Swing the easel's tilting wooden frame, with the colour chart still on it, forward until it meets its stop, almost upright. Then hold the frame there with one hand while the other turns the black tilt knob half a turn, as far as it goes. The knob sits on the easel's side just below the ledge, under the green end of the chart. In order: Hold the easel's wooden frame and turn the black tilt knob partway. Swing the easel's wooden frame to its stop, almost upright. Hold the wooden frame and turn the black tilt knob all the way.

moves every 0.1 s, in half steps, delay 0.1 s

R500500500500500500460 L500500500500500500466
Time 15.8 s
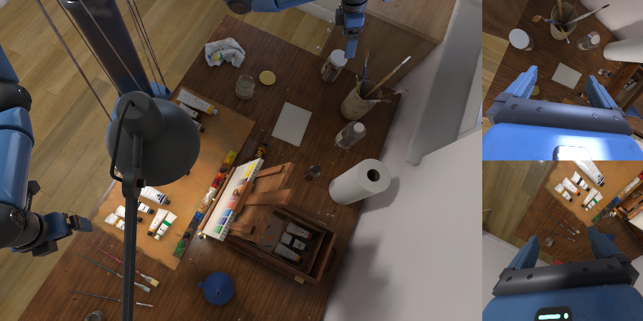C572 R409687261500600500592500539094e379652332 L599685409527595487491489401094e513664430

R503502500500502497460 L491496492495494496500
R508506501500504493460 L477492480488486491500
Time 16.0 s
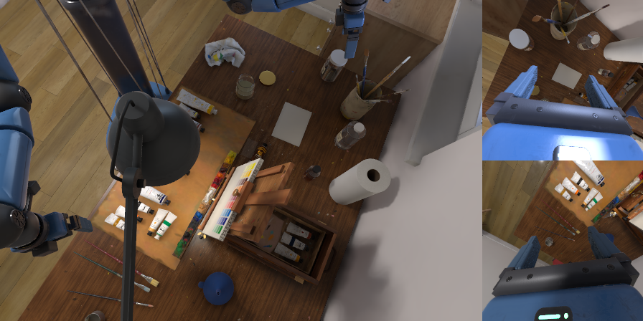C572 R409687261501600500592499539094e379652332 L598684408529595486493487401088e512665430

R514514502499508488500 L462490463480476487500
R520518500498512484460 L450484450470468483500
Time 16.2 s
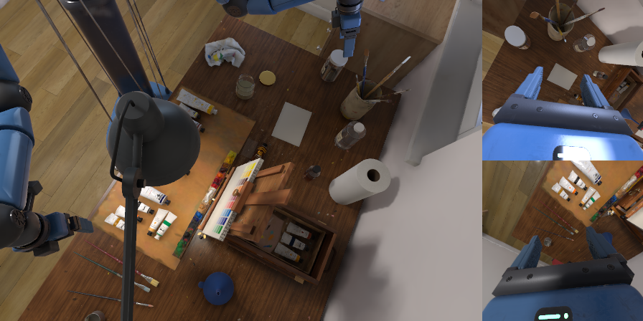C572 R411688262505600500593496536073e378653332 L595684404534592482501480402060e507669430

R523520500498512481464 L444482442465464481500
R523520500500512480500 L443482438462462483500
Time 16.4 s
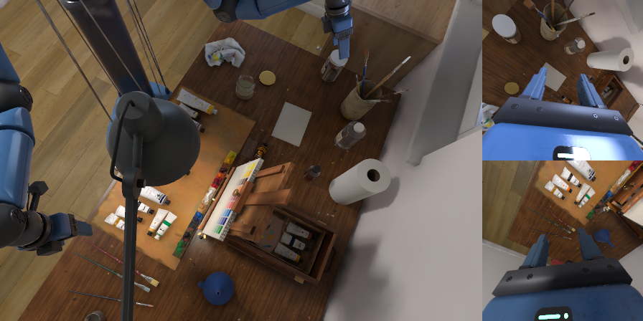C572 R414691262512599499594489531044e377655333 L588681398544586475512467406060e498675429

R523520500500514480500 L443480435459464486500
R523520500500514480500 L442480434458464487500
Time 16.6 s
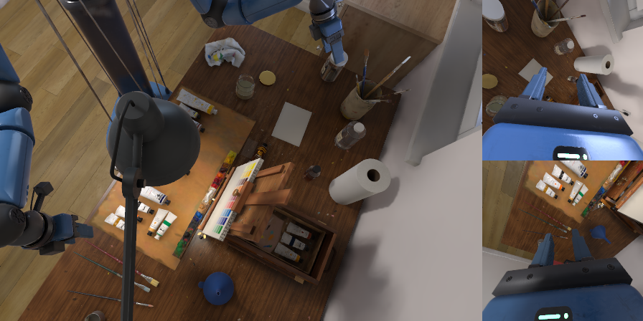C572 R416693262519598498595482526037e376657334 L582679391553579469523452415060e490680429

R524520502500512480500 L442480431456464488500
R524520502503512480500 L442480431453466491500
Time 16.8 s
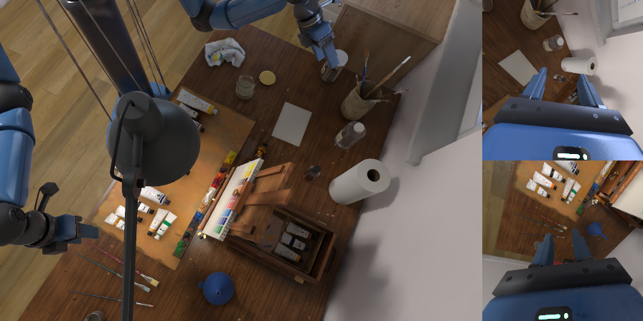C572 R419696262527596497594475522037e375659336 L575677383561571465531437428060e481684429

R524518499503512480500 L444478430451468492500
R523518500503512480500 L444478427451468495500
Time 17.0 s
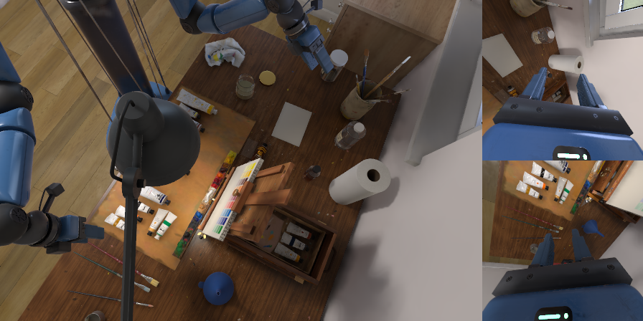C572 R422698262534594497593467517037e374660336 L569675375568562461537425446060e473687429

R524518502503512480500 L442478424448470497500
R523518500503512480500 L444478422446472498500
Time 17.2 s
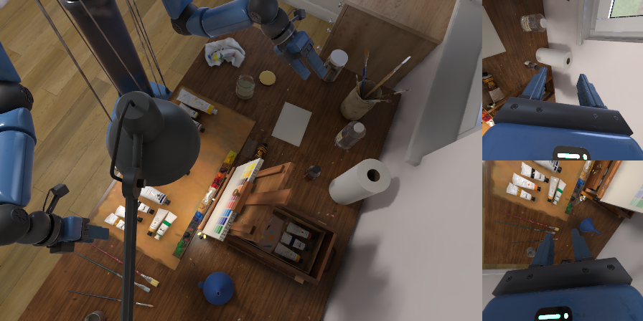C572 R424700262540591496591460512037e373662337 L563672367574553458541415466060e467688429

R523520500503510480500 L445478421447474500500
R523518500503510480500 L447476420446476501500
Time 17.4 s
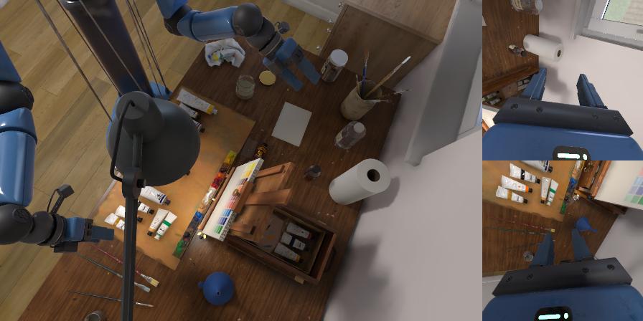C572 R427702262547588495588453508037e372663339 L556670358579544456543411488060e463689429

R524518502504512479500 L447476417445480504500
R524518502504512479500 L449478416446482506500
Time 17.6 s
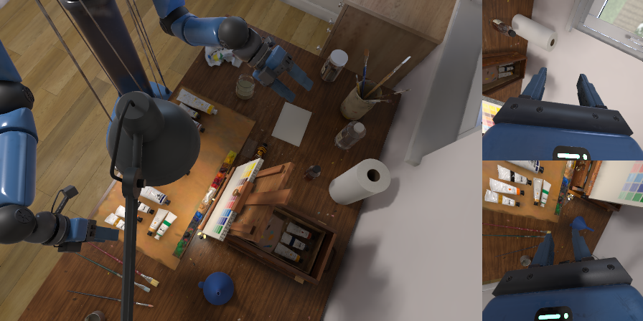C572 R430704262554584494584447503037e371664340 L550667349582535454544411511060e460689428

R523518500504510479500 L452478413446482505500
R523518500505510481500 L454478412445484507500
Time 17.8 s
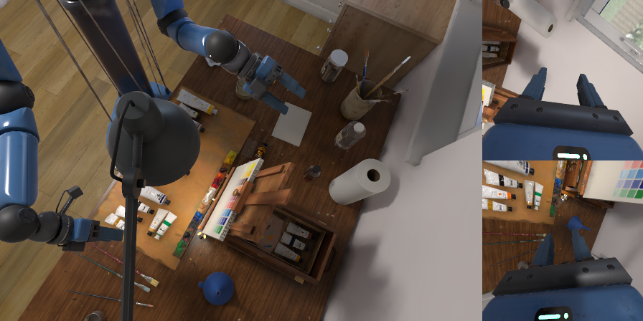C572 R432706262560580494580440499037e371666341 L545664339585527454544416532060e459689425

R523518500505510481500 L456478413447486510500
R524518502505510481500 L456480413447488513500
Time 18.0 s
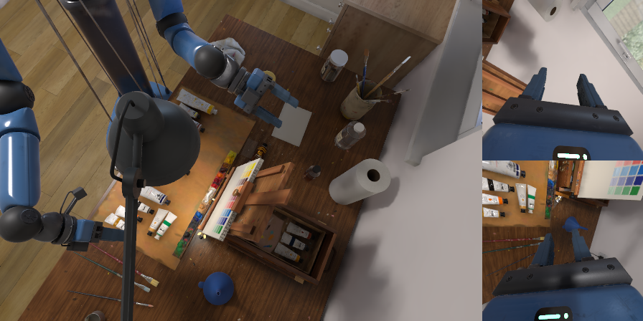C572 R435708262565576493575434494037e370666341 L540662329586521454544426550060e459687420

R523518500507508480500 L458480411447490513500
R523516500507508480500 L461480409450492513500
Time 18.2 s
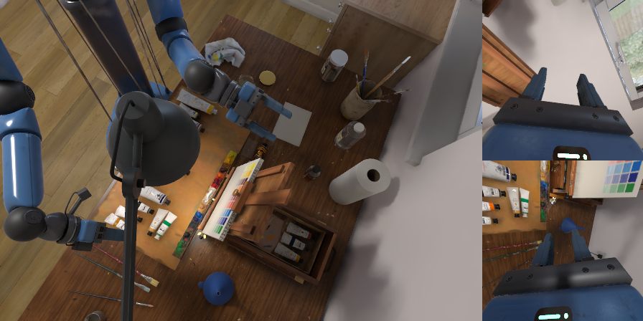C572 R438710262571570493570429490037e370667342 L535660319587515454545440566060e459686414

R523516500507510480500 L463478408451492515500
R521518501507508480500 L465480408451494515500
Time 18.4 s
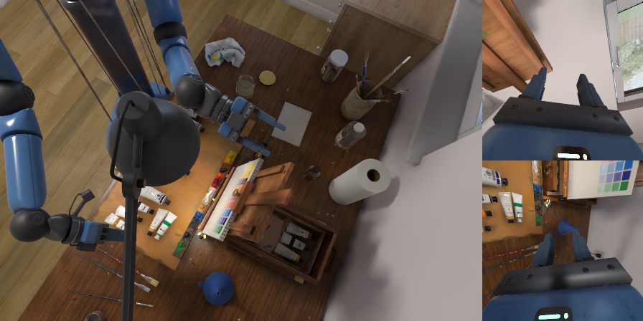C572 R440712262576565492564424485037e370667342 L531658309588511454546456577060e459683406

R521516501507508480500 L467480407452496516500
R523514500507508480500 L470480405455496519500
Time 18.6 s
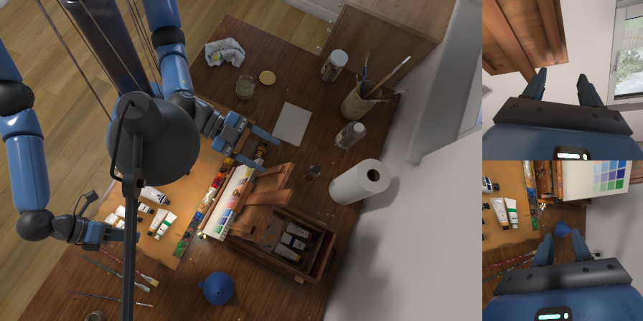C572 R443714262580559491557420481037e370667342 L527655298589508454546474585060e459679398

R520514500507506482500 L474484417460496517500
R516510501505504486500 L482488436468498514500
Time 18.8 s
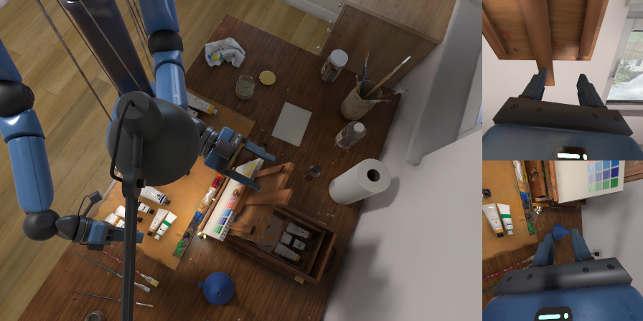C572 R445716262584553491551417478037e370666341 L525654288589507455545490589060e459674390

R510506503504502492500 L488492461480500510500
R502502503 L498496487
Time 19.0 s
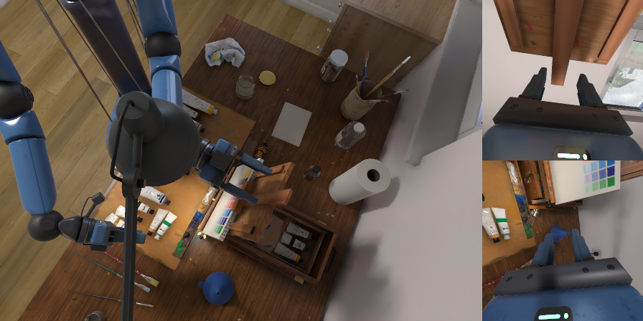C572 R446717262586551491547415476037e371665340 L523653283589506455545499589060e458671386

L500498500
hold
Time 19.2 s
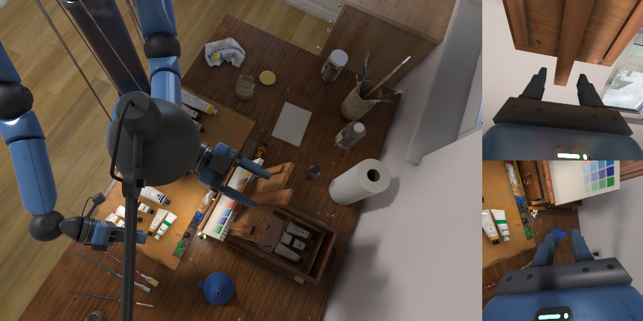C572 R446717262586551491547415476037e371665340 L523653283589506455546500589060e458670386

hold
R500500500
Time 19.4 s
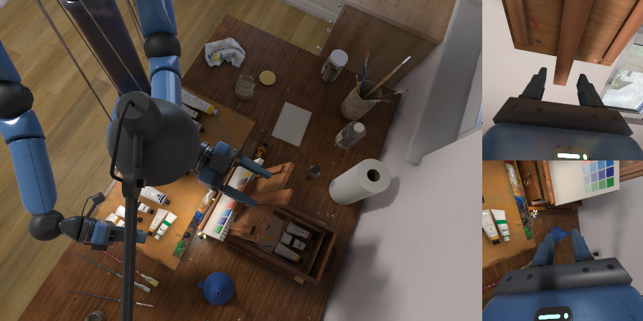C572 R446717262586551491547415476037e371665340 L523652283589506454546500589060e458670386

hold
hold
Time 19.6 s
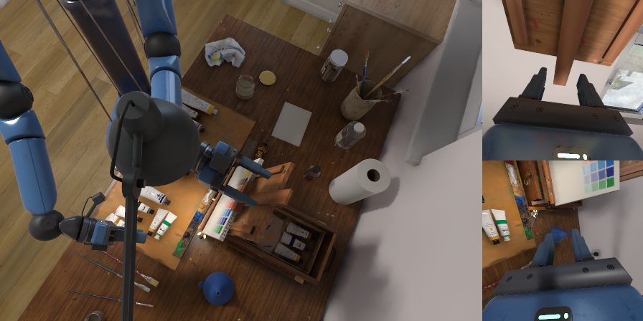C572 R446717262586551491547415476037e371665340 L523653283589507454546500589060e458670386

hold
Re498512504 Le500506500
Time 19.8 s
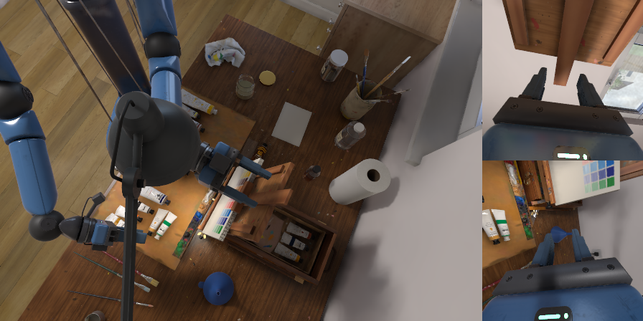C572 R446717262586551491547415476037e371665340 L523653283589507454546500589060e458670386

hold
Re498518507 Le500510497
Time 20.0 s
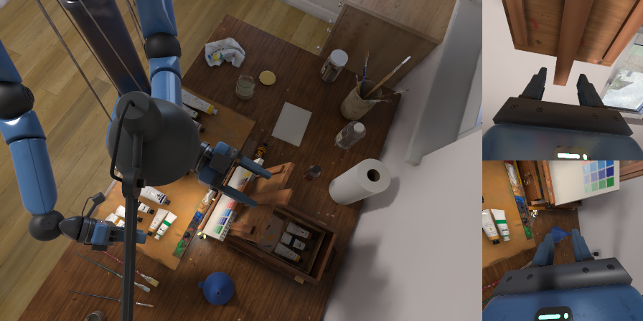C572 R446717262586551491547415476037e370667340 L523653283589507454546500589060e458671385

R500496500e498522507 Le502512496
Re498524507 Le501514494
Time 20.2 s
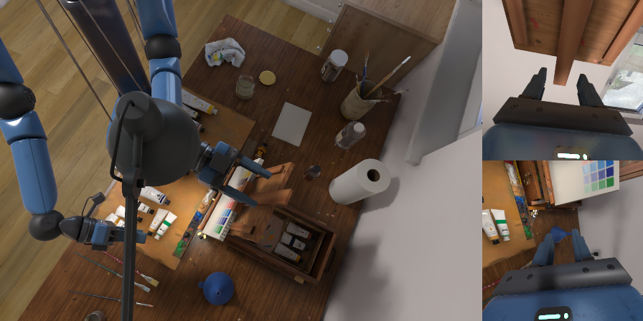C572 R446717262586551491548415476037e370669341 L523653283589507454546500589060e458673385

Re498522504 Le501514494
Re498526504 Le501516494
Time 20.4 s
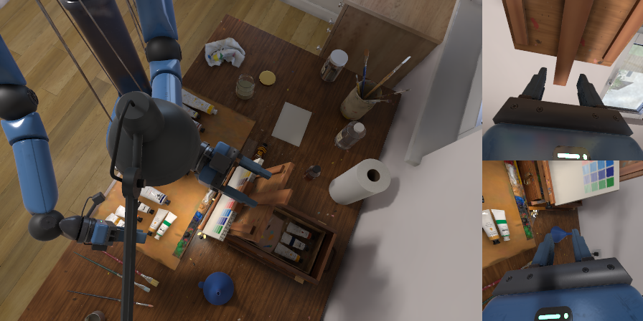C572 R446717262586551491547415476037e370672342 L523653283589507454546500589060e459674384

Re498528504 Le501518494
Re498530504 Le502518493
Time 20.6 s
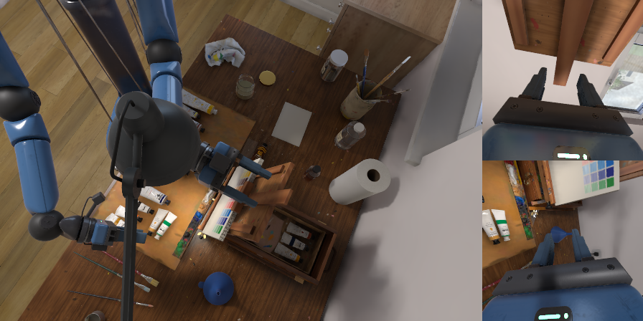C572 R446717262586551491548415476037e370675342 L523653283589507454546500589060e459676384

Re498530504 Le501520492
Re498532504 Le501520492
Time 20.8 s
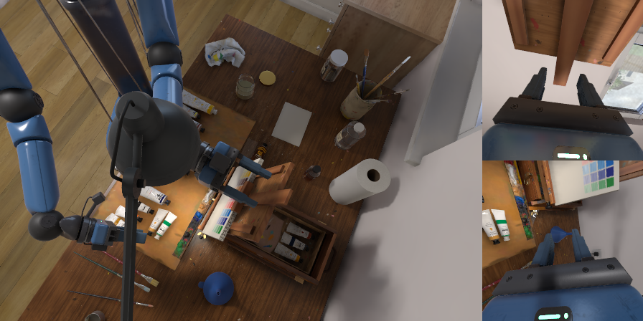C572 R446717262586551491548415476037e370678343 L523653283589507454546500589060e459679383

Re498534504 L500496500e503522490
Re500536503 Le502524489
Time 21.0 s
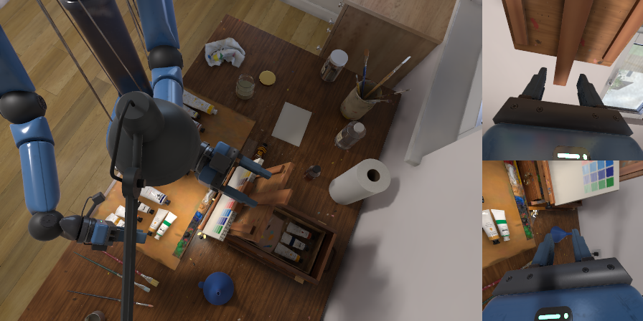C572 R446717262586551491548415476037e370682343 L523652283589507454546500589060e459681382

Re498536501 Le502524489
Re500536500 Le502524489
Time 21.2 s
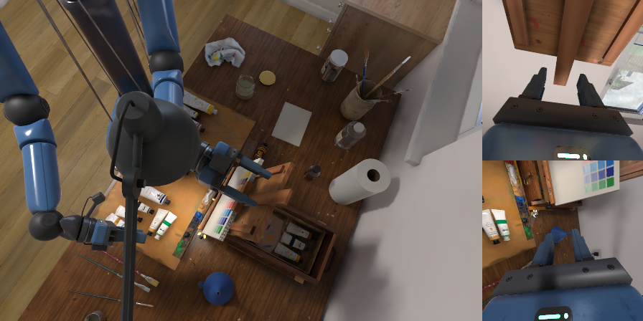C572 R446717262586551491548415476037e370686343 L523652283589507454546500589060e459684380

Re500538500 Le503526488
Re500538500 Le502526486
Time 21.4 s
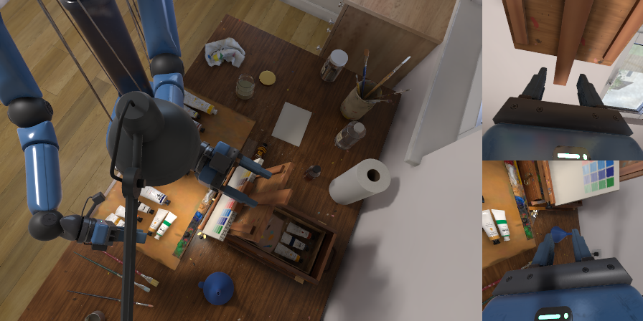C572 R446717262586551491548415476037e370690343 L523652283589507454546500589060e459687379

Re500538497 Le502526486
Re500538497 Le502526486
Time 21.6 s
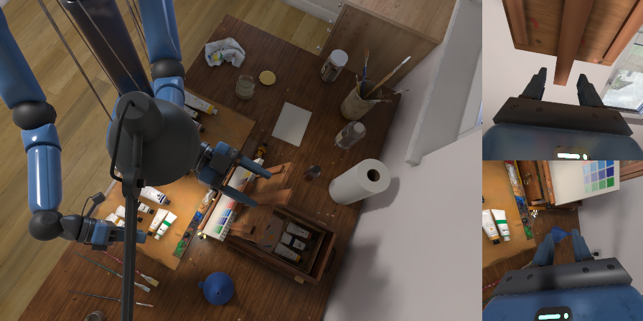C572 R446717262586551491548415476037e370694343 L523652283589507454546500589060e460690377

Re502538496 Le504526485
Re501536494 Le502524483
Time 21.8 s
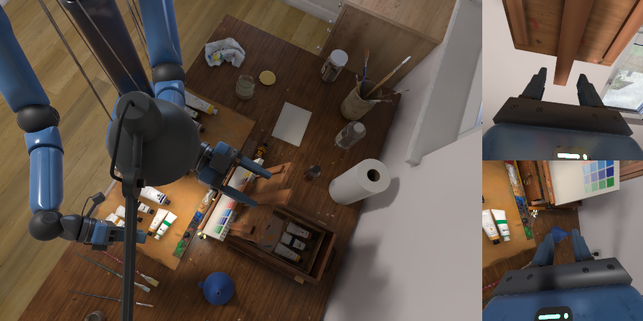C572 R446717262586551491547415476037e370699342 L523652283589507454546500589060e460692376

Re501536494 Le504524485
Re502534493 Le502522483
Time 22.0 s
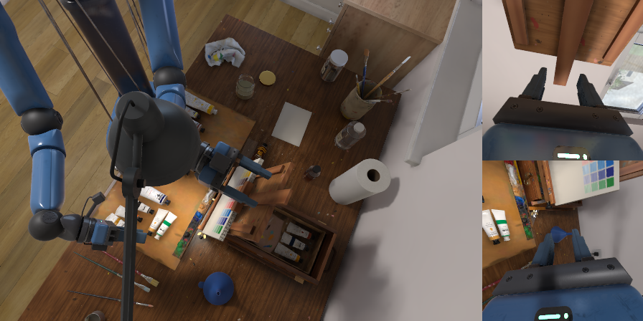C572 R446717262586551491548415476037e370703342 L523652283589507454546500589060e460695374

Re502534493 Le504522485
Re502534493 Le502520483
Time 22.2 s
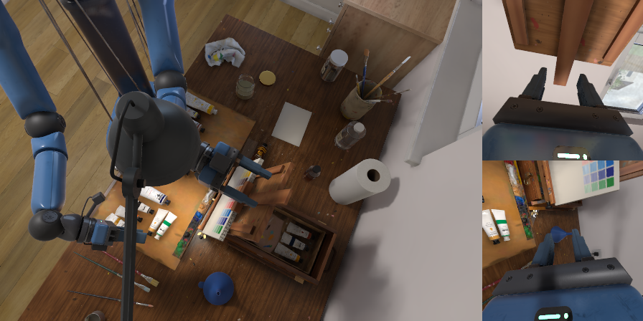C572 R446717262586551491547415476037e370707341 L523652283589507454546500589060e461697372

Re502532493 Le504520485
Re503530490 Le504518485
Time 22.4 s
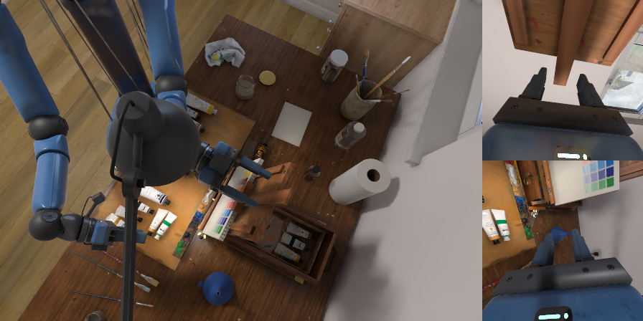C572 R446717262586551491547415476037e371710340 L523652283589507454546500589060e461700370

Re503530490 Le502518486
Re503530490 Le504518485
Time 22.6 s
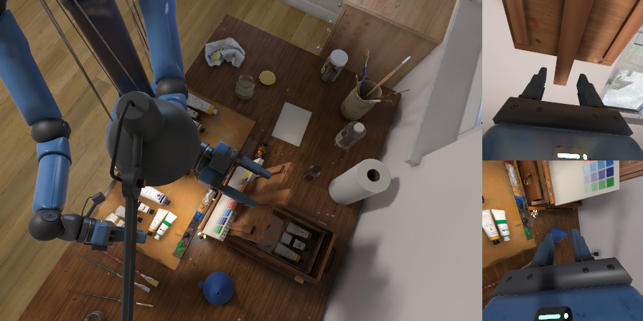C572 R446717262586551491547415476037e371713339 L523652283589507454546500589060e461702368

Re503530490 Le504518485
Re504530489 Le504516485
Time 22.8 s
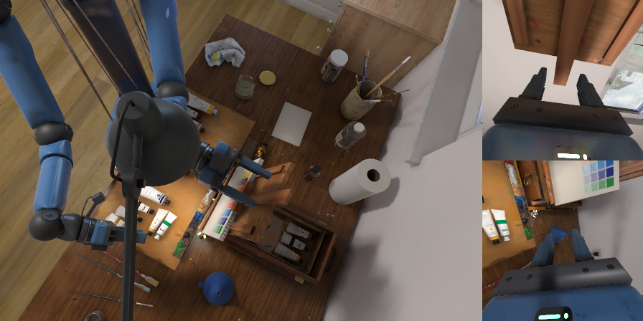C572 R446717262586551491547415476037e371717337 L523652283589507454546500589060e462704367

Re504528489 Le504516485
Re504528489 Le502516486
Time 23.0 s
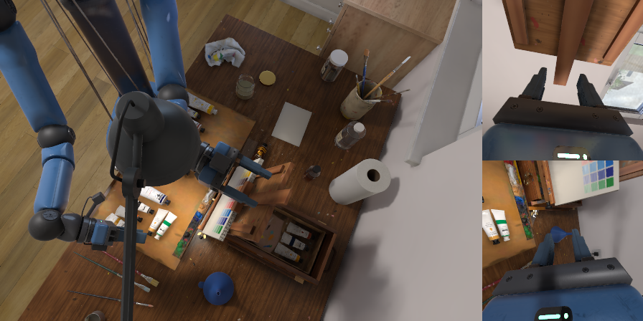C572 R446717262586551491547415476037e372720336 L523652283589507454546500589060e462705365

Re504528489 Le502516486
Re503526488 Le502514486
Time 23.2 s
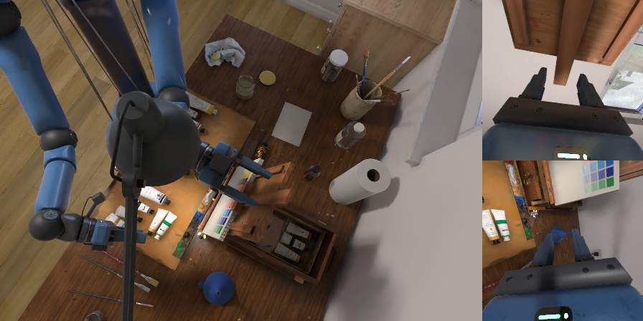C572 R446717262586551491547415476037e372723335 L523652283589507454546500589060e462707363

Re504526489 Le502514486
Re503526488 Le502514486
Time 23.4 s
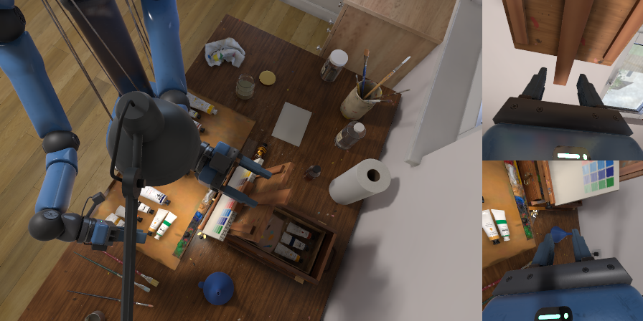C572 R446717262586551491547415476037e373726333 L523652283589507454546500589060e462709362

Re505526486 Le502514486
Re505524486 Le502512486
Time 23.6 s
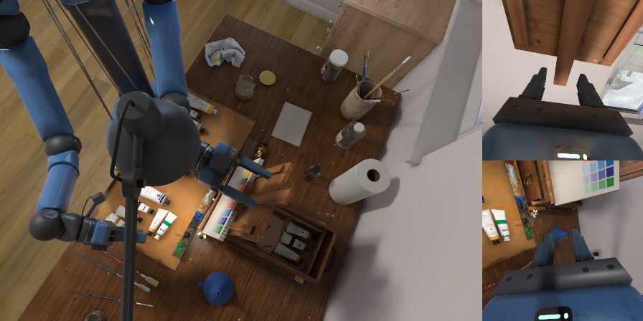C572 R446717262586551491547415476037e373729332 L523652283589507454546500589060e463710360

Re505524486 Le502512489
Re503522488 Le502512489
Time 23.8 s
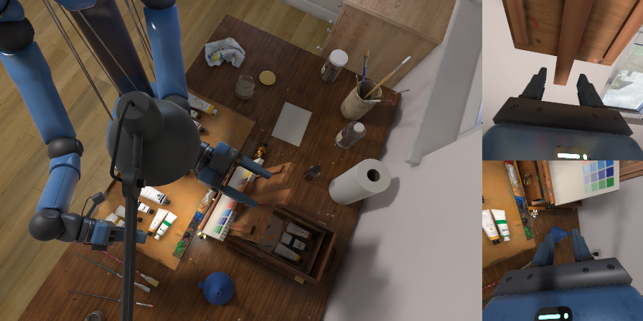C572 R446717262586551491547415476037e374731330 L523652283589507454546500589060e463711359

Re504520489 Le501510492
R500500500e503516490 L498500501e501508492
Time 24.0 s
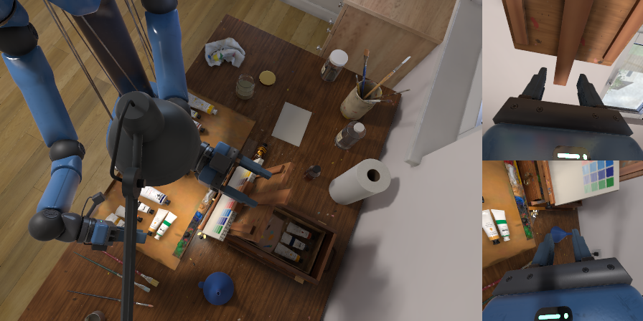C572 R446717262586551491547415476037e374733329 L523652283589507454546500589060e463712357

Re502514493 Le501508494
Re502514493 Le501506494
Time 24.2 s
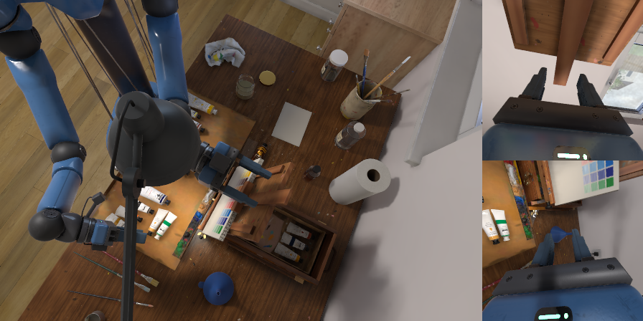C572 R446717262586551491547415476037e375735328 L523652283589507454546500589060e463713357

Re502514493 Le501506494
Re502512493 L501500502e501506494
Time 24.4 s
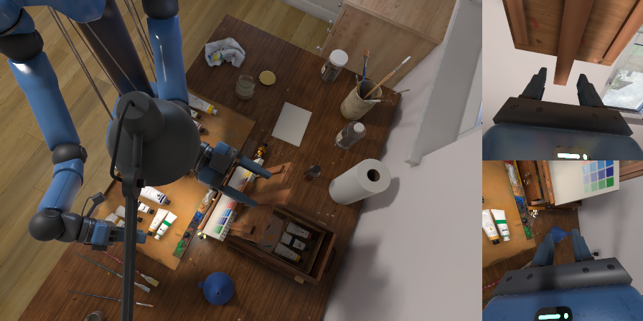C572 R446717262586551491547415476037e375736327 L523652283589507454546500589060e463713356

Re502510496 Le502504496
Re502510496 Le500506497
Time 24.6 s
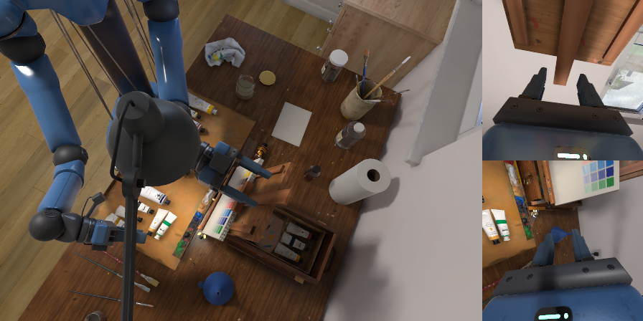C572 R446717262586551491547415476037e375737326 L523653283589507454546500589060e463714355

hold
Re500508497 Le500504497
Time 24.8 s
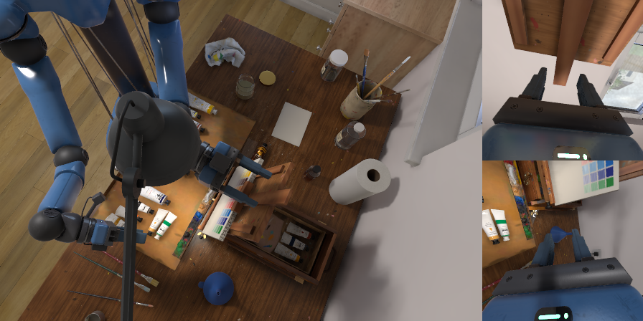C572 R446717262586551491547415476037e376738325 L523652283589507454546500589060e464714355

hold
hold
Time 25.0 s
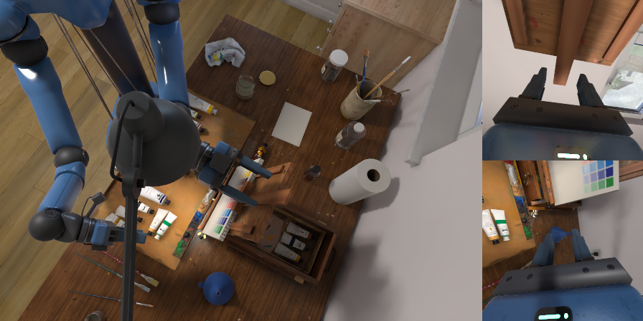C572 R446717262586551491547415476037e376739325 L523653283589507454546500589060e464714355

R500500500e500504500 L500500500e500502500
hold
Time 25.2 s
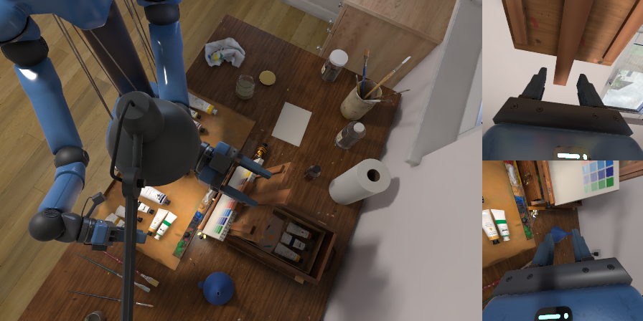C572 R446717262586551491547415476037e376739325 L523653283589507454546500589060e464714355

hold
L498498501
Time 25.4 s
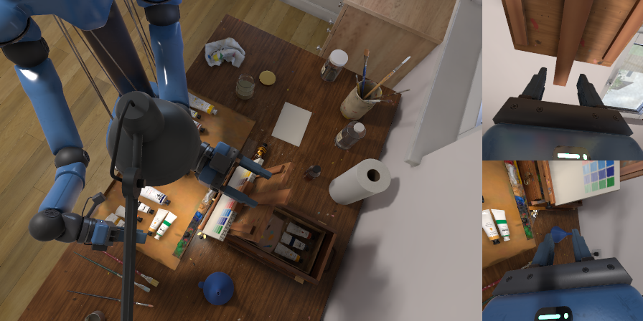C572 R446717262586551491547415476037e376739325 L523653283589507454546500589060e464714355

hold
hold
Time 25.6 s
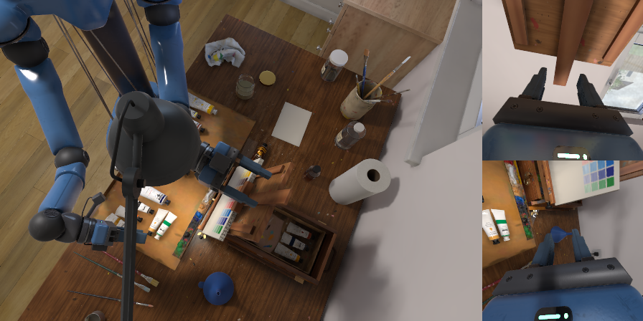C572 R446717262586551491547415476037e376739325 L523653283589507454546500589060e464714355

R501502502 L500500500
R515518504 L508502497
R531538504 L515502494
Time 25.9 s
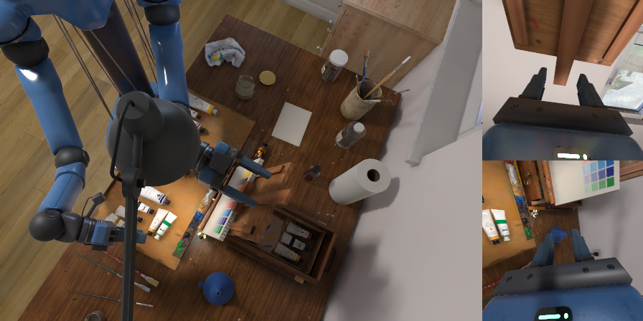C572 R446717262586551491547415476037e376740326 L523653283589507454546500589060e464714355

R548558504 L523502490
R559570505 L529502488
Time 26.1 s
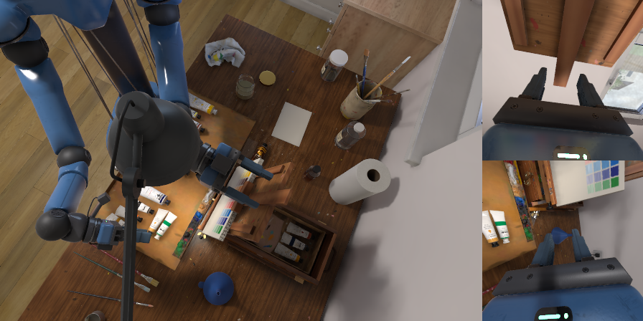C572 R451723262586551491547415476037e378742328 L525653282589507454546500589060e465713355

R566574505499502498500 L530502487
R568576504 L529502485
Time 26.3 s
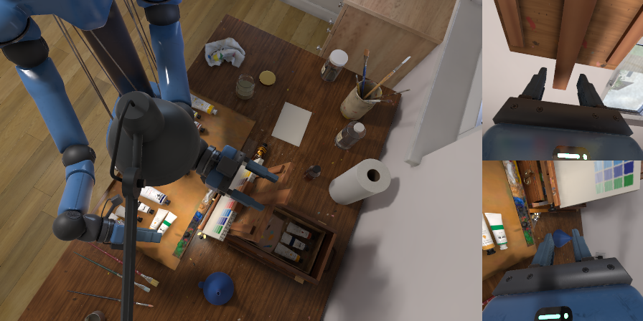C572 R458731263586551491547415476037e381745331 L529653280589507455546500589060e467712355

R568572504 L529502485
R567568502 L528502487
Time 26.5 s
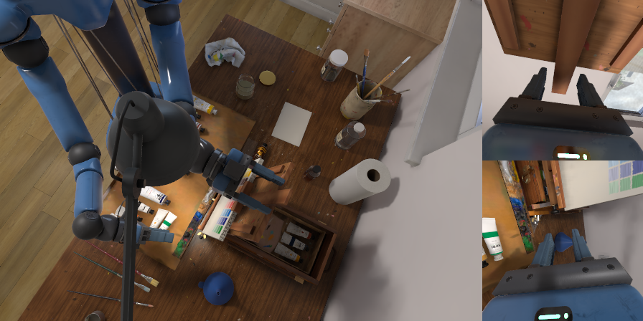C572 R466739263586550490547415476037e384746333 L532653278589507455546500589060e469711355

R557554502 L523502490
R542538503 L517500492
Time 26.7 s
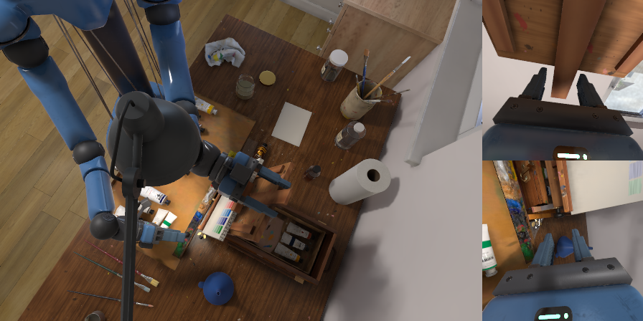C572 R473747264586550491547415476037e387746335 L535654277589507454546500589060e471710355

R523520500 L508500497
hold
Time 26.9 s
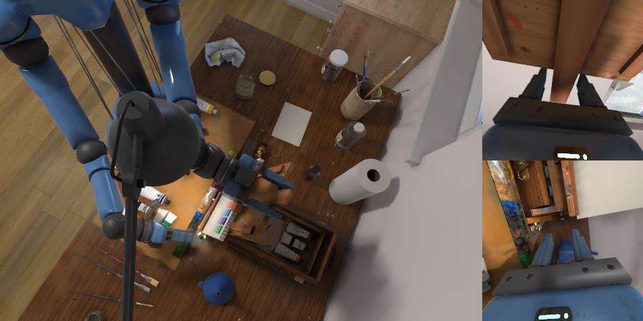C572 R477751264586550490547415476037e388745335 L537654276589507455546500589060e471709355

L498498501
hold
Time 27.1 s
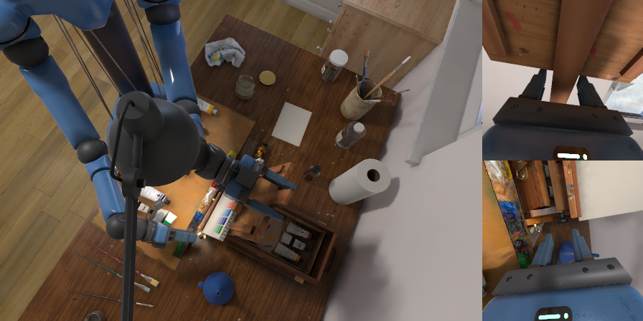C572 R477751264586550490547415476037e388745335 L537654276589507454546500589060e471709355

hold
L500500500
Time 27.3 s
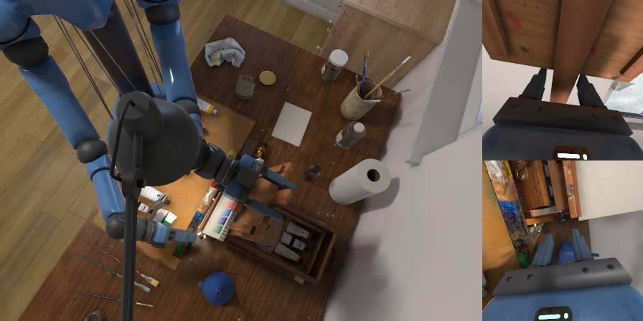C572 R477751264586550490547415476037e388745335 L537654276589507454546500589060e471709355

R509502498502500503500 L500500500500500500460
R524506495506500511500 L500498500500500500460
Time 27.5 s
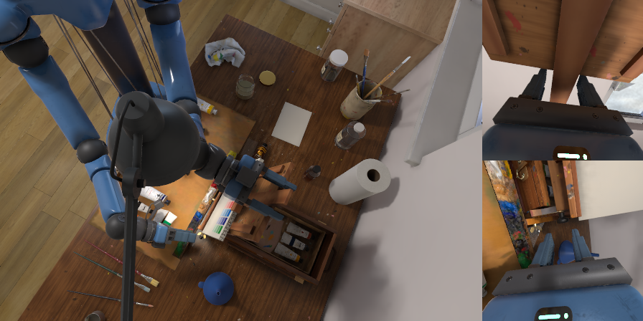C572 R478751263586551491548416475037e389744335 L537654276589507454546500589060e471709355

R532510493508500517500 L500498500498500501460
R535514496509500518500
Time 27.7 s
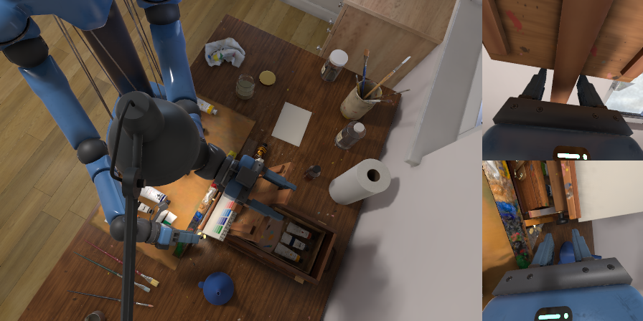C572 R482752262582556492553420473037e392739333 L537654276589507454546500589048e471709355

R533516500509500518500 L500500500500500500460
R530518503508500517500 L498500501500500500462
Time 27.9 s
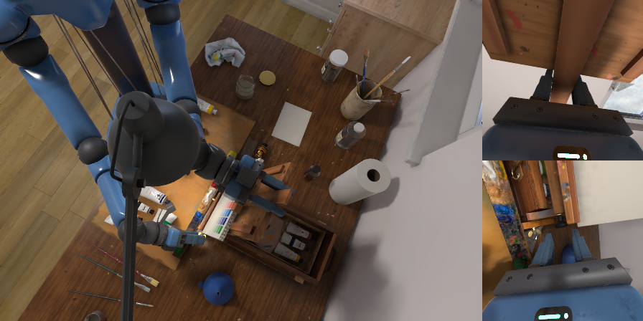C572 R485754262578562495558424470037e396732331 L537654276589507454546501589038e471709355

R525516503507500512500
R518512504
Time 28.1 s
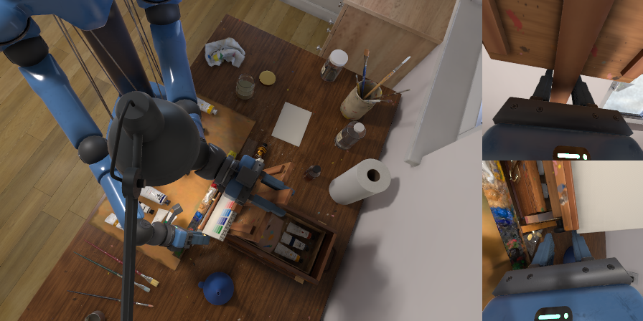C572 R489756263575566497562428468037e399726330 L537654276589507454546501589038e471709355

R511506504
hold
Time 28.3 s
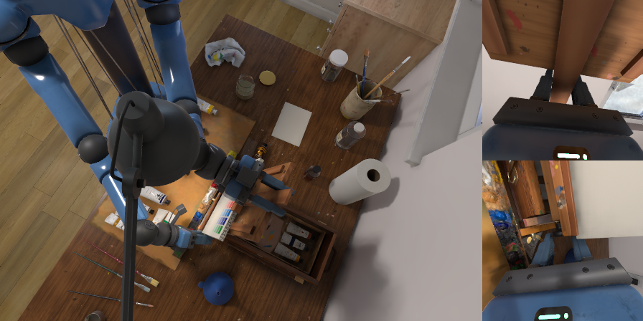C572 R490757263574567497562429468037e400724330 L537654276589507454546501589038e471709355

hold
hold
R498500501500500500482
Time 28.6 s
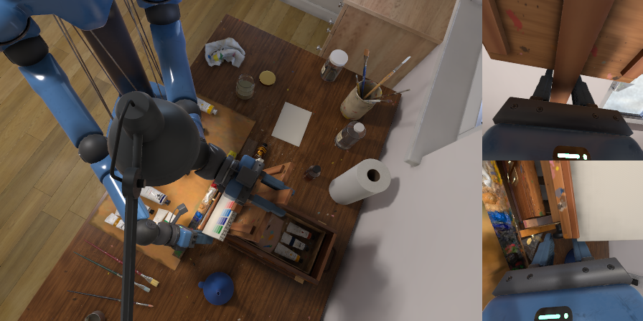C572 R490757263575567497562429468037e400725330 L537654276589507454546501589038e471709355

hold
hold
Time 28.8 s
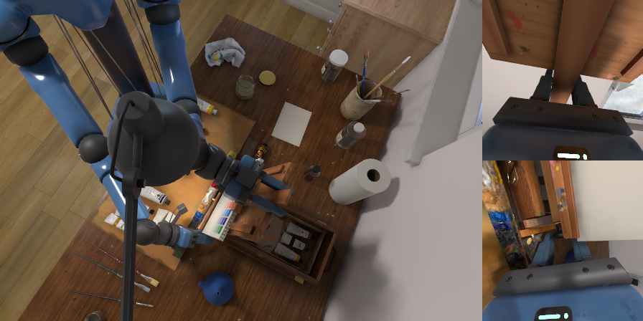C572 R490757263574567497562429468037e400725330 L537654276589507454546501589038e471709355

R500498500
hold
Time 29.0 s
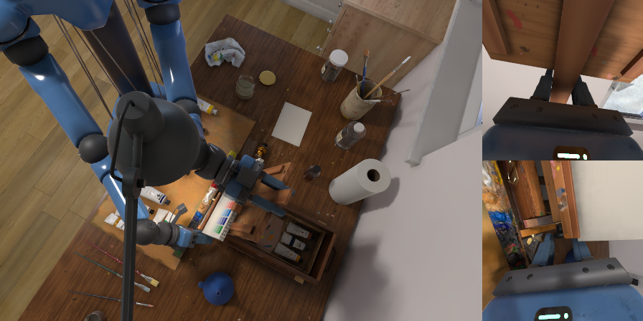C572 R490757263574567497562429468029e400725330 L537654276589507454546501589038e471709355

hold
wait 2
R502498499493500488500
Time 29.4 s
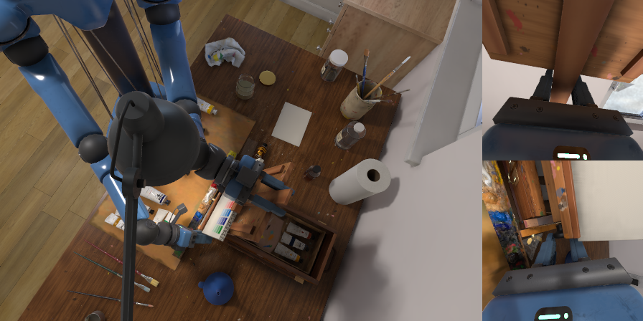C572 R490757263574567497562429468029e400725330 L537654276589507454546501589038e471709355

R502496499486500475500
R502496499484500469500
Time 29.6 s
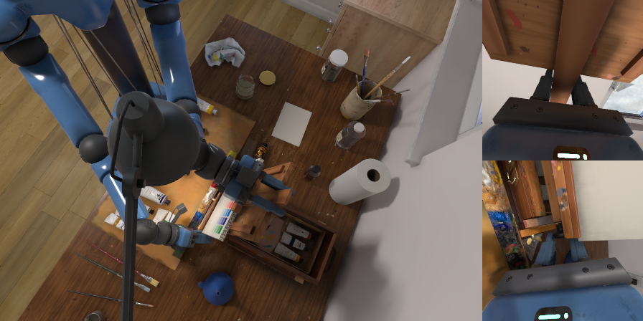C572 R490757263579562494558424470029e397732332 L537654276589507454546501589038e471709355

R502496499484500469500
R502496499484500469500
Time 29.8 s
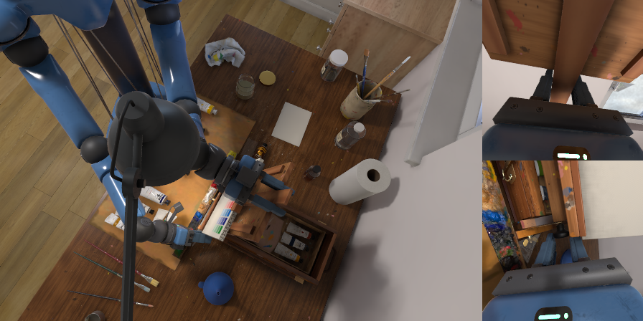C572 R490757263585551491548416475029e395739334 L537654276589507454546501589038e471709355

R502496499485500471500
R502496499484500472500
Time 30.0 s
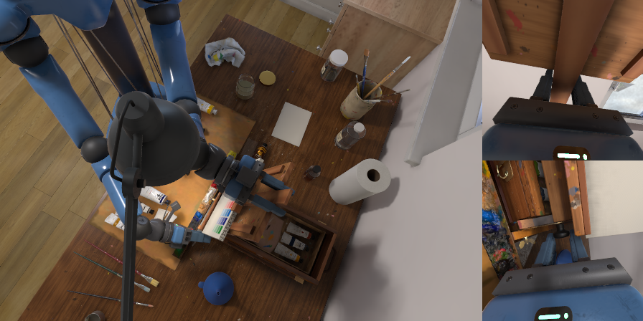C572 R490757263591540488538410480029e392744336 L537654276589507454546501589038e471709355

R502496499484500472500
R503496500484500472500
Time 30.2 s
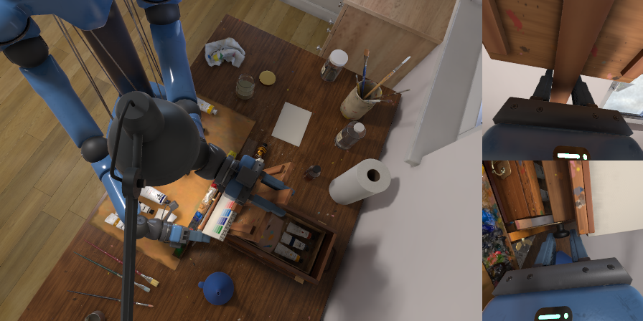C572 R490757263595529487527405486029e391747338 L537654276589507454546501589038e471709355

R503496500485500471500
R503496500484500469500
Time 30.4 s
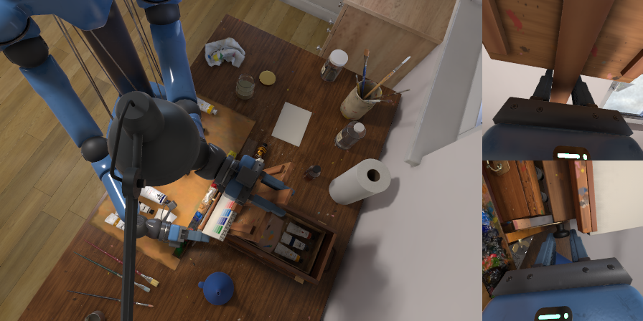C572 R490756263597517485516402491029e389749339 L537654276589507454546501589038e471709355

R500496500485500474510
R500496500491502484507
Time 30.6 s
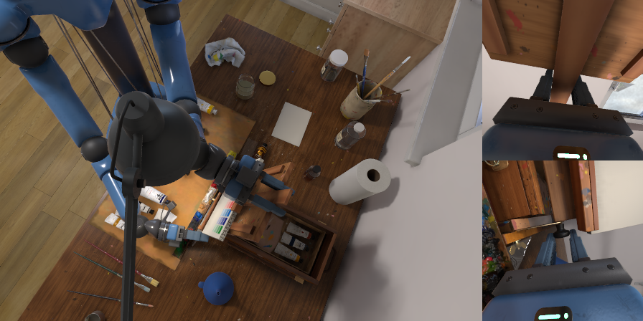C572 R490756263599505485504400497029e389750339 L537654276589507454546501589038e471709355

hold
hold
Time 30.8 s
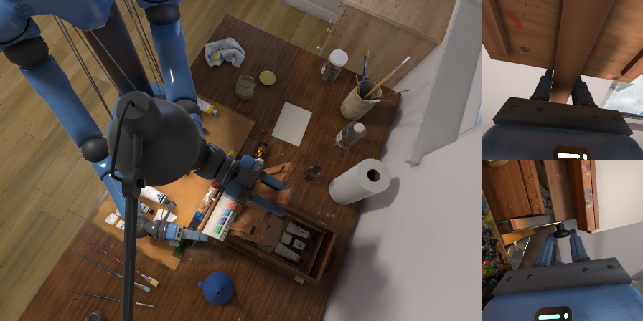C572 R490756263599500484500400500029e389750339 L537654276589507454546501589038e471709355

hold
R501500502
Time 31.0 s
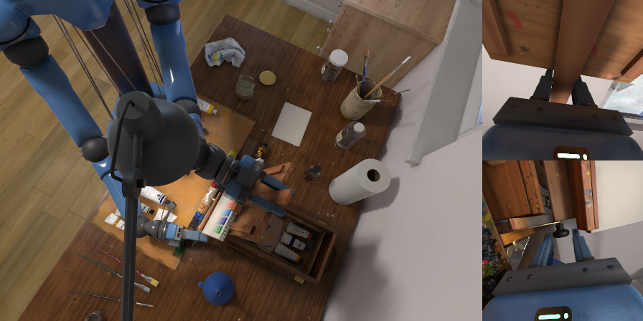C572 R490755263599500484500400500036e389750339 L537654276589507454546501589038e471709355

R501502502502500503500
R501502502507498512500
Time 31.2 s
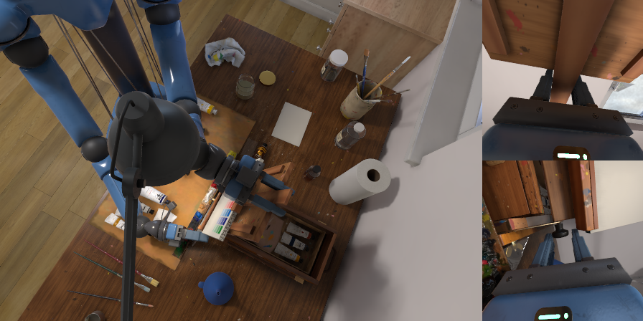C572 R490755263599500484500400500036e389750339 L537654276589507454546501589038e471709355

R500502500511498524500
R500502497515500529500
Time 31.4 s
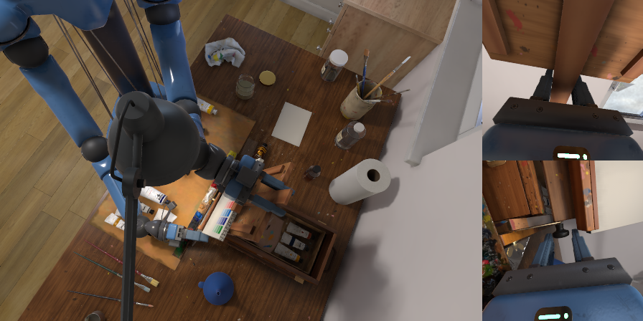C572 R491756263599507485507400496036e389749339 L537654276589507454546501589038e471709355

R499502498516500531500
R499502498516500531500
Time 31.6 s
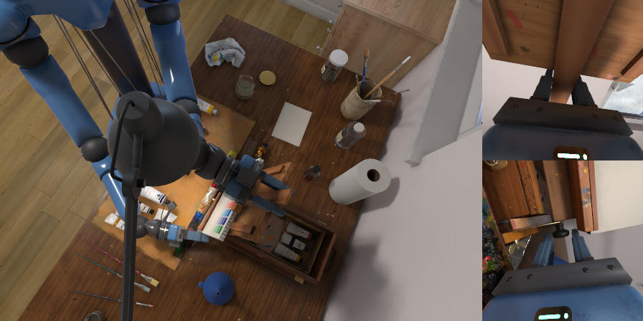C572 R491756263597519486518402491036e390747338 L537654276589507454546501589038e471709355

R499502498516500531500
R498502501515500529500
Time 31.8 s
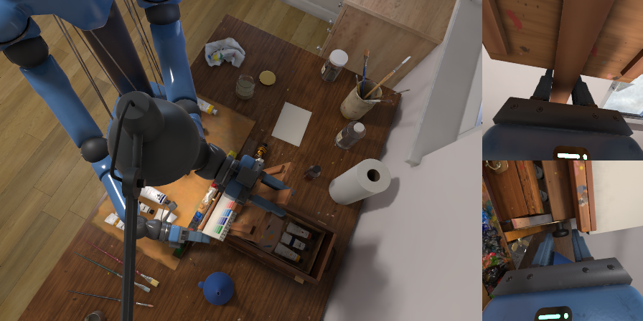C572 R490757262594531487529406485036e392744336 L537654276589507454546501589038e471709355

R498502501515500529500
R500502503516500531500
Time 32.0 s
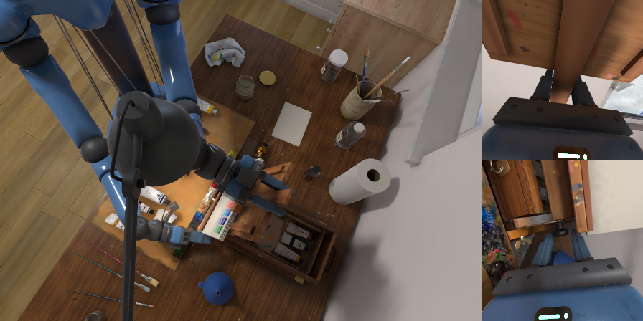C572 R490757262590542489540411480036e394740334 L537654276589507454546501589038e471709355

R498500504516500531500
R498500504516500531500
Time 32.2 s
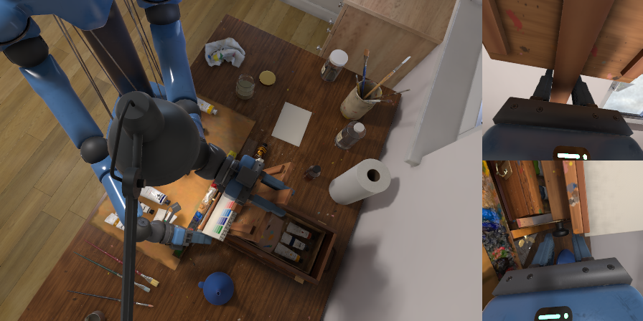C572 R490757263584553492550417474036e396734332 L537654276589507454546501589038e471709355

R498500504513500528500
R500498503508500517500
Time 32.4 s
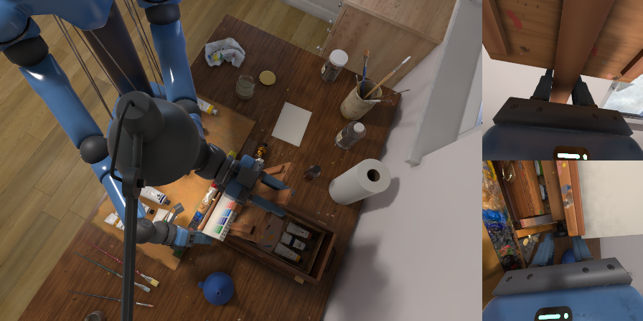C572 R490757263578563495559425469036e399726330 L537654276589507454546501589038e471709355

hold
R498500501
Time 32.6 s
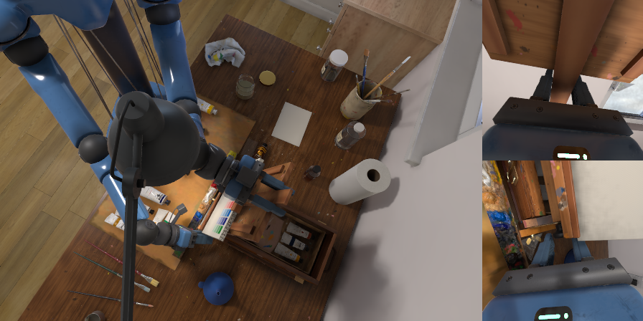C572 R490757263575567497562429468036e400724330 L537654276589507454546501589038e471709355

R498500501500500500483
hold
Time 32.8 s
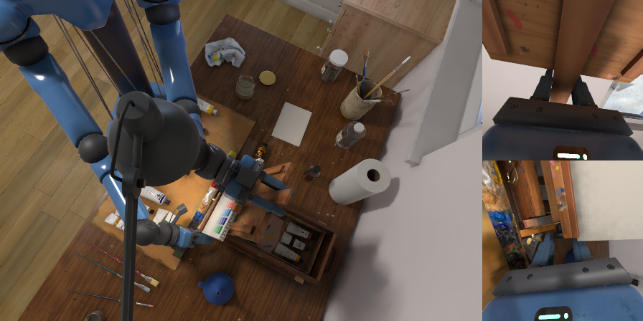C572 R490757263574567497562429468036e400724330 L537654276589507454546501589038e471709355

hold
hold
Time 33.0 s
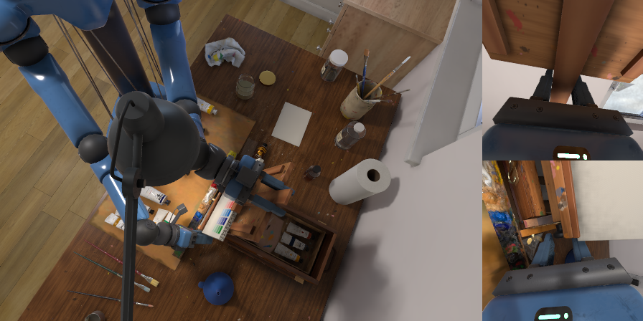C572 R490757263574567497562429468032e400724330 L537654276589507454546501589038e471709355

hold
hold
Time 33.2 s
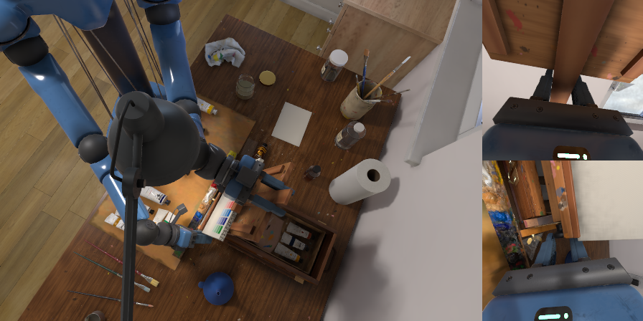C572 R490757263574567497562429468029e400724330 L537654276589507454546501589038e471709355

R500498500499500498500
R502498499493500488500
R502496499486500475500
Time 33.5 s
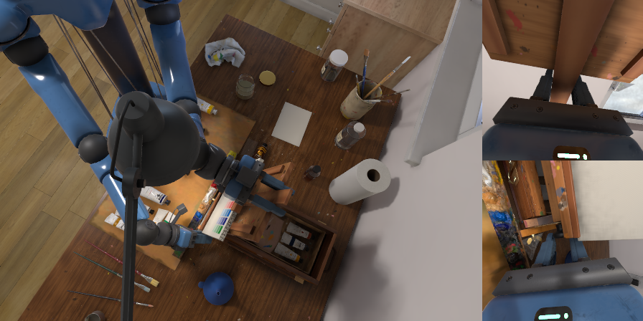C572 R490757263575566496561428468029e399728331 L537654276589507454546501589038e471709355

R502496499484500469500
R502496499484500469500
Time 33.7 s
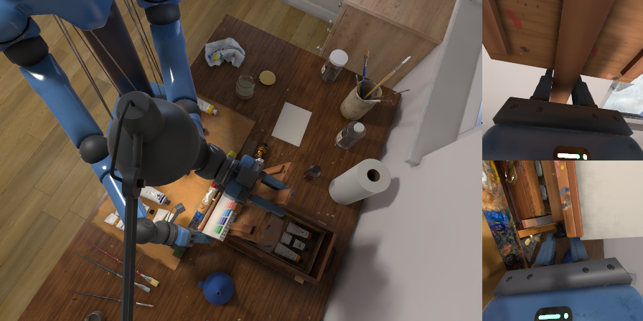C572 R490757263582557493553420472029e396736333 L537654276589507454546501589038e471709355

R503496500484500472500
R503496500484500472500
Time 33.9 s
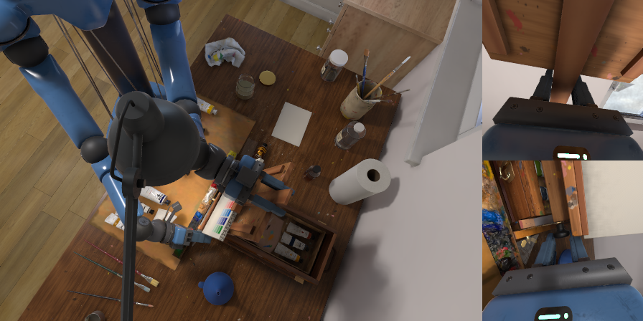C572 R490757263588546490543413478029e393741335 L537654276589507454546501589038e471709355

R503496500484500469500
R503496500484500469500
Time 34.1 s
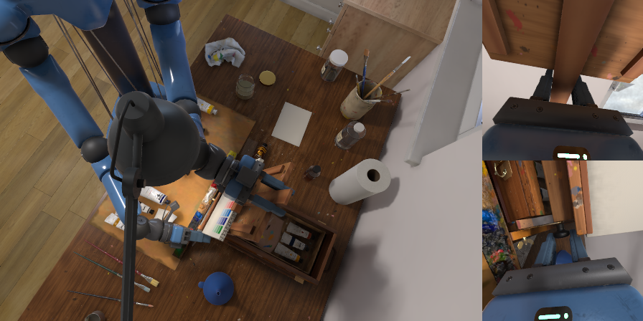C572 R490757263593535488533407483029e391746337 L537654276589507454546501589038e471709355

R503496500485500471500
R501496502484500472500
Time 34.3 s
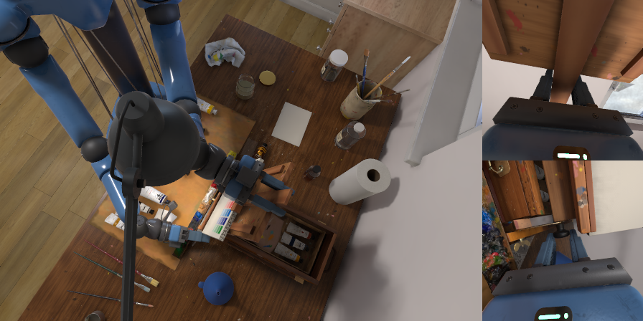C572 R490756263596523486521403489029e390748338 L537654276589507454546501589038e471709355

R501496502485500471500
R501496502485500474500
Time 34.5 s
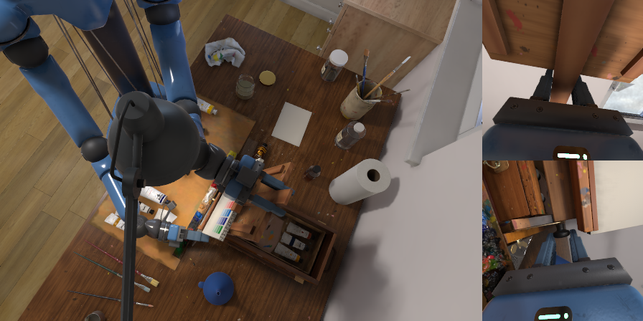C572 R490756263598511485510401495029e389750339 L537654276589507454546501589038e471709355

R500496500491500484500
hold
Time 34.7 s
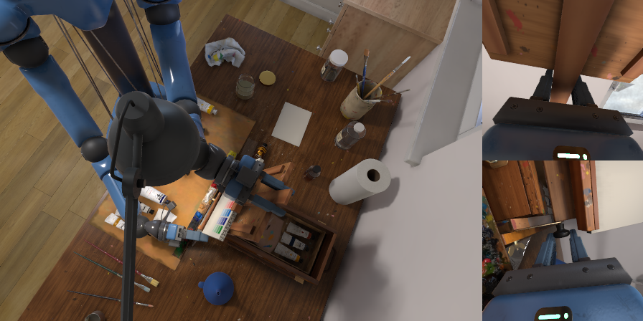C572 R490756263599501485501400499029e389750339 L537654276589507454546501589038e471709355

hold
R501498502
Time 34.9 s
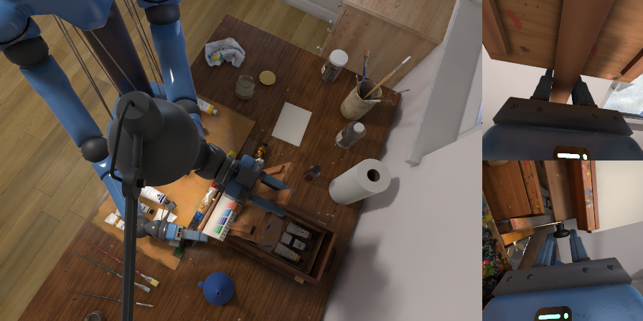C572 R490756263599500485500400500029e389750339 L537654276589507454546501589038e471709355

hold
R501498502500500500510
R501498502500500500507
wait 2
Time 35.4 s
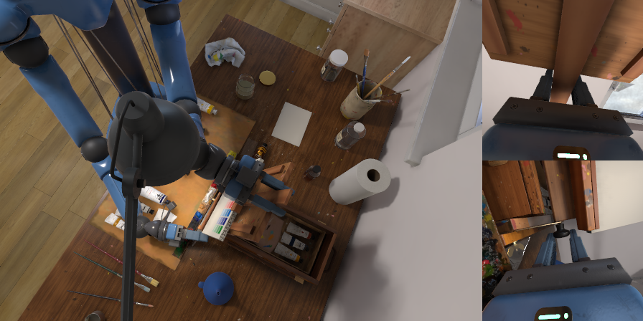C572 R490756263599500485500400500035e389750339 L537654276589507454546501589038e471709355

R500500500
hold
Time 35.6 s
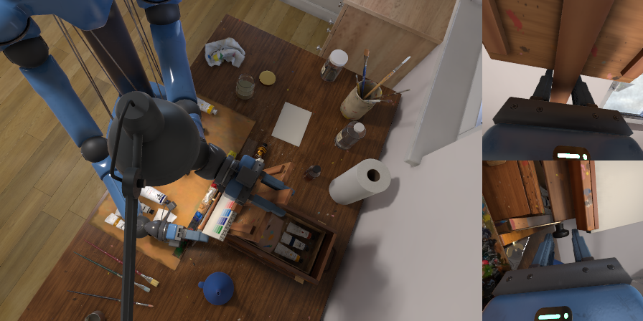C572 R490756263599500484500400500036e389749339 L537654276589507454546501589038e471709355

R501502502503500508500 L492496503500500497500
R500502500511500522500 L480492510498500494500
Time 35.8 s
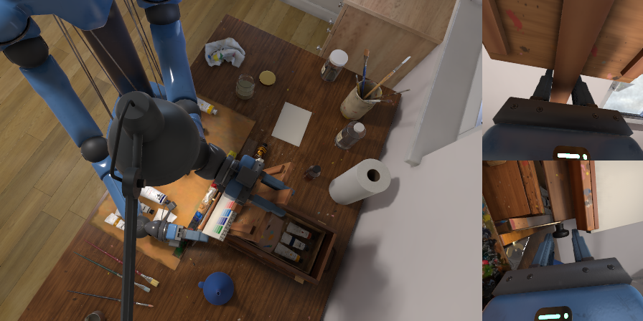C572 R491756263599502484502400499036e389749339 L537654276589507454546500589038e471709355

R499502498516500531500 L466486518496500491500
R498500497515500534500 L454484525493500488500
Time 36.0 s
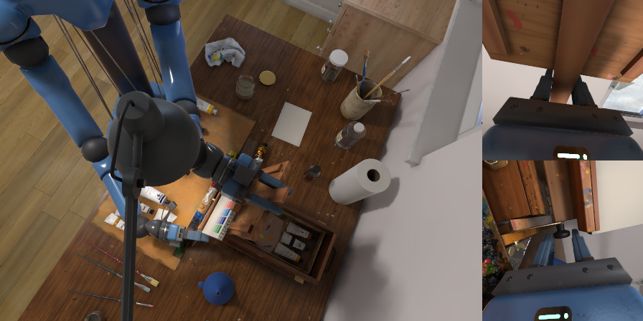C572 R491756263598515485514401493036e390749339 L533653278589503454546500589038e469712355

R496502498515500534500 L448482527494500485500
R497502500517502532500 L446484528494500485500
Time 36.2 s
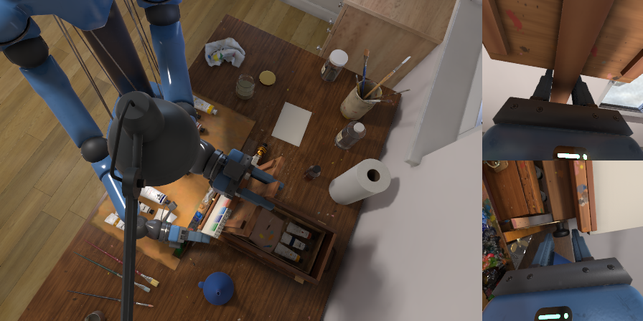C572 R490757262595528486526404487036e391746337 L528651281589497454546500589038e466716355

R498502501517502532500 L449486526492500486500
R498502501517500532500 L455490524493500488500
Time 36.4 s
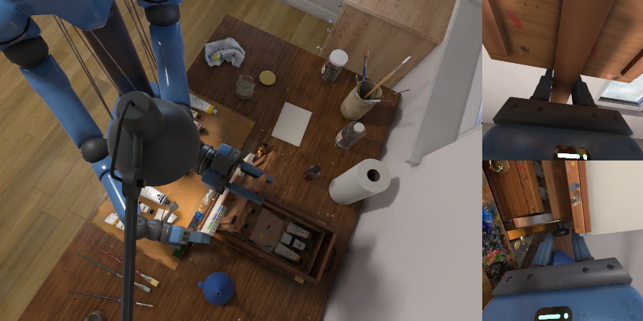C572 R490757262591540488538410480036e393742336 L522649283588491454546500589038e463720356

R500500503517500532500 L463492521494498489500
R498500504517500535500 L470494517497498492500
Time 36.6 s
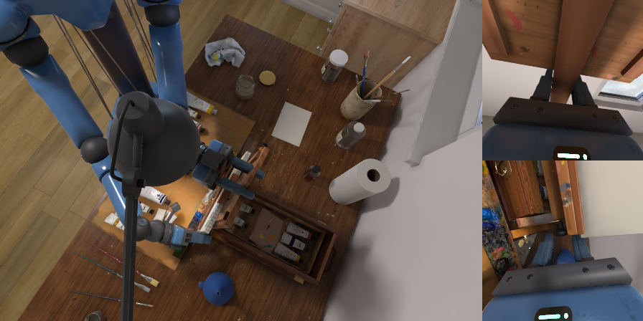C572 R490757262585552491548416474036e395736333 L518648285588487454546500589038e461722356

R500500503517498535500 L477496513496500495500
R500500503517498532500 L484498509498500497500
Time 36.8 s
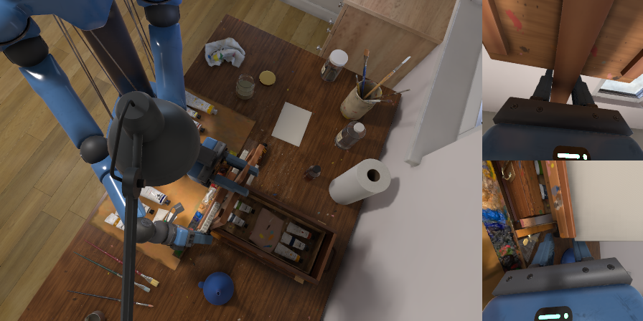C572 R490757263577563495559425470036e399727331 L516648287588484455546500589038e459724357

R499500506512500526500 L492498506
R498498504 L495500504
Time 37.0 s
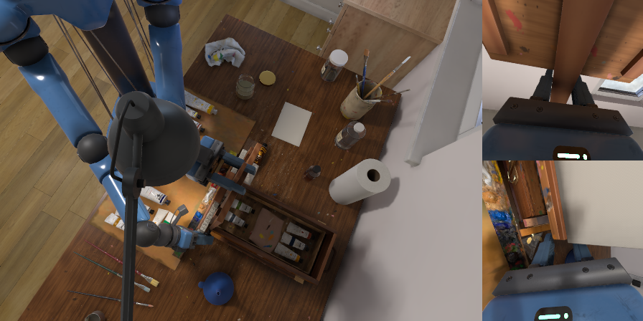C572 R490758263570571499567434466036e402717329 L515648287588484455546500589038e459724357

hold
hold
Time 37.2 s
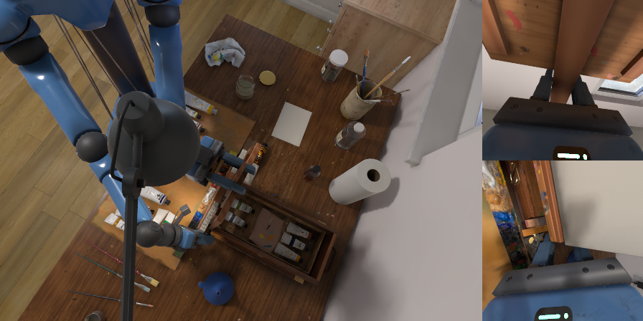C572 R490758263569572499567435466036e402716329 L515648287588484455546500589038e459724357

R498498501500500500483
hold
hold
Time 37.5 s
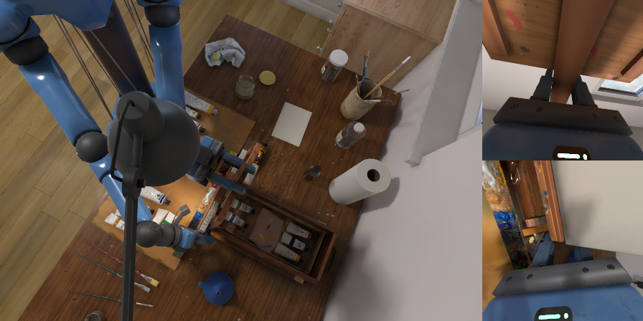C572 R490758263569572499568435466036e402716329 L515648287588484455546500589038e459724357

hold
hold
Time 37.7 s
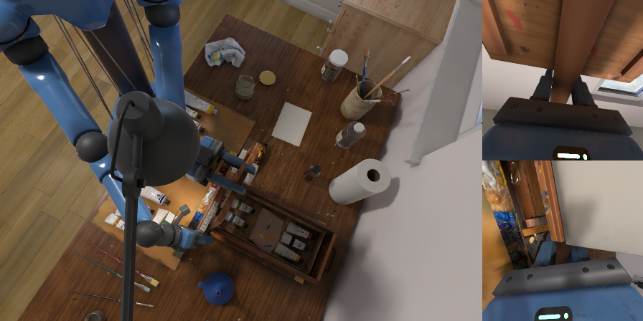C572 R490758263569572499568435466029e402716329 L515648287588484455546500589038e459724357

hold
R500498500497500492500
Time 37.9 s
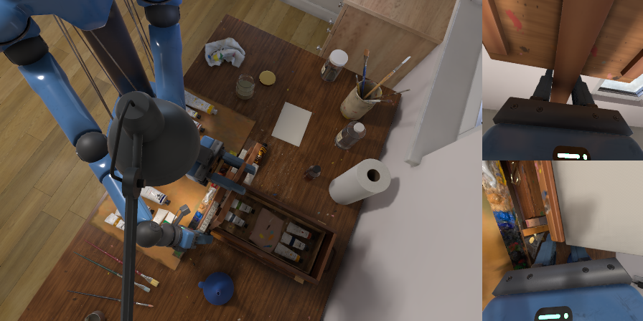C572 R490758263569572499568435466029e402716329 L515648287588484455546500589038e459724357

R502496499490500480500
R502496499484500469500
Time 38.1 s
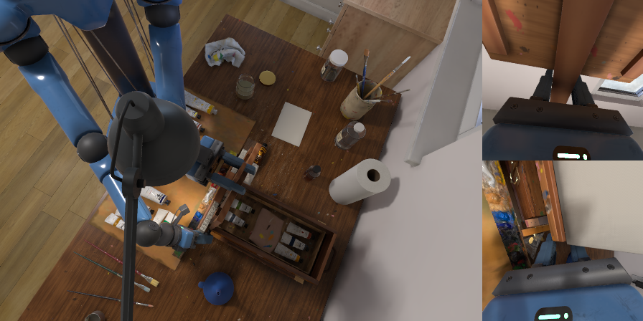C572 R490758263574567497563429468029e400724330 L515648287588484455546500589038e459724357

R502496499485500466500
R500496500485500466500
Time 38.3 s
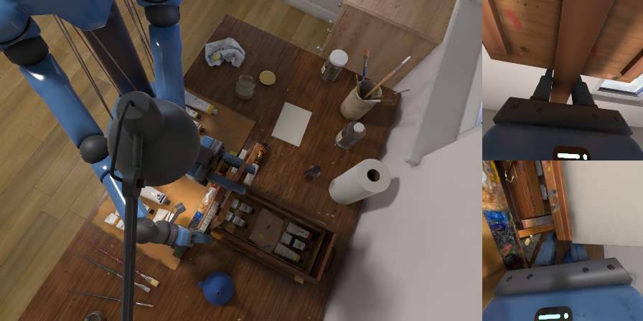C572 R490757263582557493553420473029e397734333 L515648287588484455546500589038e459724357

R500496500483500468500
R500496500483500468500
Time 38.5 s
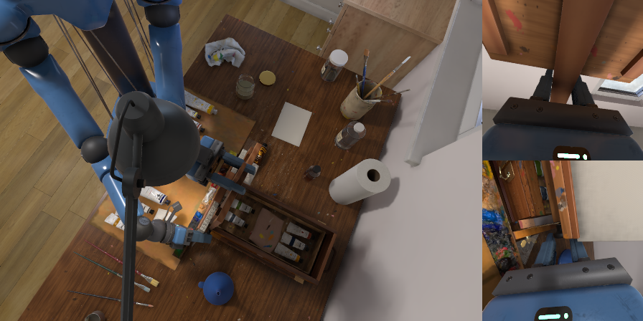C572 R490757263588546490543412478029e394741335 L515648287588484455546500589038e459724357

R500496500482500466500
R500496500483500468500
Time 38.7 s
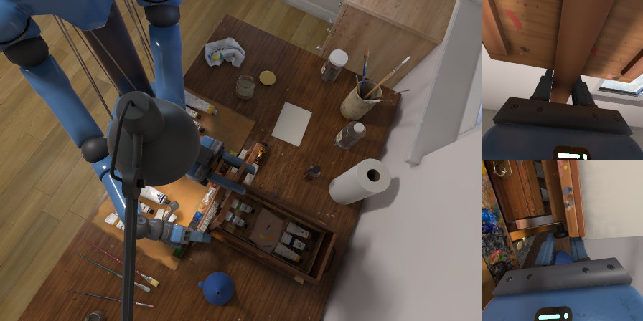C572 R490757263594533487531406484029e391745337 L515648287588484455546500589038e459724357

R500496500483500468500
R501496502483500468500
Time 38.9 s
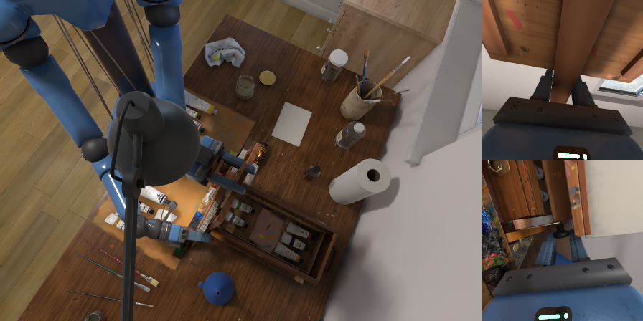C572 R490756263597520486518402491029e390748338 L515648287588484455546500589038e459724357

R501496502483500468500
R500496500488500474510
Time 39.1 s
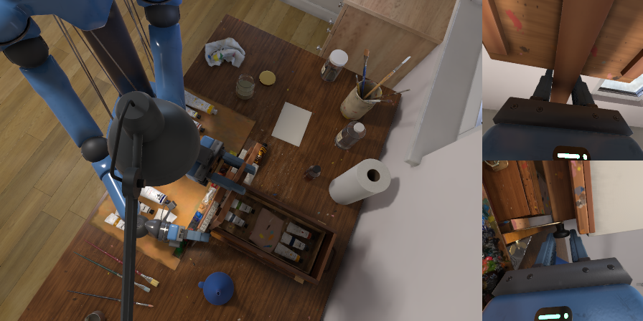C572 R491756263599506485506400497029e389750339 L515648287588484455546500589038e459724357

R500498500493502488507
hold
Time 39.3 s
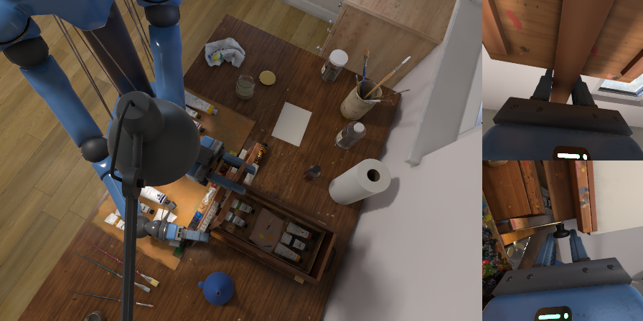C572 R490756263599500484500400500033e389750339 L515648287588484455546500589038e459724357

hold
R498500501505500506500
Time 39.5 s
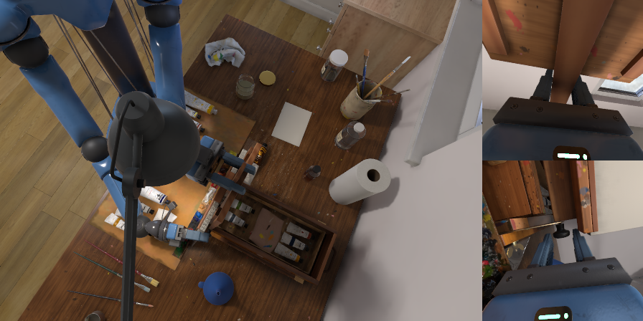C572 R491756263599500484500400500036e389750339 L515648287588484455546500589038e459724357

R498500501510498520500
R499500498515498529500
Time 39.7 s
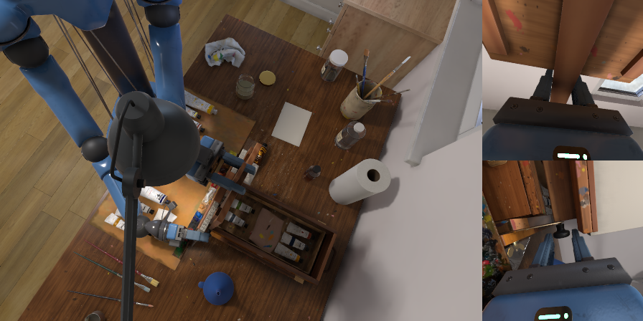C572 R491756263599508485507400496036e389750339 L515648287588484455546500589038e459724357

R498500497517500532500
R498502497518502534500
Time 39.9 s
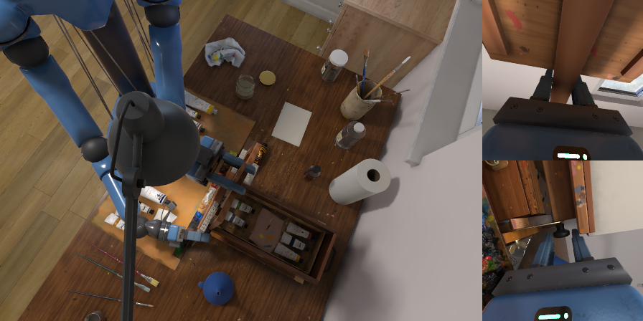C572 R490756263597521486519402490036e390748338 L515648287588484455546500589038e459724357

R499502498517502532500
R498500501515500534500
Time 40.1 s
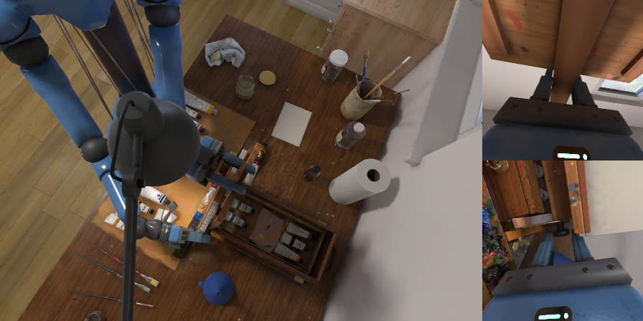C572 R490757262593533487531406484036e392744336 L515648287588484455546500589038e459724357

R498502504517500535500
R498500504517500532500
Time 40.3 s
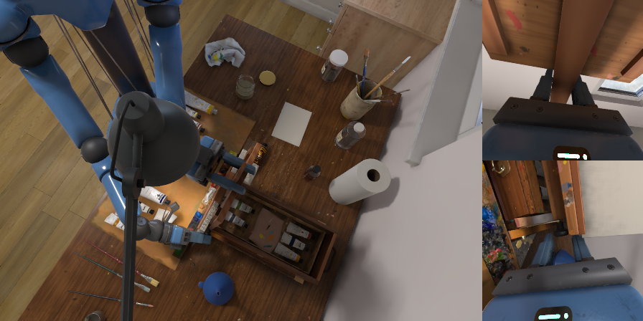C572 R490757262588546489543413478036e394740334 L515648287588484455546500589038e459724357

R498500504517500532500
R498500504517500532500
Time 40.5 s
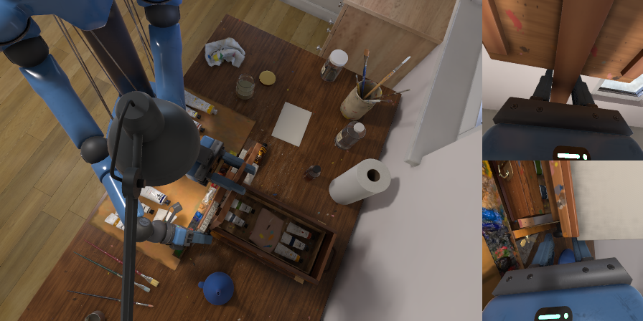C572 R490757263581558493554420472036e397733332 L515648287588484455546500589038e459724357

R498500504517500532500
R498498504513500528500
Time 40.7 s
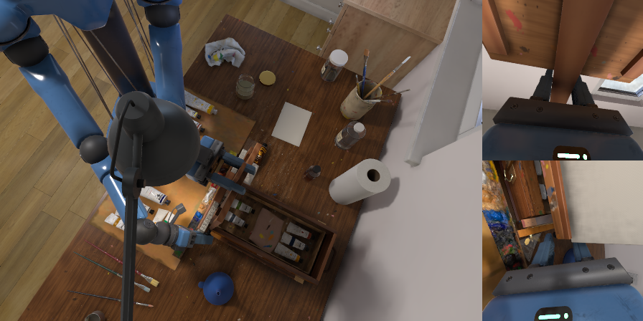C572 R490758263574567497563430467036e400723330 L515648287588484455546500589038e459724357

R498496504
hold
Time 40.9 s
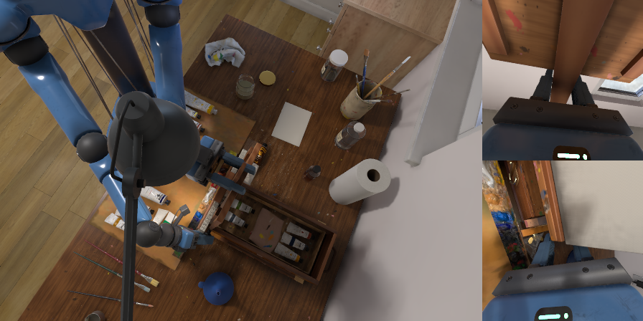C572 R490757263570572499567434465036e402717329 L515648287588484455546500589038e459724357

hold
R500498500500500500483
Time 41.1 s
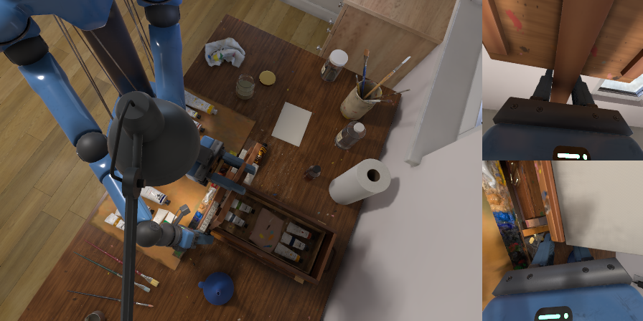C572 R490758263570572499567434465036e402717329 L515648287588484455546500589038e459724357

hold
hold
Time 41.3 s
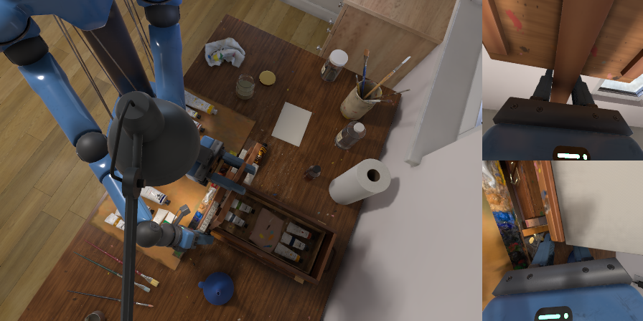C572 R490758263570572499567435465036e402716329 L515648287588484455546500589038e459724357

R498498501
hold
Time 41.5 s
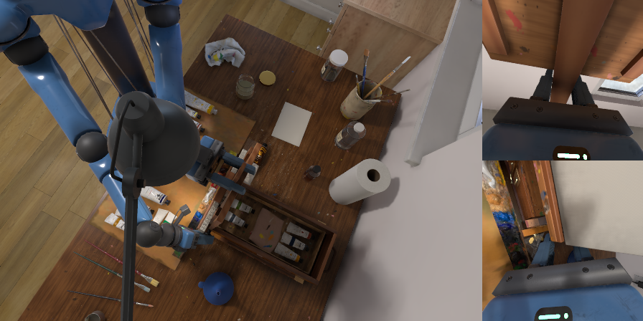C572 R490758263569572499567435465029e402716329 L515648287588484455546500589038e459724357

hold
R500498500498500494500
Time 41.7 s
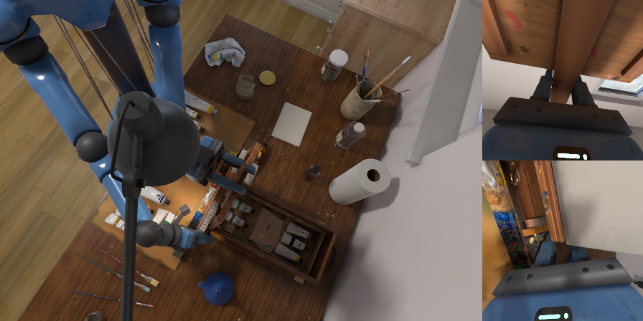C572 R490758263569572499567435465029e402717329 L515648287588484455546500589038e459724357

R502496499491500482500
R502496499485500471500
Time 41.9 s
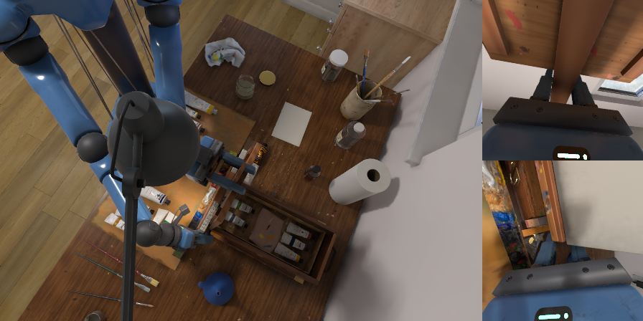C572 R490758263574568497563430467029e400724330 L515648287588484455546500589038e459724357

R500496500482500466500
R500496500482500466500
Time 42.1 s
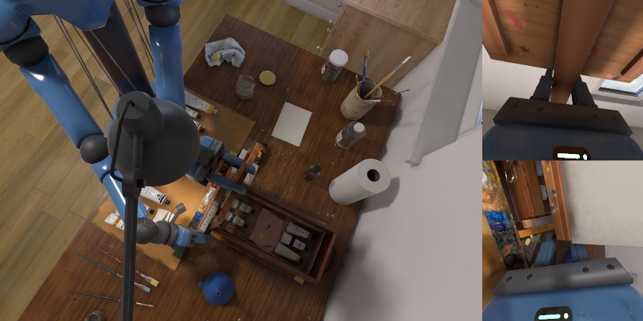C572 R490757263582557493553420472029e397734333 L515648287588484455546500589038e459724357

R500496500483500468500
R500496500483500468500
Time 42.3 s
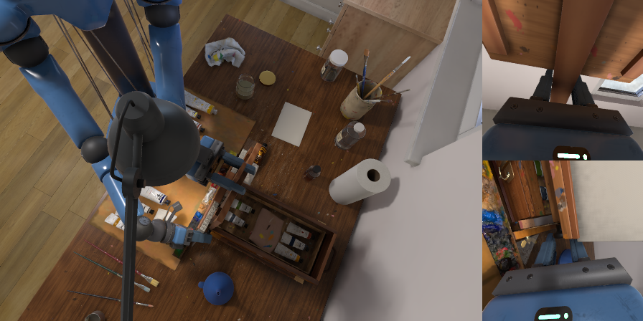C572 R490757263588546489543412478029e394741335 L515648287588484455546500589038e459724357

R500496500483500468500
R500496500483500468500
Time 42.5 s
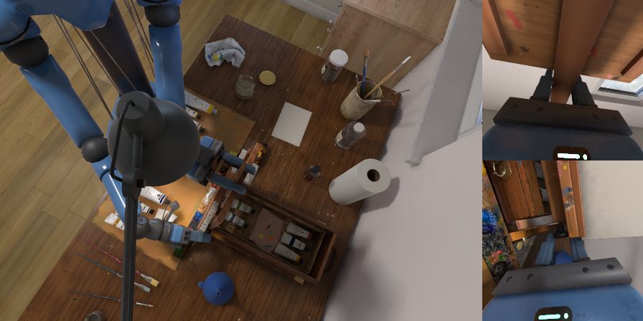C572 R490757263593534487531406484029e392745337 L515648287588484455546500589038e459724357

R500496500483500468500
R500496500483500468500
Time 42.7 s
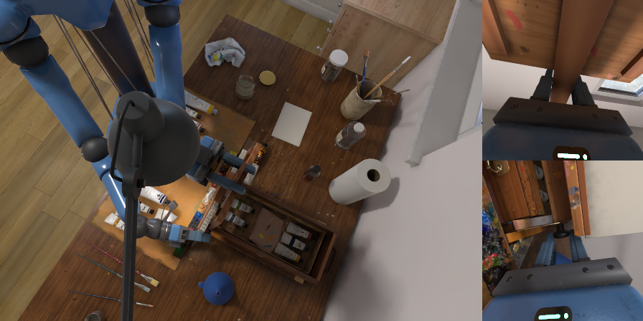C572 R491756263597520485519402490029e390748339 L515648287588484455546500589038e459724357

R500496500483500468500
R498496501485500474500
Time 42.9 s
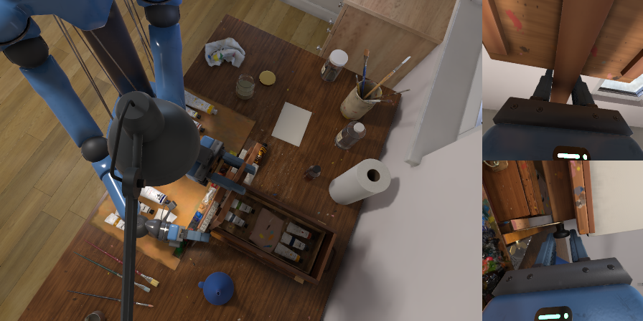C572 R491756263598509485508400495029e389749339 L515648287588484455546500589038e459724357

R498496501489502483500
hold
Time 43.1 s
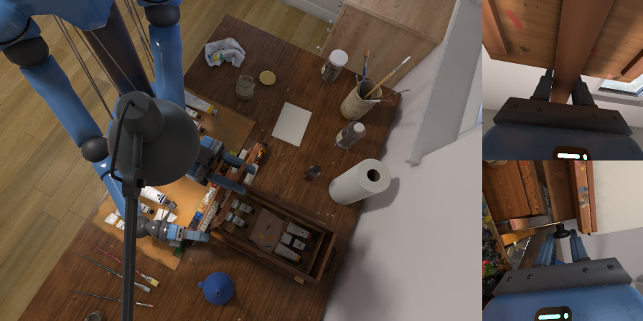C572 R491756263599503484503400498029e389749339 L515648287588484455546500589038e459724357

R497498502495500494500
hold
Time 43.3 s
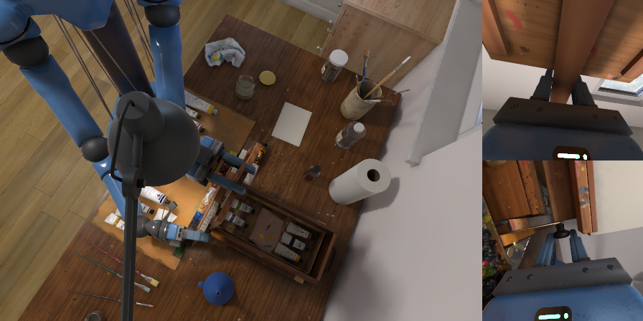C572 R491756263599503484503400498029e389749339 L515648287588484455546500589038e459724357

hold
R497498502496500495510 L495500504500500500528
R497498502496500495508
hold
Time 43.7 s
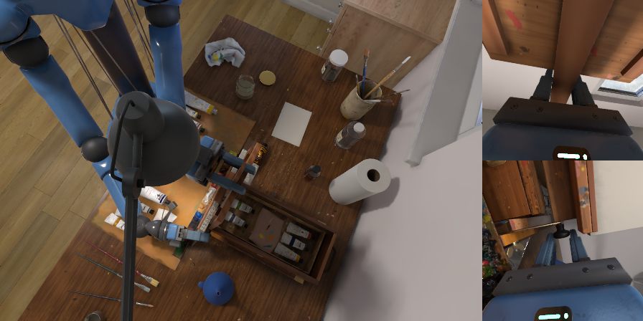C572 R491756263599503484503400498029e389749339 L515648287588484455546500589038e459724357

hold
hold
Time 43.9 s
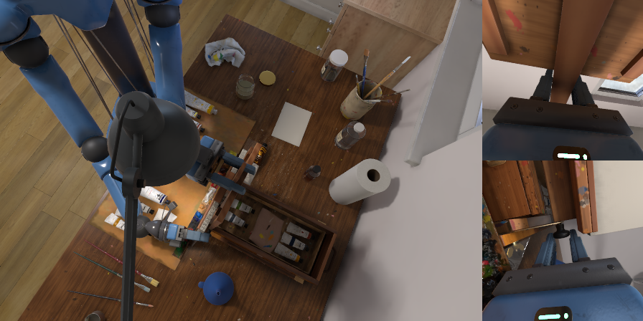C572 R491756263599502484502400499037e389750339 L515648287588484455546500589052e459725357

hold
hold
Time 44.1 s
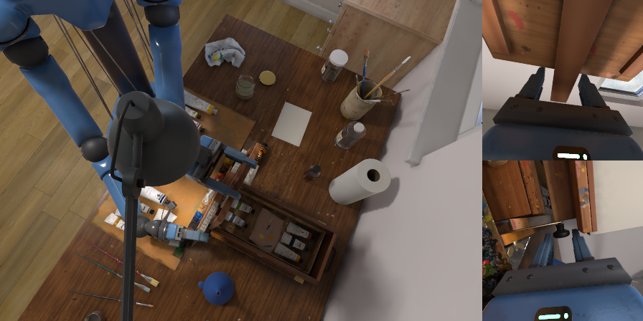C572 R490756263599501484501400499037e389750339 L514648287588484455546500589066e458725357

hold
R497500500 L498498501
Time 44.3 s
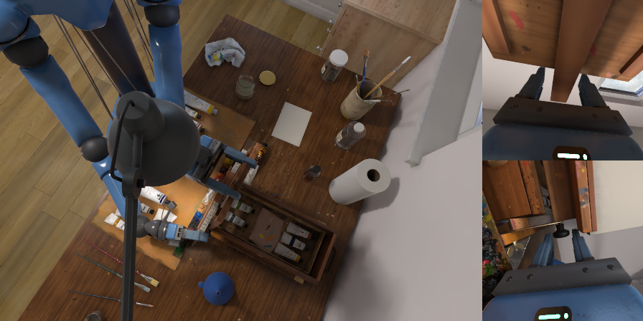C572 R490756263599501484501400500037e389750339 L515648287588484455546500589066e458725357

R486500498502500503500 L489500506
R471500495506500511500 L477504513
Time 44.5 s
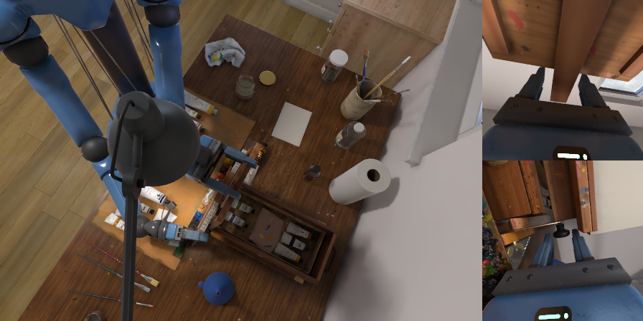C572 R489756263599502484502400499037e388751339 L514648288588484455546500589066e458725357

R454496489508500517500 L466506518
R448486487509500518500 L459504521
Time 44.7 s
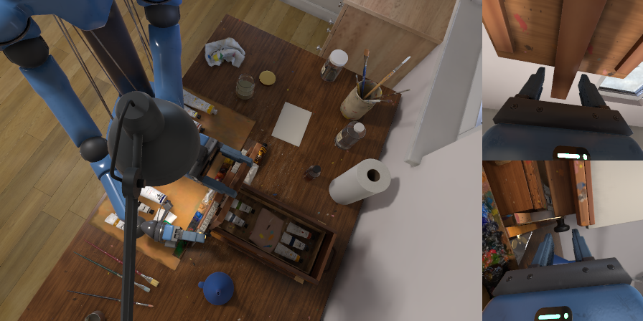C572 R484756262598509484508400496037e386752340 L510649290588484455546500589066e456727357

R447468490510500520500 L455506524
R456452491510500520500 L455508524
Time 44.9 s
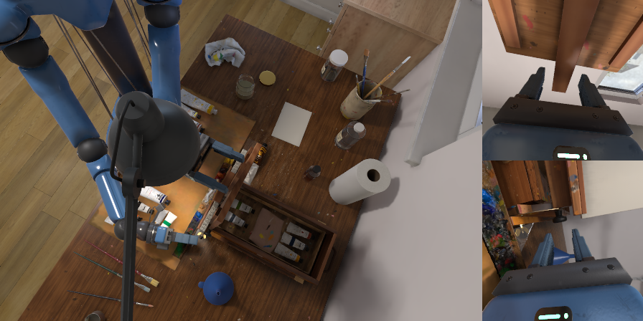C572 R478753260597517485516402492037e383753339 L505650292588484454546500589066e452729358

R468444491508500517500 L463506521
R482450496507500512500 L474506515
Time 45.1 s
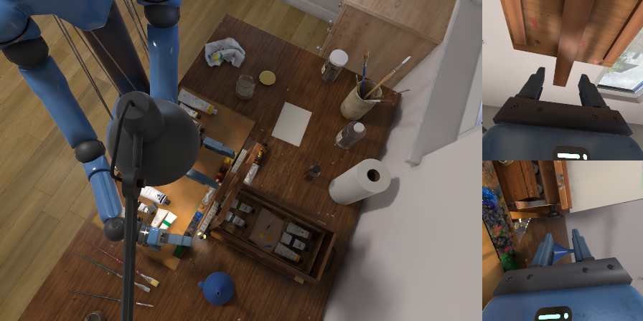C572 R475746259596524485522403489037e382752337 L501651294588484454546500589066e449731359

R493474500 L488502507
hold
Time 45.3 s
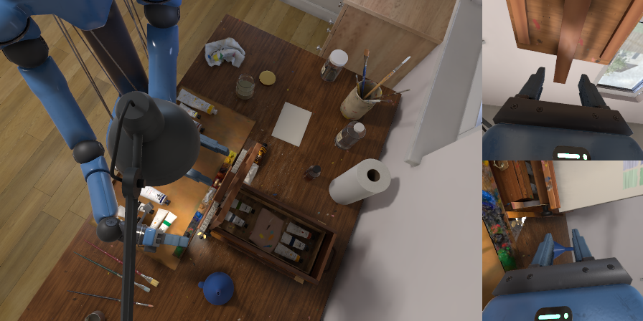C572 R474743259595527485525404487037e383750336 L499651295588484455546500589066e448731359

hold
R500500500
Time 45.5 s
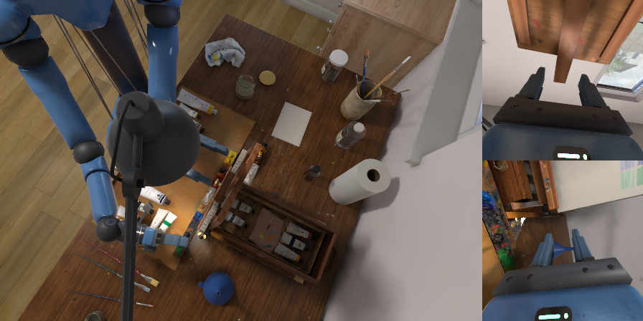C572 R474743259595526485525404487037e383750336 L499651295588484455546500589066e448731359

hold
hold
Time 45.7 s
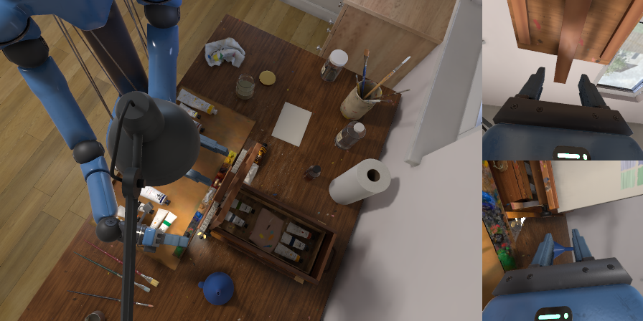C572 R474743259595526485525404487037e383750336 L499651295588484455546500589066e448731359

hold
hold
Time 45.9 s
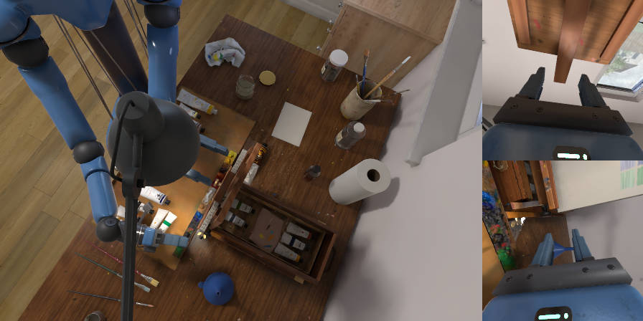C572 R474743259595526485525404487037e383750336 L499651295588484455546500589066e448731359

hold
hold
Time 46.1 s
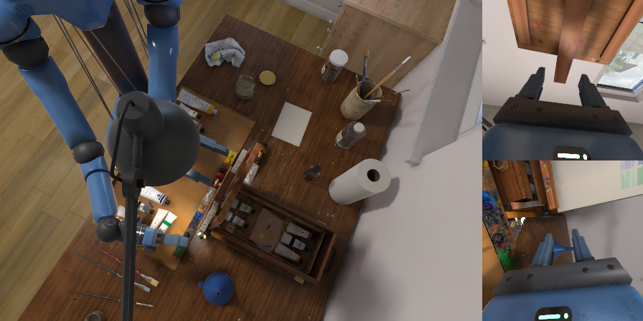C572 R474743259595526485525404487037e383750336 L499651295588484455546500589066e448731359

hold
hold
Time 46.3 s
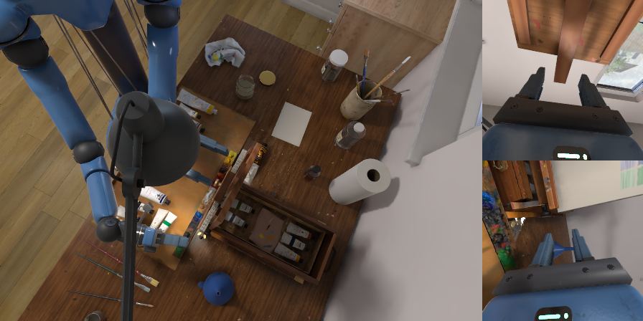C572 R474743259595526485525404487037e383750336 L499651295588484455546500589066e448731359

done
